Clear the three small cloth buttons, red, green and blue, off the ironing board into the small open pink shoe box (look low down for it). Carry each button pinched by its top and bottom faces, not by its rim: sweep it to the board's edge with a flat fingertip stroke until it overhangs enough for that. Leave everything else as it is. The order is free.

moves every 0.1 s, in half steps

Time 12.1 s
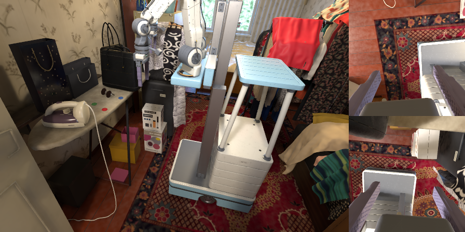C534 R463590596500600500524500597080e524487588 L463594460500600500524500597080e513485489

L500500500500500500485
L483514517501496498500
L456538546503488499474
L430560570503480497500
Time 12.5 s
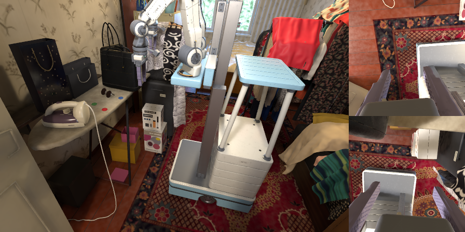C534 R463590596500600500524500597080e524487588 L459597464501600501520499598049e510485488

L417572583503476497485
L414574586503474497500
L413574588503474499485
L412574589503474499500
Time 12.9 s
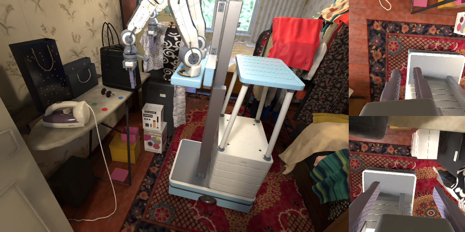C534 R463590596500600500524500597080e524487588 L445610478503600502506498600019e493490487

L414574590500474500493
L414576590500474500500
L414576590498474499500
L415576588500476500500
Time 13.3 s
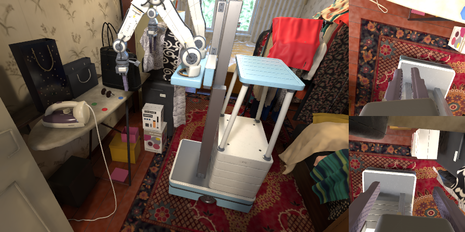C534 R463590596500600500524500597080e524487588 L431622492504600502491499600012e476499492

L415576588499476502500
L415576588499474504500
L413576588497474503500
L412576589498474506500
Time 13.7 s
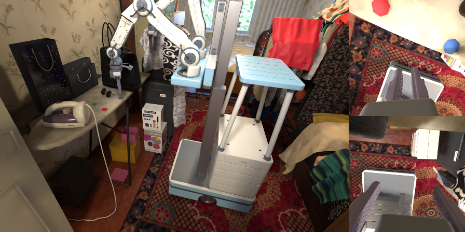C534 R463590596500600500524500597080e524487588 L417635507503600501477500597012e462511500

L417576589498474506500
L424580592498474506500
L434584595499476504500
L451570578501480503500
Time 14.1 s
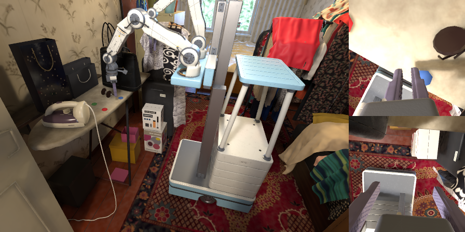C534 R463590596500600500524500597080e524487588 L405648522501600499463501593012e452527510

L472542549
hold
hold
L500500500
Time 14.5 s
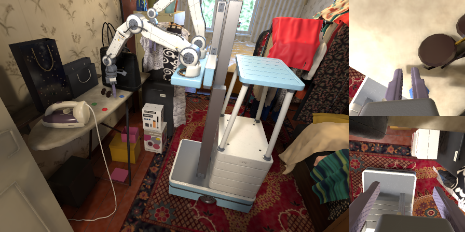C534 R463590596500600500524500597080e524487588 L402652526500600500460500592012e450533514

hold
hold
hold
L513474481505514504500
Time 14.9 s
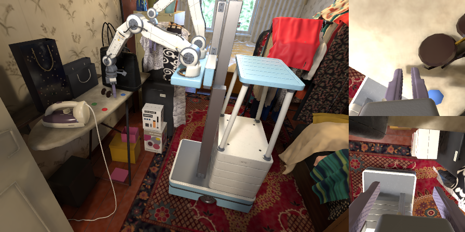C534 R463590596500600500524500597080e524487588 L402652526500600500460500592012e450533514

L526450465510530508500
L535432455514540514500
L538436465515544516500
L534448483515544516500
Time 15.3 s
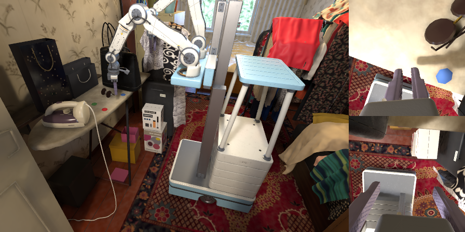C534 R463590596500600500524500597080e524487588 L408642520493599509481490598012e455521508

L527460495513546517500
L516474508511546517500
L507486515510546519500
L500498523508546520500
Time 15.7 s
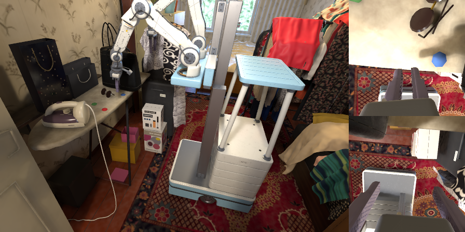C534 R463590596500600500524500597080e524487588 L411638521487597518508483598012e459515504

L496504528508546520500
L501506532506546519500
L506504536506546519500
L519494541507548517500
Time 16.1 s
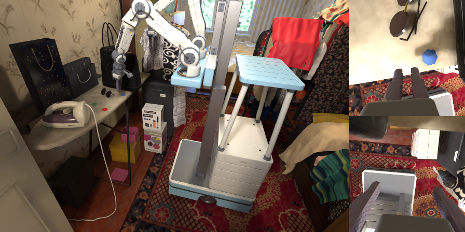C534 R463590596500600500524500597080e524487588 L411638527482595526535482592012e459515504

L530486545507548517500
L533484550507548517500
L529492555506546519500
L504514561503544522500
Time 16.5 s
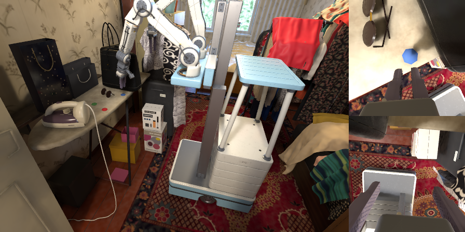C534 R463590596500600500524500597080e524487588 L416637535481592534560484579012e462513506

L475540563497542525500
L448572560490538526500
L440588555487532525500
L453572536489520517500
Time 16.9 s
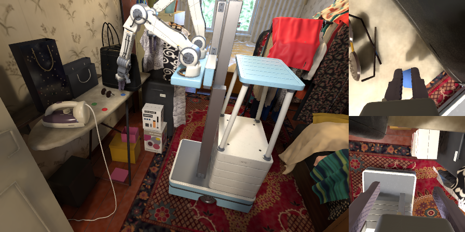C534 R463590596500600500524500597080e524487588 L408648545475591534576497565012e456522513

hold
L490512505497504503500
hold
hold
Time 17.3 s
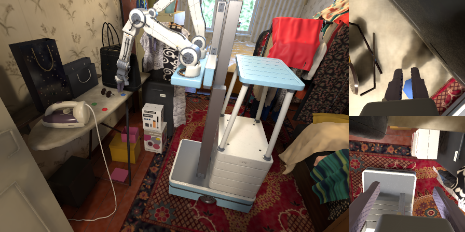C534 R463590596500600500524500597080e524487588 L406651546474591533578500562012e454527516

hold
hold
L499500502500504500500
L502502507500510500500
L505504510500516500500
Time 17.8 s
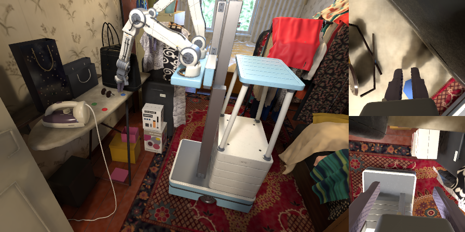C534 R463590596500600500524500597080e524487588 L406651547475591533579500561012e453527516

L506506513502520501500
L508506513502520501500
L507508511500522500500
L507506511500522500500
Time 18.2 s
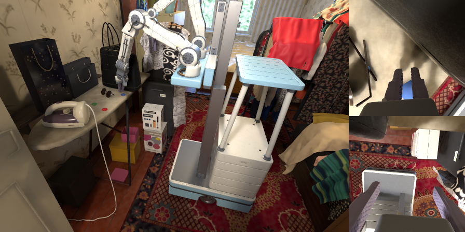C534 R463590596500600500524500597080e524487588 L408652549479591537586500551012e453529516

L507506511500522500500
L507508509500518500500
L507510509500514500500
L504512506
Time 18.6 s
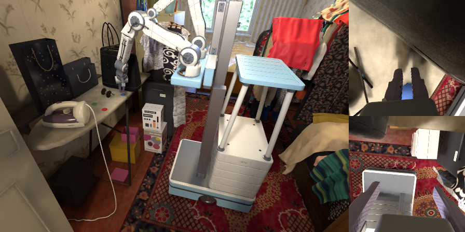C534 R463590596500600500524500597080e524487588 L409654550483591539591500541012e452530516

L501512504500506500500
L499512502500502500500
L500514500
L500514500
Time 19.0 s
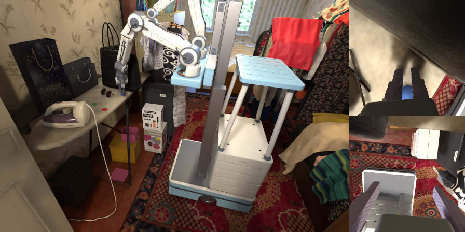C534 R463590596500600500524500597080e524487588 L409656551484591539592500539012e451532516

L500514500
L500500500
hold
hold
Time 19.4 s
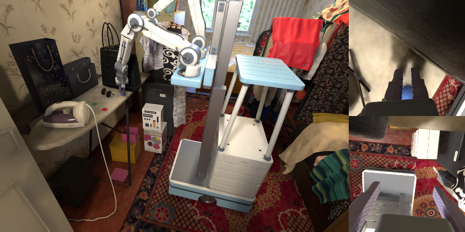C534 R463590596500600500524500597080e524487588 L409656551484591539592500539012e451532516

hold
hold
hold
L507498488494506498500
L514496478487510495500
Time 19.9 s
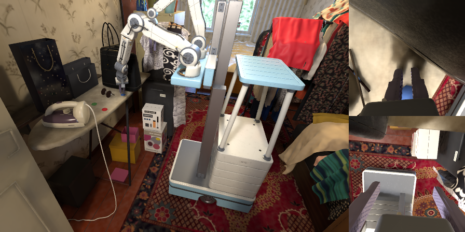C534 R463590596500600500524500597080e524487588 L409656551484591539592500539012e451532516

L517496472477510492500
L513498477470506489500
L506500483466502488500
L503502486462500486500
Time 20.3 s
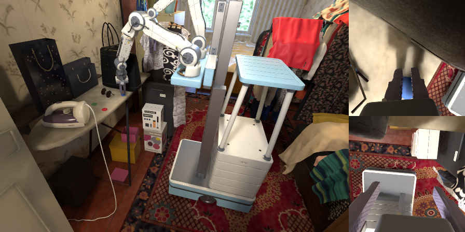C534 R463590596500600500524500597080e524487588 L411655547491596526594500534012e452530519

L504504484461500486500
L504504482459500485500
L504502476465500490500
L506500472
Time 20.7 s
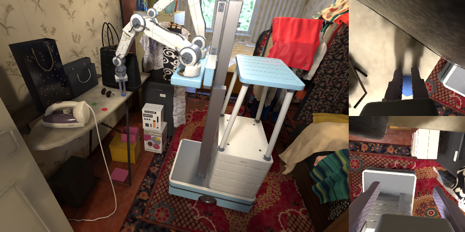C534 R463590596500600500524500597080e524487588 L412656544499600505594499534012e453533524

L506500477490498498500
hold
hold
hold
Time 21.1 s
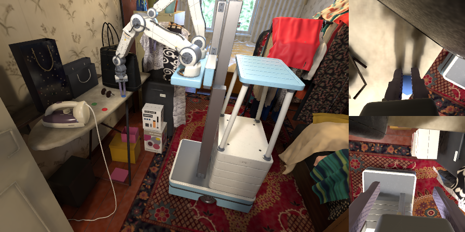C534 R463590596500600500524500597080e524487588 L413656542500600500594500535012e453533524

L502500494
L504500489
L506500483
L506500483
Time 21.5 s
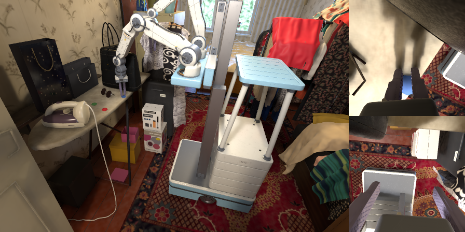C534 R463590596500600500524500597080e524487588 L413656540500600500594500535012e453532524

L507500488
hold
hold
hold
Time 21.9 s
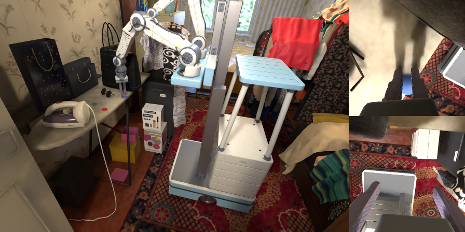C534 R463590596500600500524500597080e524487588 L414656539500600500594500535012e453532523

hold
L497474508
L497446509
L505414487501490496500
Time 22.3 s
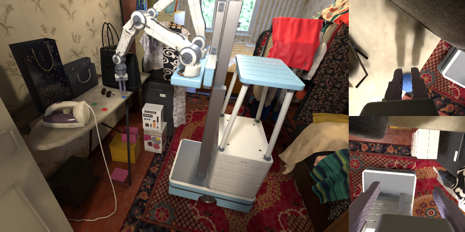C534 R463590596500600500524500597080e524487588 L414651539500600500594500535012e454530523

L514402454502478494500
L498410423502464494500
L472432407501456496500
L437466403501452498500
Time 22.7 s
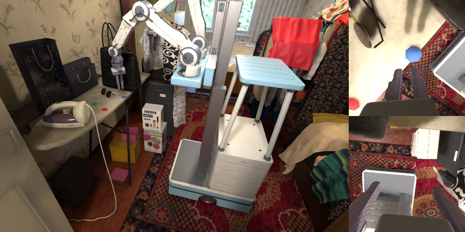C534 R463590596500600500524500597080e524487588 L412637528502600502585498553012e458519515

L416496402500452500500
L411514404497450501500
L415522405497450501500
L421528401497450501500
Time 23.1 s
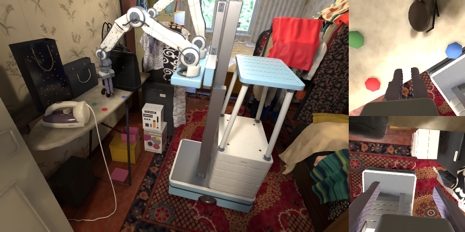C534 R463590596500600500524500597080e524487588 L398639512501600502566498575012e452525505

L427538397497452501500
L436562396497454503500
L450578408497458503500
L470566436497470503500
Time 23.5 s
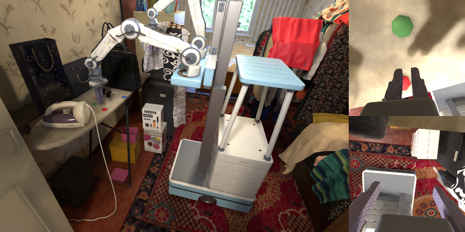C534 R463590596500600500524500597080e524487588 L388649495500600500545499589012e446537496

L484538467
hold
hold
L500500500500500500500
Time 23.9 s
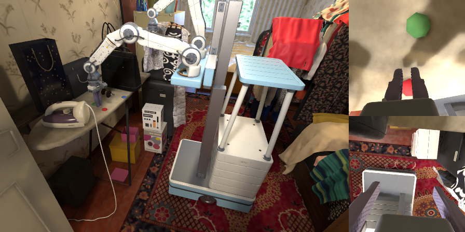C534 R463590596500600500524500597080e524487588 L387652493500600500541500591012e444542494

hold
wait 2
L508514503500508500500
L516526502500516500500
L529528496500516500500
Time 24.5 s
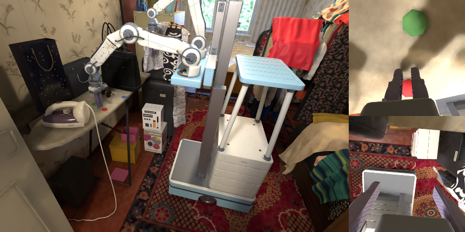C534 R463590596500600500524500597080e524487588 L388654493500600500546500589012e444542494

L535518485
L534506483
L527502484
L516500491
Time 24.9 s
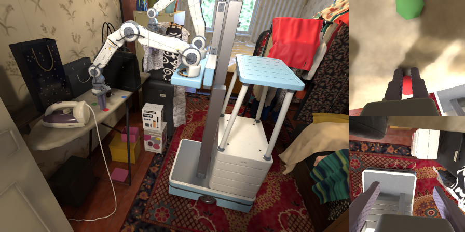C534 R463590596500600500524500597080e524487588 L393656490500600500548500588012e445540492

hold
hold
hold
L505500498
L510500495
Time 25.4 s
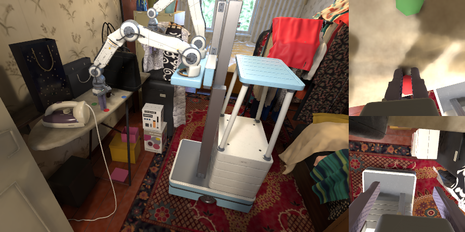C534 R463590596500600500524500597080e524487588 L394656490500600500548500588012e445539492

L515500493
L515500493
hold
L505498498
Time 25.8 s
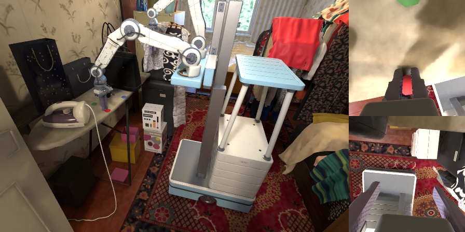C534 R463590596500600500524500597080e524487588 L396656489500600500548500588012e446538491

hold
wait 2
L500500500
L497490501
L492468505
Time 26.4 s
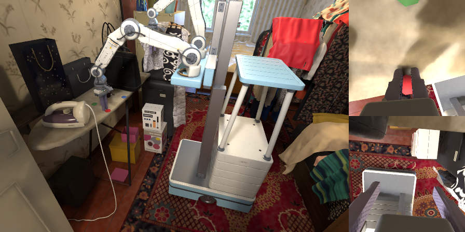C534 R463590596500600500524500597080e524487588 L396655489500600500548500588012e446537491

L476452513501496503500
L450462527502486507500
L428480540505476510500
L412496549506468513500
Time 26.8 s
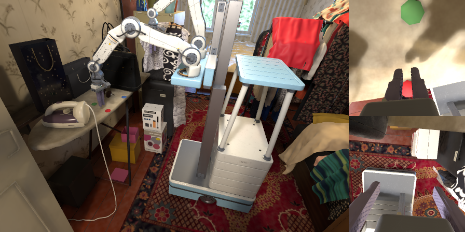C534 R463590596500600500524500597080e524487588 L390649492497600501542501591012e446536493

L407500551505466515500
L407502551505464517500
L408504550505466517500
L407510545505468515500
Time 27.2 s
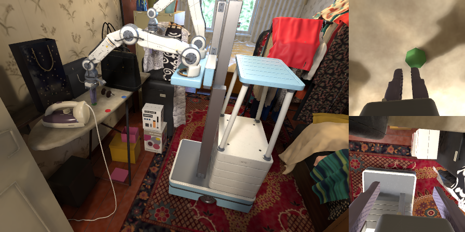C534 R463590596500600500524500597080e524487588 L374650501488599502523501597012e443545497

L418512538504474512500
L447510523
L474504512
hold
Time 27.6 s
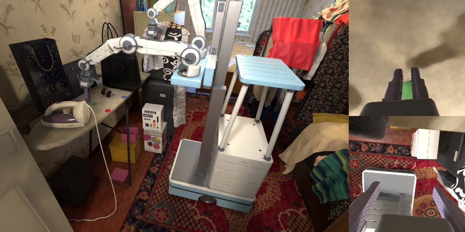C534 R463590596500600500524500597080e524487588 L364651506483599502512500599012e441557500

hold
hold
L513516500
L526528499500502500500
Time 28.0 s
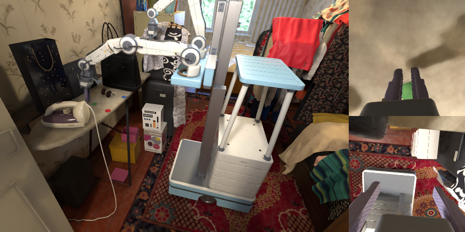C534 R463590596500600500524500597080e524487588 L364652506483598502512500599012e441557500

L544530497499502497500
L557516495500502494500
L574504491500500489500
L587502489499500485500
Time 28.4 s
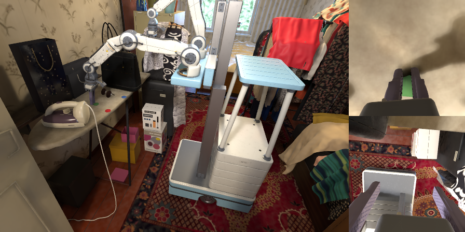C534 R463590596500600500524500597080e524487588 L372655505485599502513500599012e442550500

L597502486498500482500
L600502487496500482500
L601500486496500482500
L596500488497500484500
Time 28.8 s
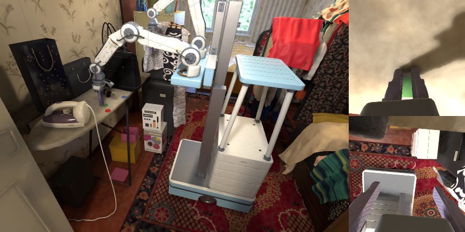C534 R463590596500600500524500597080e524487588 L389656503495600501513500599012e445541499

L581500489
L560500492
L534500495
L515500499
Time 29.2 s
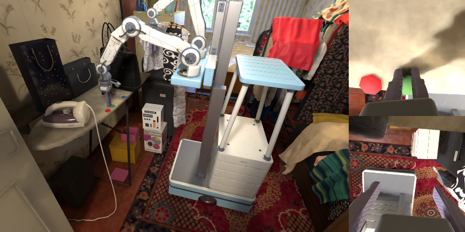C534 R463590596500600500524500597080e524487588 L400656501499600500513500599012e447535499

hold
hold
hold
hold
R494474487511490506491 L493474502
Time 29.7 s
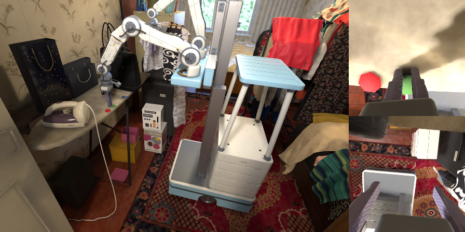C534 R463590596500600500524500597080e524487588 L400656501499600500513500599012e447535499

R486446474519480511482 L491448501
R479424463528470517500 L513418494503494499500
R474420459530468517473 L549410482505488498500
R473422456532468518500 L581416465506482496500
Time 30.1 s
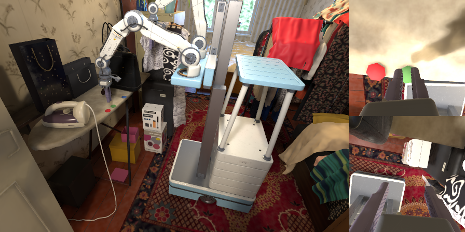C534 R460580591492599513511488599053e532485585 L402645501500600501510499599012e451526498

R470422453532468518491 L599430449506480496500
R468422452532468518500 L607450434504480495500
R466422452530468517491 L610464425504480495500
R465422451530468517500 L610474419502480494500
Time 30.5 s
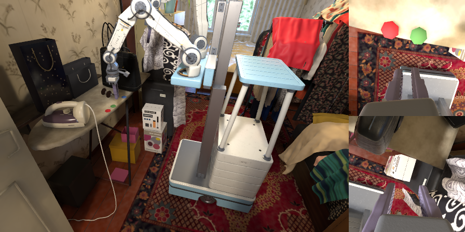C534 R455567583478594528495471595035e537485583 L419635491501600504499496600012e461512491

R465424449529468519491 L611478417502480494500
R463424448531470520500 L609480416500480494500
R463426448531470520492 L608476418501478496500
R462426446532470518500 L610472421501478496500
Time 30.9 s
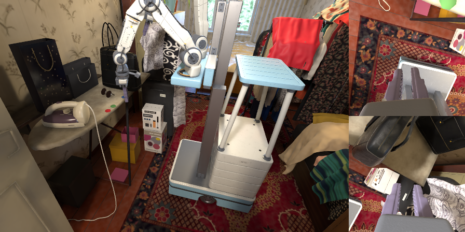C534 R449554575462585538483453587018e538485581 L437632477503600506487495599012e470504482

R463426444532468518500 L609468422501478498500
R464426442532468518500 L611466423499480497500
R464426442531468520500 L611466423498480499500
R464426442531468520500 L611466423498478499500
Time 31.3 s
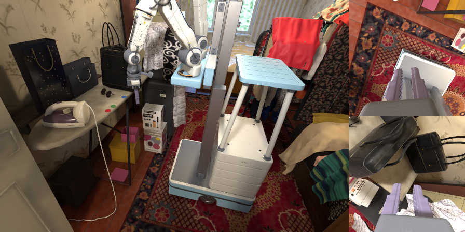C534 R443542566447572544474436572018e536485579 L455626464503600506475494597012e483497475

R464426440531470520500 L611466423497478501500
R463426438531470520500 L610468425497478501500
R463426438532470518500 L611470423498478499500
R465426438532468518500 L611472423496478499500
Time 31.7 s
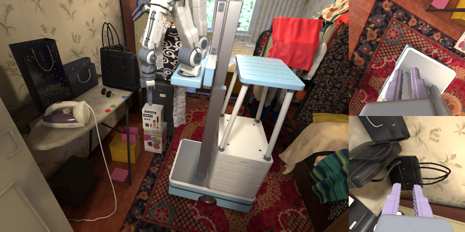C534 R437530555432558545470422555018e534485575 L473621451501600506463495593012e498492471

R466424436531468520500 L613472422496478499500
R467424437531468520500 L615472424494480500500
R466424435533468520500 L615472423494480500500
R466424435533470520500 L615472424492480499500
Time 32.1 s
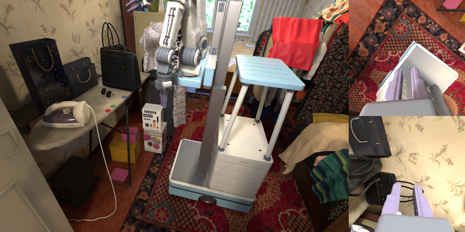C534 R431517545419542541471410534018e533486572 L492616439499600504452496587012e510489470

R466424435531470520500 L608472426492480499500
R469426433531470520500 L577480447
R469428438530470517500 L543488471496492499500
R478450454522478514500
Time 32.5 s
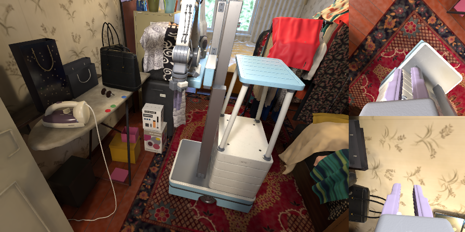C534 R426505534409526532477403512018e532487569 L506613430499600501444499583012e517488470

R488472474
hold
hold
hold
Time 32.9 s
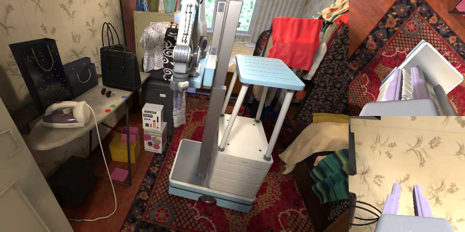C534 R424501531406520529480402506018e531487569 L507612429499600500444500583012e517488470

hold
R501502503 L500502500
R499508502e501506503 L500508500e498508499
R499516502e500516500 L500516500e500516500
R500528500e500528500 L500526500e499528502
R500538500e500538500 L500536500e499538502
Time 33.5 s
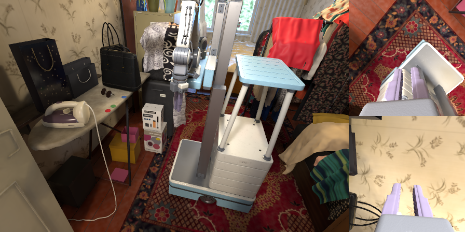C534 R424504531406520529480402506018e531489569 L507615429499600500444500583012e517490470

R500546500e500546500 L500546500e500546500
R500554500e500552500 L500556500e499552496
R500564500e500554500 L500564500e497558490
R500564500e500554500 L500564500e496558492
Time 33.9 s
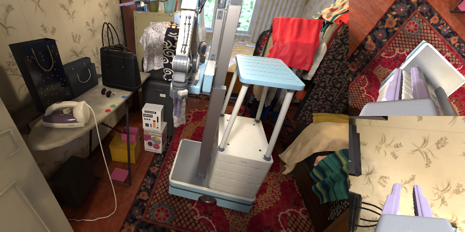C534 R424512531406520529480402506018e531497569 L507623429499600500444500583012e517499469

R500560500e500554500 L500558500e499556497
R500556500e500554500 L500556500e499554497
R500552500e500554500 L500552500e499552502
R500554500e500554500 L500552500e500554500
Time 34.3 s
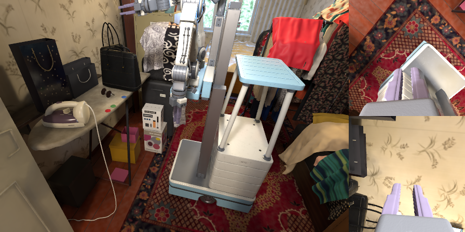C534 R424522531406520529480402506018e531506569 L507633429499600500444500583012e516508468

R500554500e500554500 L500554500e500554500
R502554501e500554500 L500552500e499554502
R500554500e500554500 L500556500e498554499
R500552500e500554500 L500552500e499554502
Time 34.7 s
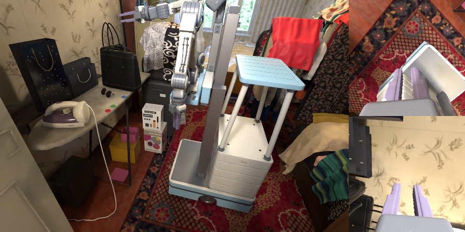C534 R424531531406520529480402506018e531515569 L507642429499600500444500583012e516517468

R500552500e500554500 L500552500e499554502
R500554500e500554500 L500554500e500554500
R502554501e500554500 L500554500e500554500
R500552500e502554501 L500552500e499554502
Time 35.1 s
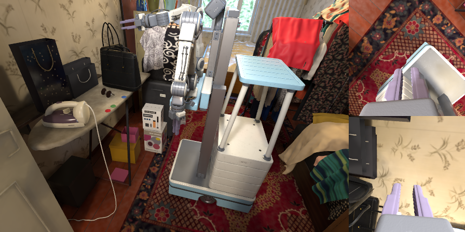C534 R424540531406521529480402506018e531524569 L507651429499600500444500583012e516526468

R500554500e500554500 L500554500e500554500
R500552500e500554500 L500552500e499554502
R500556500e500554500 L500556500e498554499
R500552500e500554500 L502552501e499554502
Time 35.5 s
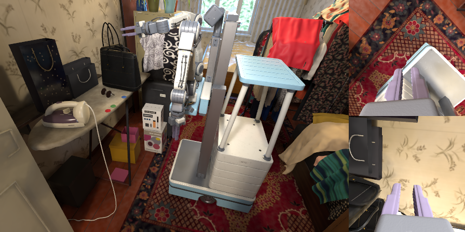C534 R424549531406520529480402506018e531533569 L507660429499600500444500583012e516535468

R500554500e500554500 L502554501e500554500
R500552500e500554500 L500552500e500554500
R500554500e500554500 L500554500e500554500
R500554500e500554500 L500554500e498554499
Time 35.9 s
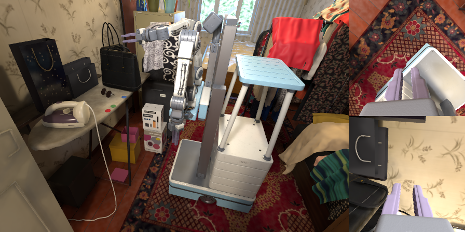C534 R424558531406520529480402506018e531542569 L507669429499600500444500583012e516544468

R500552500e500554500 L500552500e500554500
R500552500e502554501 L500552500e499554502
R500552500e502554501 L500552500e499554502
R500554500e502554501 L500554500e500554500
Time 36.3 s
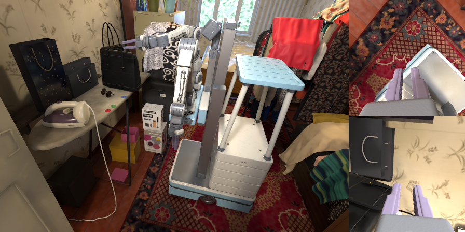C534 R424567531406520529480402506018e531551569 L507678429499600500444500583012e516553468

R500554500e502554501 L500554500e500554500
R502550501e502554501 L500550500e501552504
R500544500e502554501 L500544500e502550511
R500532500e502546501 L500532500e502542511
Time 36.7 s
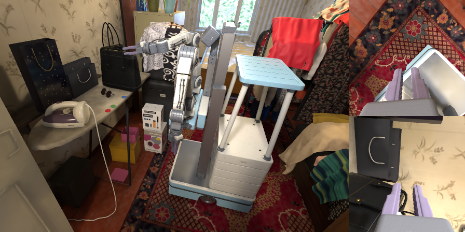C534 R424575531406520529480402506018e531560569 L507686429499600500444500583012e517562469

R500522500e500532500 L500522500e501528509
hold
hold
hold
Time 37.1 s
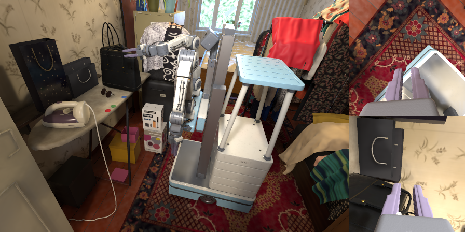C534 R424578531406521529480402506018e531564569 L507689429499600500444500583012e517565470

R500502500
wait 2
R500502500 L500502500
R500508500e500508500 L500508500e498508499
R500516500e500516500 L500518500e500518500
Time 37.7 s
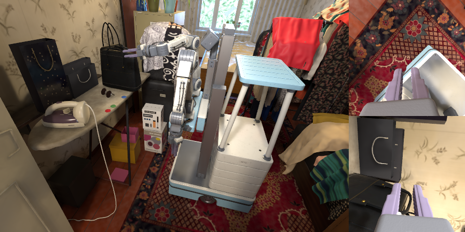C534 R424579531406520529480402506018e531564569 L507690429499600500444500583012e517565470

R500528500e502528501 L500528500e500528500
R500538500e502538501 L500536500e499538502
R500546500e502546501 L500546500e500546500
R500556500e500552500 L500556500e499554496
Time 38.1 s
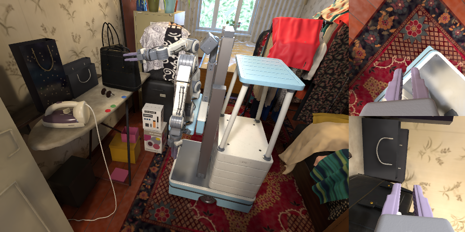C534 R424585531406521529480402506018e531569569 L507696429499600500444500583012e517571470

R500564500e500554500 L500564500e497558490
R500564500e500554500 L500564500e497558490
R500560500e500554500 L500560500e498556495
R500558500e500554500 L500558500e499556497
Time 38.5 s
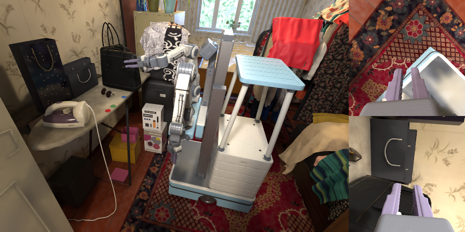C534 R424596531406520529481402506018e531578569 L507707429499600500444500583012e516580468

R500556500e500554500 L500556500e498556499
R500554500e502554501 L502552501e499554502
R500552500e502554501 L502552501e499554502
R502554501e502554501 L500554500e500554500
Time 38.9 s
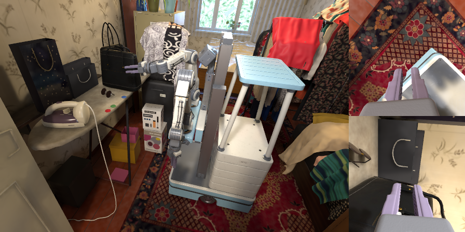C534 R424605531406520529480402506018e531587569 L507716429499600500444500583012e517589468

R500554500e502554501 L500554500e500554500
R500552500e502554501 L500552500e499554502
R500554500e500554500 L500554500e500554500
R499554502e500554500 L500554500e500554500
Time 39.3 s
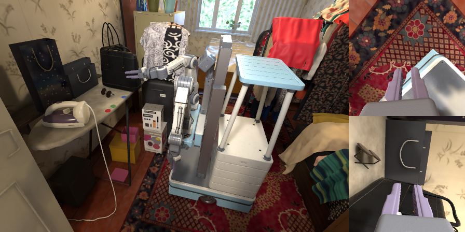C534 R424614531406520529480402506018e531596569 L507725429499600500444500583012e517598468

R499554502e500554500 L500554500e500554500
R500554500e500554500 L500554500e498554499
R500554500e500554500 L500554500e500554500
R500552500e500554500 L500552500e499554502
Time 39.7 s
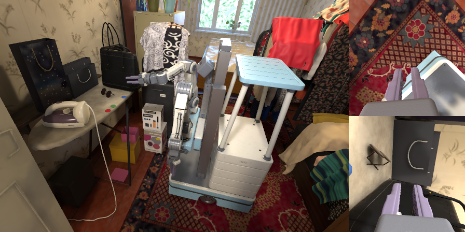C534 R424623531406520529480402506018e531605569 L507734429499600500444500583012e516607468

R500554500e500554500 L500554500e499554502
R500554500e500554500 L500554500e500554500
R500554500e500554500 L500552500e499554502
R500552500e500554500 L500552500e499554502
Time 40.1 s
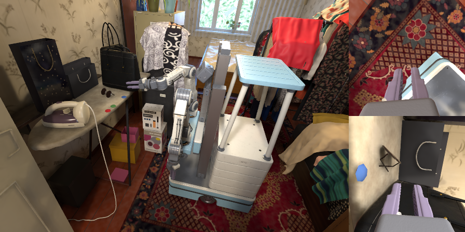C534 R424632531406520529480402506018e531614569 L507743429499600500444500583012e516616468

R500554500e500554500 L500554500e500554500
R500554500e500554500 L500554500e498554499
R500556500e500554500 L500556500e499554497
R500554500e500554500 L500554500e500554500
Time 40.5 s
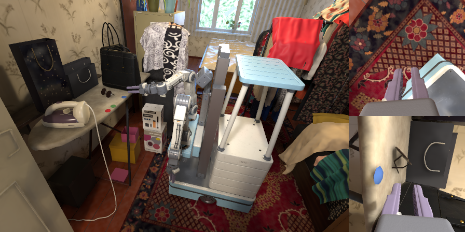C534 R424641531406520529480402506018e531623569 L507752429499600500444500583012e516625468

R500554500e502554501 L500554500e500554500
R502552501e502554501 L500552500e499554502
R502550501e502554501 L500550500e501554504
R500548500e502554501 L500548500e502552507
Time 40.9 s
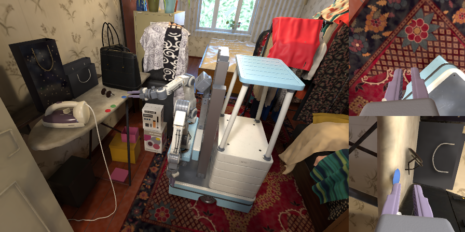C534 R424649531406520529480402506018e532632569 L507760429499600500444500583012e516634468

R500542500e500554500 L500542500e502550511
R500534500e500544500 L500534500e502540511
R500522500e500530500 L500522500e502528507
hold
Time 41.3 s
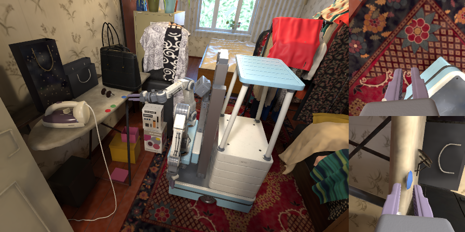C534 R424655531406521529480402506018e531640569 L507766429499600500444500583012e517642470

R500504500
hold
hold
R488502504
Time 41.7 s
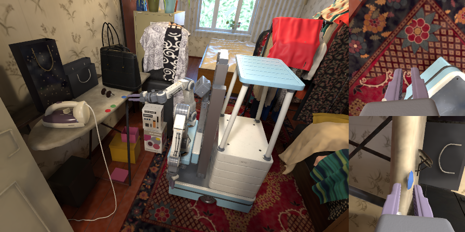C534 R424655531406520529480402506018e531641569 L507766429499600500444500583012e517642470

R478502507
R469502510501500498500
R469502510
R471502509
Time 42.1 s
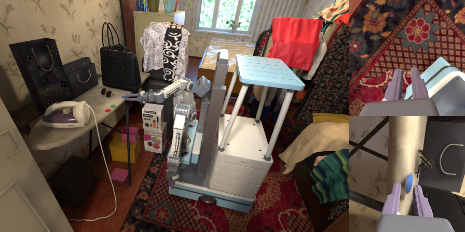C534 R420655533407521529480402506018e530641568 L507766429499600500444500583012e517642470

R476502506
hold
hold
hold
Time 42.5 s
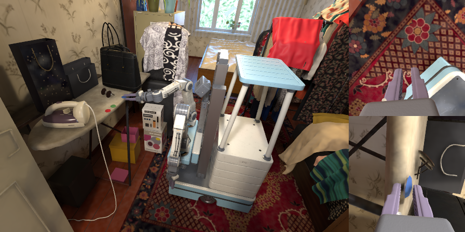C534 R417655533407521529480402506018e528642567 L507766429499600500444500583012e517642470

R500500500500498500496
hold
R499500502500500500496
hold
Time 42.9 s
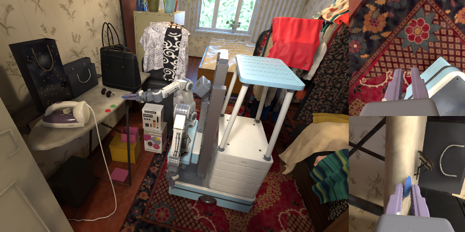C534 R417655533406521528480402506012e528641568 L507766429499600500444500583012e517642470

R500502500500500500497
R500502500
R500500500500500500497
R505494498
R514488497
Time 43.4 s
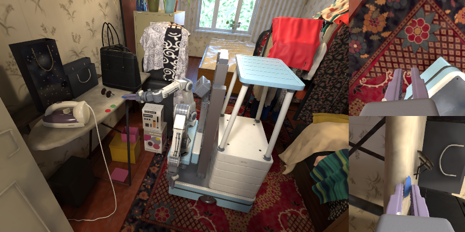C534 R417655533406521528480402506011e528642568 L507766429499600500444500583012e517642470

R533488491
R548492485500500500497
R541496487
R524498494
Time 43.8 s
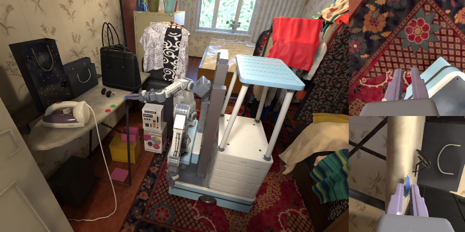C534 R423653531406521528480402506010e531641569 L507766429499600500444500583012e517642470

hold
R502500501
hold
hold
R524538515498502489500
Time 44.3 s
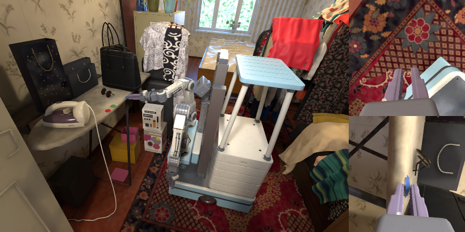C534 R424654531406521528480402506010e532641569 L507766429499600500444500583012e517642470

R546576532494502476500
R558608551492504469500
R554618562491504465500
R538624571491506465500
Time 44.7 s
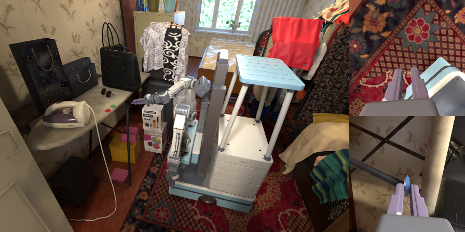C534 R433670539412537529464407510010e537639575 L507766429499600500444500583012e517642470

R524624575490506462500
R504624576490506462500
R492622576490506462500
R481622576490506464500
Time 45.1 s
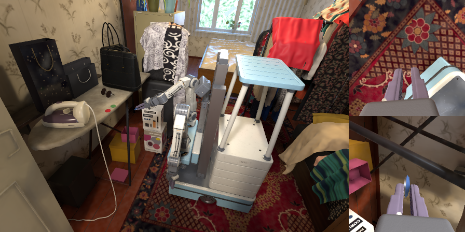C534 R434691552422556529446417516010e538638579 L507766429499600500444500583012e517642470

R473622573489506466500
R468622569491508467500
R464620565491506467500
R460618564491506467500
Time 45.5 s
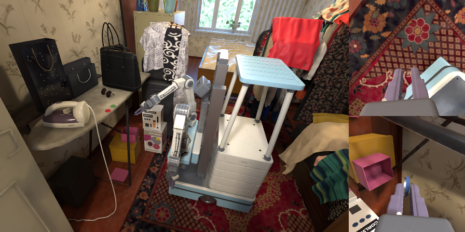C534 R428711563436571528432430523010e531639577 L507766429499600500444500583012e517642470

R457616565490506469500
R455616567491508471500
R451614565491508471500
R448612566491508473500
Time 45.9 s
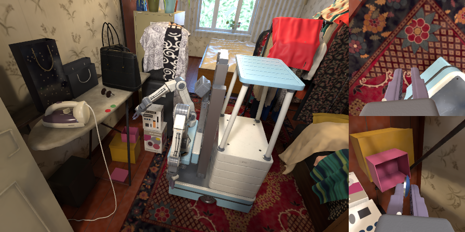C534 R420731574451583526422444529010e517643576 L507766429499600500444500583012e517642470

R445608565491508473500
R443608564490506475500
R441606564491506473500
R442606566490506475500
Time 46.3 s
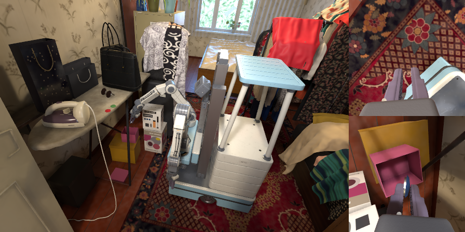C534 R411749585465591523416459535010e499653578 L507766429499600500444500583012e517642470

R446606568488506474500
R454606573484506475500
R464602581479506475500
R477594592477510477500
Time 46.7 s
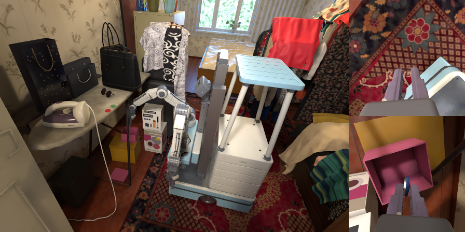C534 R403766597480597515412476542010e482667585 L507766429499600500444500583012e517642470

R491580597477512481500
R498554571483510488500
R500526540
hold
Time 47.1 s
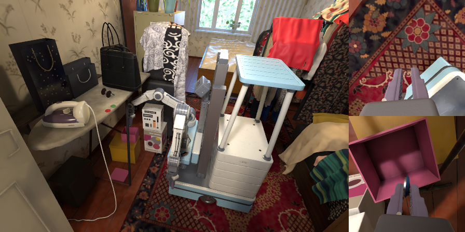C534 R403775608488599507413486548010e475678595 L507766429499600500444500583012e517642470

hold
hold
hold
R493538483
R486578467
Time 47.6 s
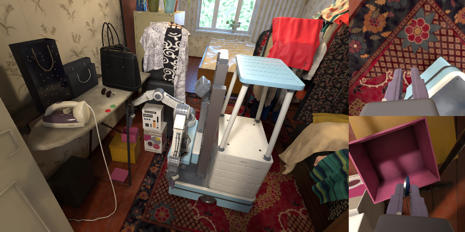C534 R402777608488599507413486548010e475679595 L507766429499600500444500583012e517642470

R483612453
R480616450
R482610455
R485598460
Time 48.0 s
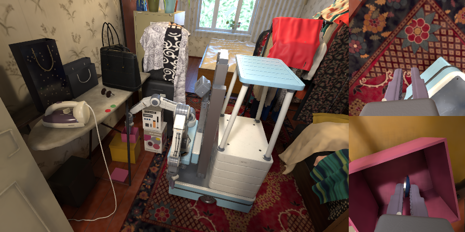C534 R399796600488599507413486548010e468691591 L507766429499600500444500583012e517642470

R487582470
R490562480
R495540490
hold
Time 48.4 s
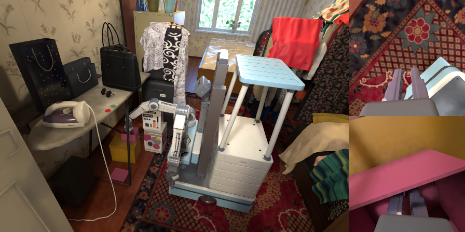C534 R398806597488599507413486548010e465700589 L507766429499600500444500583012e517642470

hold
hold
hold
R500498500500500500513
hold
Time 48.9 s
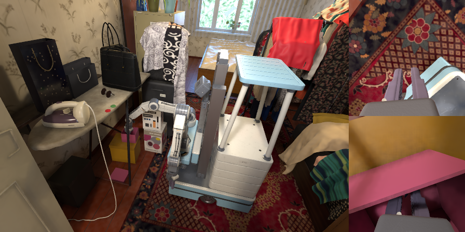C534 R398807597488599507413486548022e465701589 L507766429499600500444500583012e517642470

hold
hold
R500476500
R500432500
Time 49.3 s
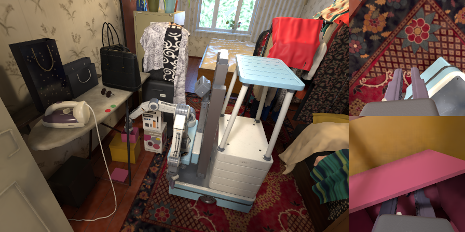C534 R398806596488599507413486548023e465700589 L507766429499600500444500583012e517642470

R498390499
R500368500
R505364491500498500500
R518368481503498503500
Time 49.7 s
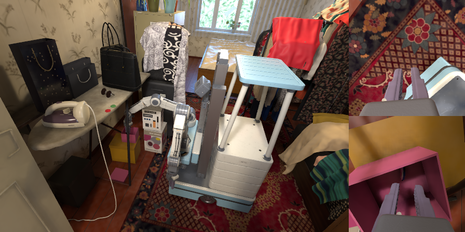C534 R398787596488599507413486548023e469688588 L507766429499600500444500583012e517642470

R533378463506496506500
R548388449509496512500
R560396439511494517500
R566398437510494519500
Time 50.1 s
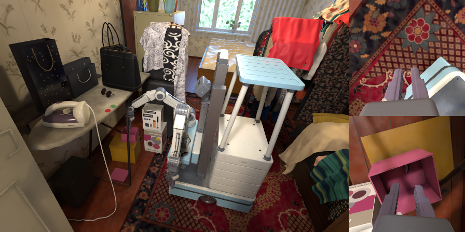C534 R404767589481598511413478545023e480669583 L507766429500600500444500583012e517642470

R568400435510494519497
R566400435510494520500
R568400431510492520500
R566402428509492522500
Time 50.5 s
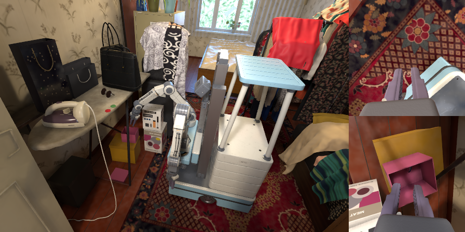C534 R415751578469594516415465540020e498653577 L507766429500600500444500583012e517642470

R565402426507492522500
R561404424507492522500
R558402421507492522500
R553402417509492522500
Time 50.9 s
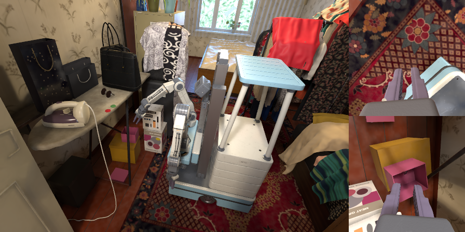C534 R426734565456588518419453534020e515644575 L507766429500600500444500583012e517642470

R546400415508492524500
R536398411508494524500
R528396410509494527500
R518394409509494527500
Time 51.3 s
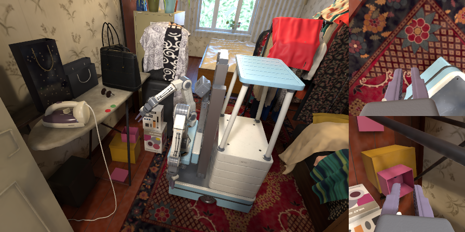C534 R433717551444580521425440528020e527641574 L507766429500600500444500583012e517642470

R512392409511494529500
R504394406511496529500
R501394404511496529500
R496396401511496529500
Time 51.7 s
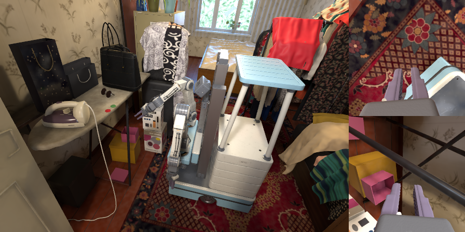C534 R434700535430568523436427522020e530641570 L507766429499600500444500583012e517642470

R492398399511496529500
R486400397511496529500
R480400397511496529500
R473402399510498531500
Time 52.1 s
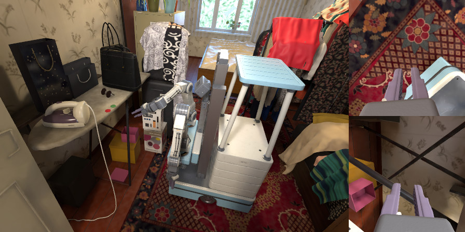C534 R432683518420554526448416516020e527643561 L507766429499600500444500583012e517642470

R461402403511498534500
R448402409510498536500
R431400422512498538500
R414400439511498540500
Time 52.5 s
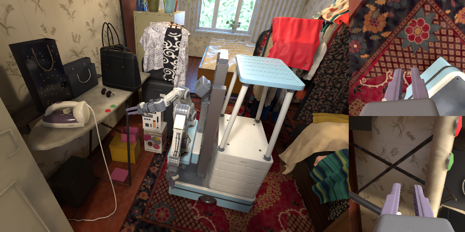C534 R425666503411536528465407510020e521651547 L507766429499600500444500583012e517642470

R418418462511498534500
R445448482507498522500
hold
hold
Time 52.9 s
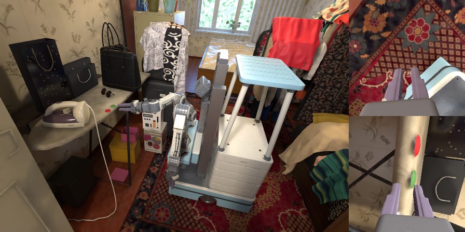C534 R415656498407522528479402506020e514659539 L507766429499600500444500583012e517642470

hold
R498500499
hold
hold
R483500505
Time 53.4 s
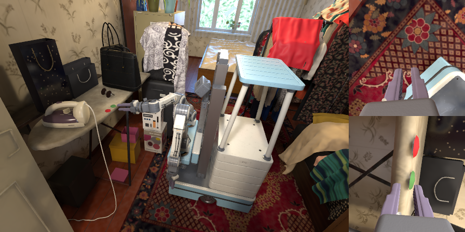C534 R414656498406521528480402506020e514659539 L507766429499600500444500583012e517642470

R467500509
R457500512
R462500512
R476500508
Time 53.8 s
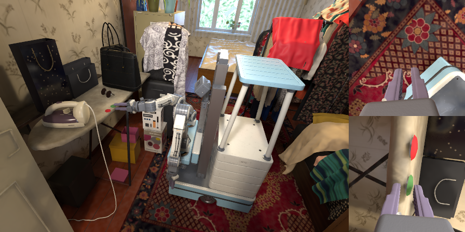C534 R408656500406521528479402506020e511661539 L507766429499600500444500583012e517642470

hold
hold
R498500499
R500500500500500500496
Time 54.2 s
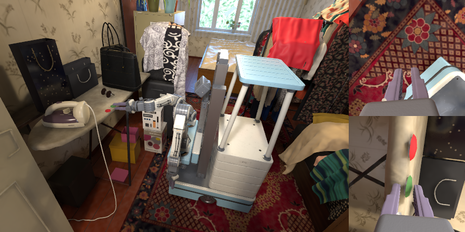C534 R407656500406521528480402506020e510662539 L507766429499600500444500583012e517642470

hold
R500500500500500500496
R500498500500500500495
R500500500
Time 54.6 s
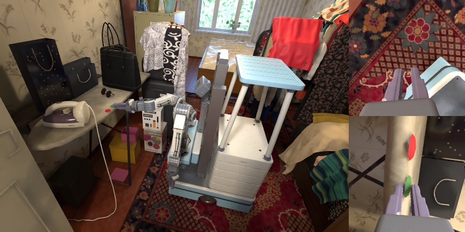C534 R407655500406521528480402506012e510662539 L507766429499600500444500583012e517642470

R500502500500500500497
hold
R500502500500500500497
hold
R505496498
R513490494
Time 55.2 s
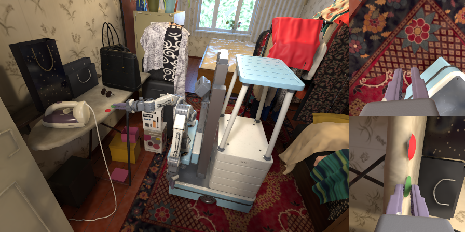C534 R407655500406521528480402506011e510662539 L507766429499600500444500583012e517642470

R534488489
R548492485
R542494490500500500497
hold
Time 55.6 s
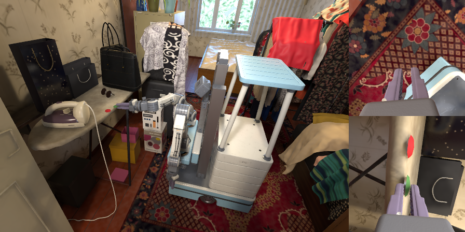C534 R414653498406521528480402506010e513660539 L507766429499600500444500583012e517642470

R507500498
hold
hold
hold
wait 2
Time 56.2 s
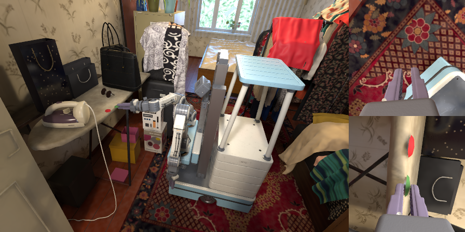C534 R414654498406521528480402506010e514659539 L507766429499600500444500583012e517642470

R533532510497500486500
R565566521494498475500
R586590544491498465500
R581598563490500462500
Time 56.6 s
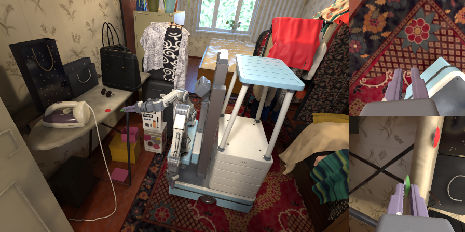C534 R424664502410534526467406508010e520653545 L507766429499600500444500583012e517642470

R567598584490502462500
R553600594492504463500
R539600603491504465500
R528600604491504467500
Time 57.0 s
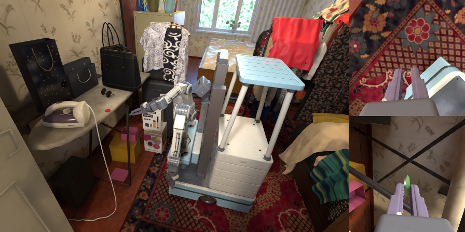C534 R432680517419552525450415513010e527644559 L507766429499600500444500583012e517642470

R519598605491504467500
R514600603490504469500
R506602602492504469500
R503604599491504471500
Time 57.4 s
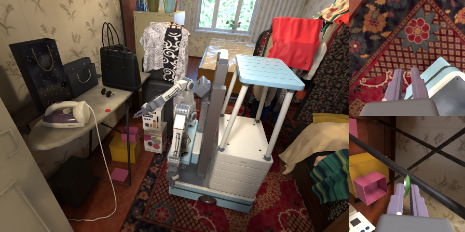C534 R434697535429567524436426519010e530641570 L507766429499600500444500583012e517642470

R497606597491504471500
R494606593489504471500
R488606591491504471500
R482604591491506473500
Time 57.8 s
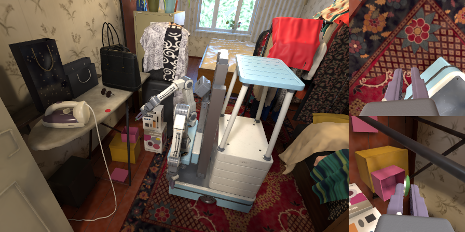C534 R433715550442579521425438524010e529640574 L507766429499600500444500583012e517642470

R474604590492506474500
R465602590492508476500
R455598588494506476500
R448594585493508478500
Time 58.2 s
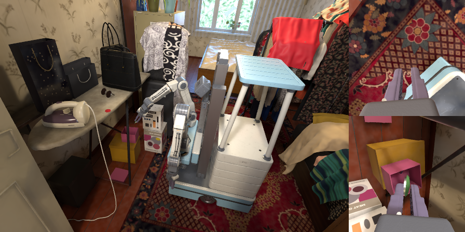C534 R427732565455587519418451529010e519643575 L507766429499600500444500583012e517642470

R440592583495506479500
R437592581495506479500
R433592578496506477500
R434594576496506477500
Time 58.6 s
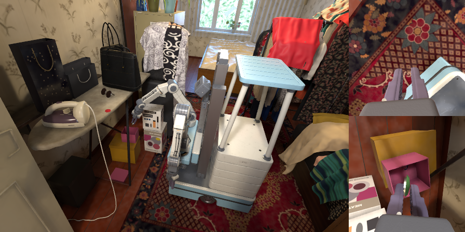C534 R416747578467593518414463534010e503650577 L507766429499600500444500583012e517642470

R437596575495506479500
R442596579493506478500
R450596584490508480500
R458592591486510480500
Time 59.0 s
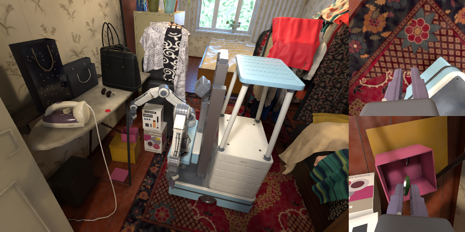C534 R407763592480597515411476539010e485664582 L507766429499600500444500583012e517642470

R470586600482514485500
R482574602483516488500
R492550576488512493500
hold
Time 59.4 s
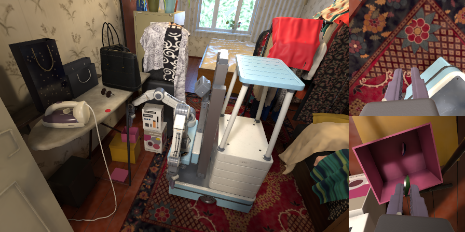C534 R404775607488599507413486547010e476676593 L507766429499600500444500583012e517642470

hold
hold
hold
R499538502
R500578500
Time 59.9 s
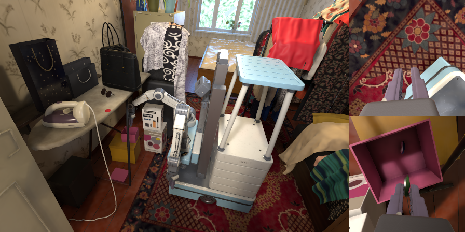C534 R404776607488599507413486548010e475677594 L507766429499600500444500583012e517642470

R500612500
R501618498
R500608500
R500596500
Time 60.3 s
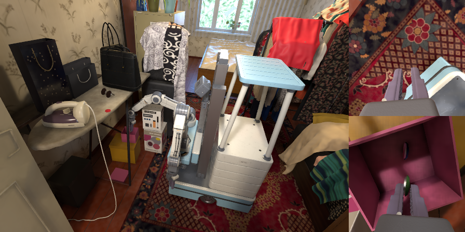C534 R404794607489599507413487548010e470688595 L507766429499600500444500583012e517642470

R500576500
R500560500
R500536500
R500518500
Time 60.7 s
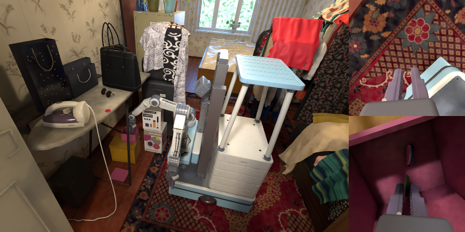C534 R404806607488599507413486548010e467695595 L507766429499600500444500583012e517642470

hold
hold
hold
R500500500500500500513
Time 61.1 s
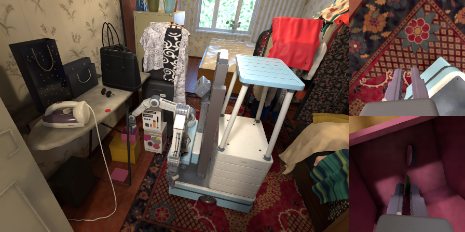C534 R404806607488599507413486548012e467696595 L507766429499600500444500583012e517642470

hold
hold
hold
R500492500
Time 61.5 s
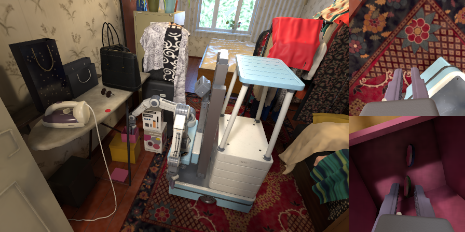C534 R404806607488599507413486548023e467696595 L507766429499600500444500583012e517642470

R500454500
R500410500
R498374499
R499364496
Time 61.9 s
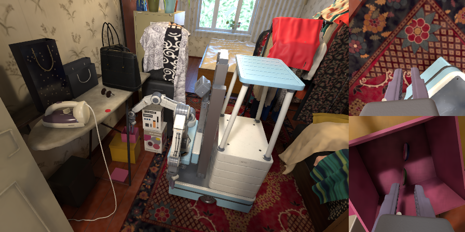C534 R404792607488599507413486548023e470688595 L507766429499600500444500583012e517642470

R502370477502496501500
R503382456506492500500
R511396429511486504500
R517406412514484509500
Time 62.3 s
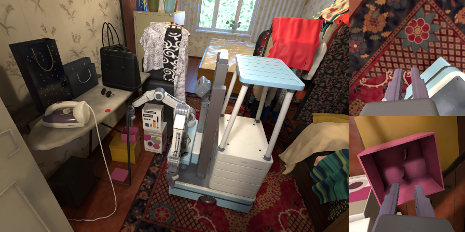C534 R404773600486598510411483543023e476675590 L507766429500600500444500583012e517642470

R530408405512484513500
R540408406511486517497
R549408411508488518497
R556408416508490520500
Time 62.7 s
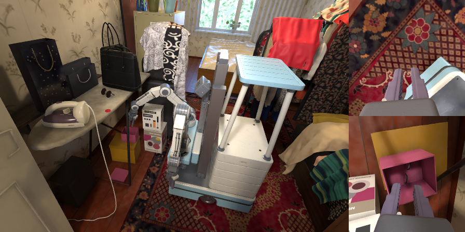C534 R411757584475596515410471534020e488661581 L507766429500600500444500583012e517642470

R563410419505490521500
R568412418503490522500
R569416414501488522500
R568418412501488522500
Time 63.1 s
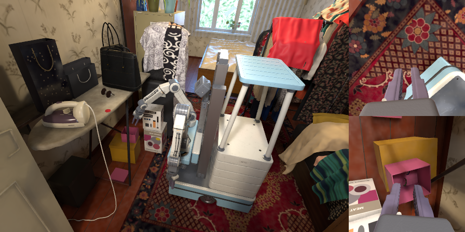C534 R422743570462591515413459528020e506649576 L507766429500600500444500583012e517642470

R563418408501486522500
R557418406503486522500
R546414402503486522500
R539412399504488523500
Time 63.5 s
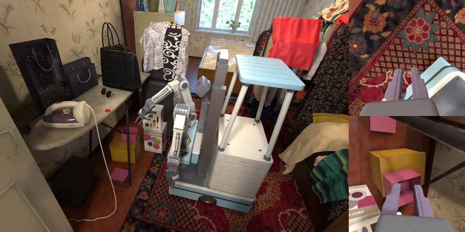C534 R431729554449585513417448520020e521642574 L507766429500600500444500583012e517642470

R526408399504488525500
R516404397505490527500
R505402398505490527500
R497400397504492529500
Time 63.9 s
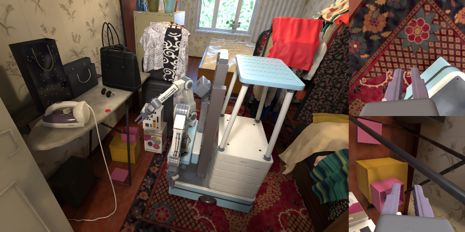C534 R434713537436576512425435514020e529640573 L507766429499600500444500583012e517642470

R491400397504492529500
R484400396504492531500
R478400396504492531500
R473400399503492533500
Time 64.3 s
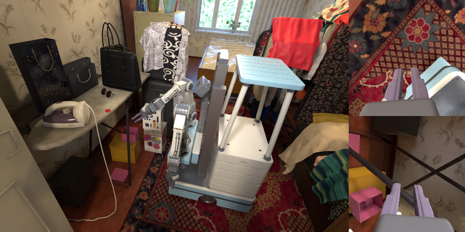C534 R431696520423564511437423509020e529641568 L507766429499600500444500583012e517642470

R467402399503494533500
R462404399505494534500
R456404399505494534500
R451404399505494534500
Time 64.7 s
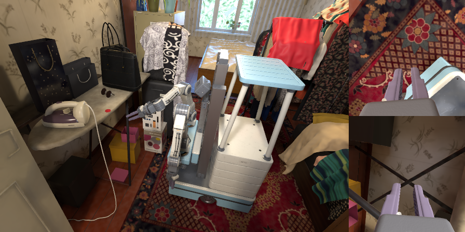C534 R425680504413548509452412505020e525645558 L507766429499600500444500583012e517642470

R446402404504492536500
R441398411502492535500
R438392420502492537500
R437394433502492535500
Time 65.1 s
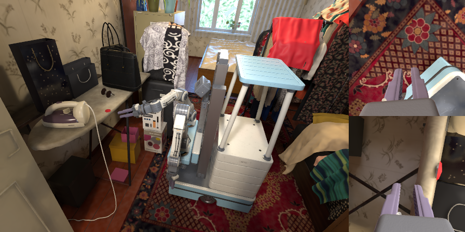C534 R415663489405530506470405502020e518653546 L507766429499600500444500583012e517642470

R454422456503494527500
hold
hold
R496496501
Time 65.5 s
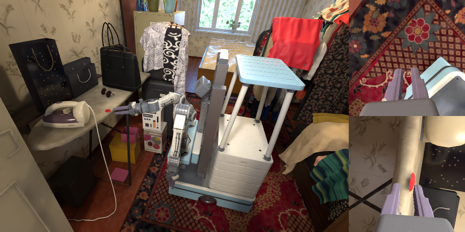C534 R411656485402521505479402500020e514658540 L507766429499600500444500583012e517642470

hold
hold
R483500500
R466500500
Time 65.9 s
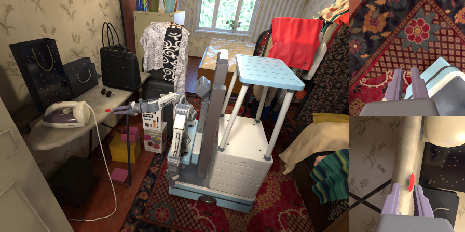C534 R410655485402521505479402500020e514658540 L507766429499600500444500583012e517642470

R457500501
R461500503
R474500501
hold
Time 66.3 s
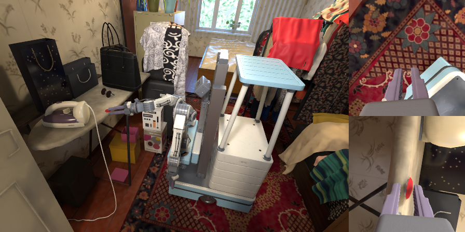C534 R403656485402521505479402500020e509663538 L507766429499600500444500583012e517642470

hold
hold
R500500500500500500496
hold
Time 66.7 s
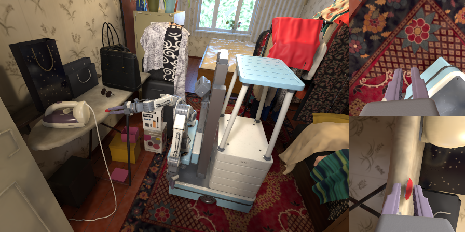C534 R403656485402521505479402500016e509663538 L507766429499600500444500583012e517642470

R500500500500500500496
R500500500500500500495
hold
R500502500500500500497
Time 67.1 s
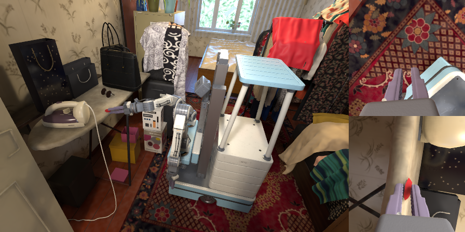C534 R403655485402521505479402500011e509663538 L507766429499600500444500583012e517642470

hold
R500502500500500500497
hold
R504496499
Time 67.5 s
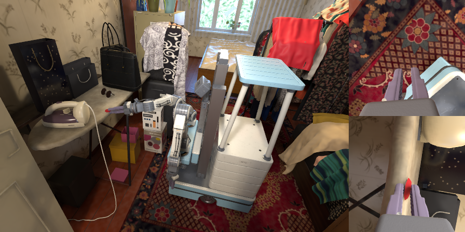C534 R403655485402520505480402501011e509663538 L507766429499600500444500583012e517642470

R513490498
R534488500
R549490499
R545492499500500500497
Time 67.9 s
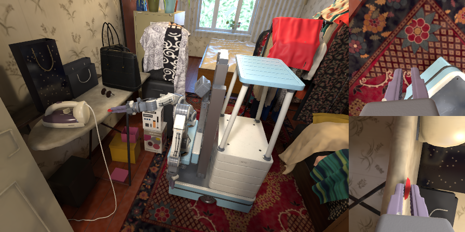C534 R409654485402521505479402501010e512661539 L507766429499600500444500583012e517642470

hold
hold
hold
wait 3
R526538522498504487500
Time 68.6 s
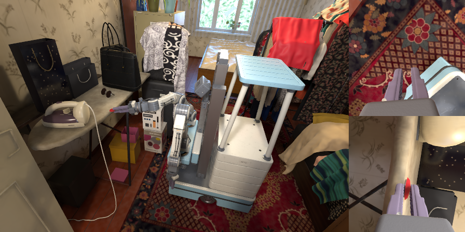C534 R411653485402521505479402500010e514659540 L507766429499600500444500583012e517642470

R550572544498506476500
R571598568499508468500
R571604581498508465500
R565604591498508463500
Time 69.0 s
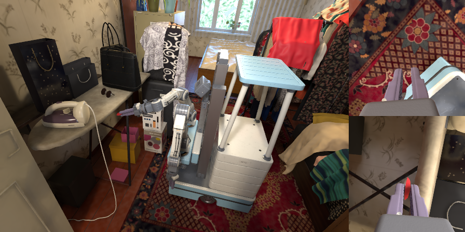C534 R420667494407535508465406502010e521650549 L507766429499600500444500583012e517642470

R558604598497508463500
R552602604496508464500
R545602606496508464500
R538602607495508466500
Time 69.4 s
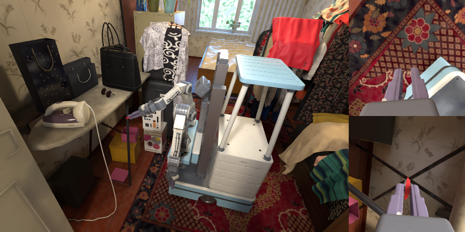C534 R429684510416553510448415506010e527643562 L507766429499600500444500583012e517642470

R531604607495508466500
R525604607493508466500
R519604605495508466500
R513604605495508466500
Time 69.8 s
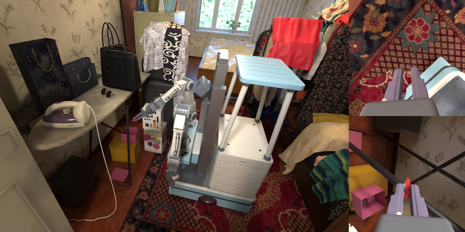C534 R433701528428568512433427511010e530641570 L507766429499600500444500583012e517642470

R507604605494508468500
R500604606494510470500
R492602605494512470500
R483598605495512473500
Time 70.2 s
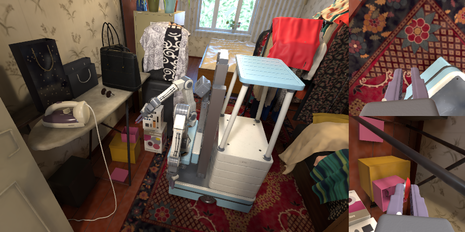C534 R433718545441580512422440517010e528640574 L507766429499600500444500583012e517642470

R473596605495514473500
R461592603496514475500
R451592601498514476500
R442588596498512476500
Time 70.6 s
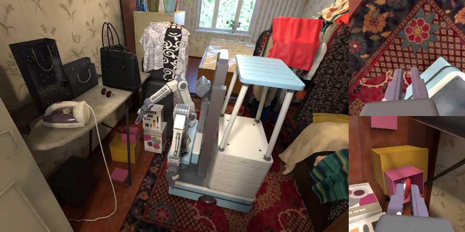C534 R428734562455588514415453525010e517643575 L507766429499600500444500583012e517642470

R435588591498512476500
R432588588498512476500
R431590586497512478500
R433592584495512479500
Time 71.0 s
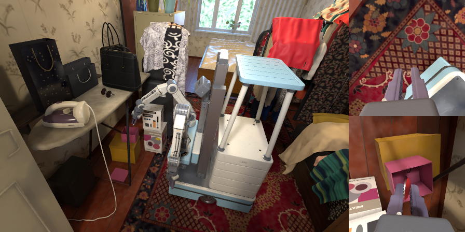C534 R417749577469594516411466531010e499652577 L507766429499600500444500583012e517642470

R437594586495512479500
R446594591492512480500
R452592597490514481500
R464584606484516486500
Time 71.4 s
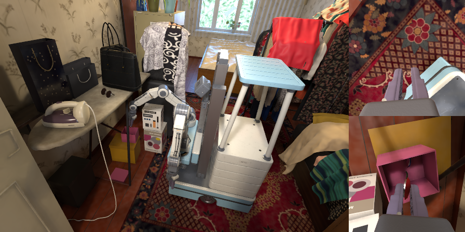C534 R407765592482598513410479539010e482667584 L507766429499600500444500583012e517642470

R472574607483518489500
R484550579
R493526542494508498500
hold
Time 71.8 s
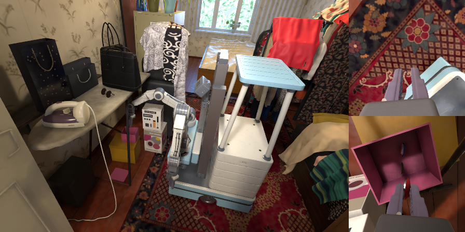C534 R403775606488599507413486547010e475677594 L507766429499600500444500583012e517642470

hold
hold
R491538497
R482578491
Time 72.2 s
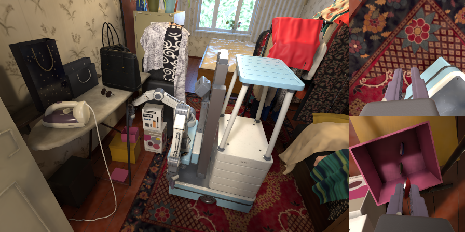C534 R403777606488599507413486548010e475678594 L507766429499600500444500583012e517642470

R477612487
R476618485
R477610487
R481598489
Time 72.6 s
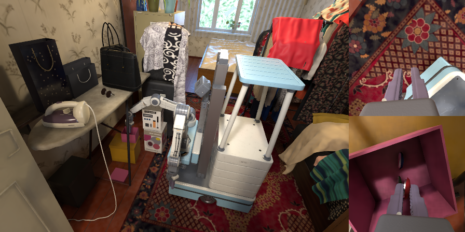C534 R399796604489599507413487548010e468691593 L507766429499600500444500583012e517642470

R486580493
R491562495
R494538498
R496518499
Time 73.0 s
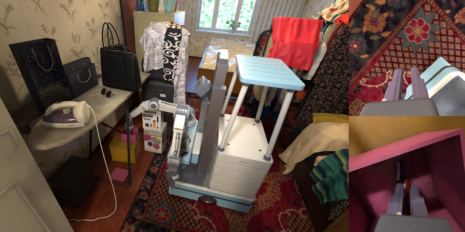C534 R397806603488599507413486548010e465701593 L507766429499600500444500583012e517642470

hold
hold
hold
R500500500500500500513
hold
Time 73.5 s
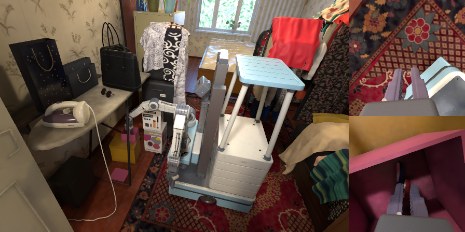C534 R397806603488599507413486548011e465702593 L507766429499600500444500583012e517642470

hold
hold
R504476501
R508432503
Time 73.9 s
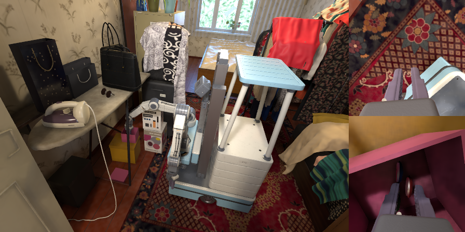C534 R397806603488599507413486548023e465701593 L507766429499600500444500583012e517642470

R511390506
R512368507
R512364507
R512364507
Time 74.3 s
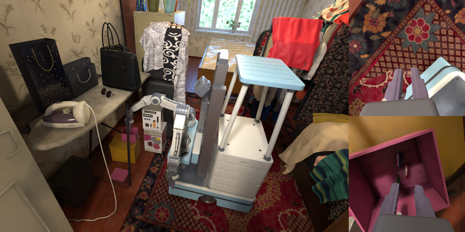C534 R399787604488599507413486548023e470687593 L507766429499600500444500583012e517642470

R511388506
R507428505
hold
R502492501
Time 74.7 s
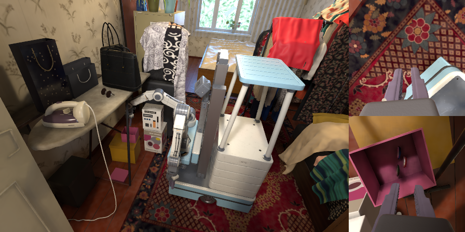C534 R400772605488599507413486548023e474679593 L507766429499600500444500583012e517642470

hold
hold
R514482473506498506511
R525462448512494513527
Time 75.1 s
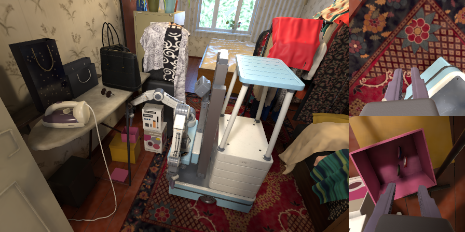C534 R401771603487599508413484547047e475678592 L507766429499600500444500583012e517642470

R537438428517492519500
R539428427518492521516
R540420431515494523500
R540416436515494523515
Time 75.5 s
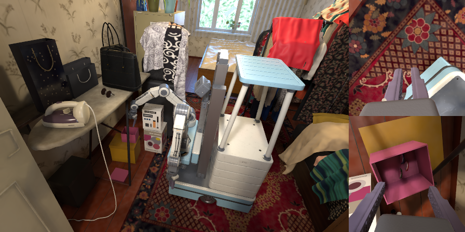C534 R408759591474595517414469541079e486663584 L507766429500600500444500583012e517642470

R541412440513494522500
R539416446511494521500
R527438461507496515500
hold
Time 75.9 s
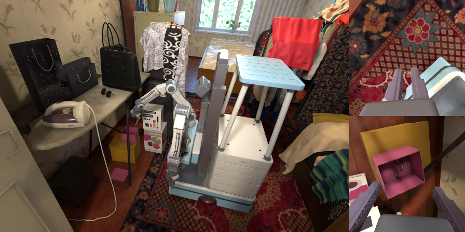C534 R413746583463590522418457537080e499652578 L507766429499600500444500583012e517642470

R505490493
hold
hold
hold
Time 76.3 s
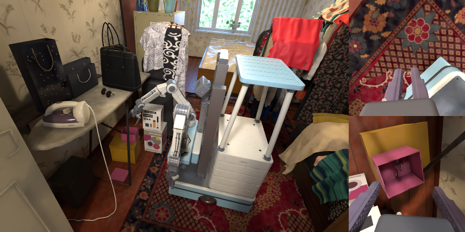C534 R414746583462590522418457536080e500651578 L507766429499600500444500583012e517642470

hold
hold
hold
hold
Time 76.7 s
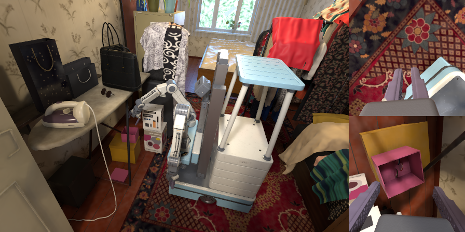C534 R414746583462590522418457536080e500651578 L507766429499600500444500583012e517642470

done
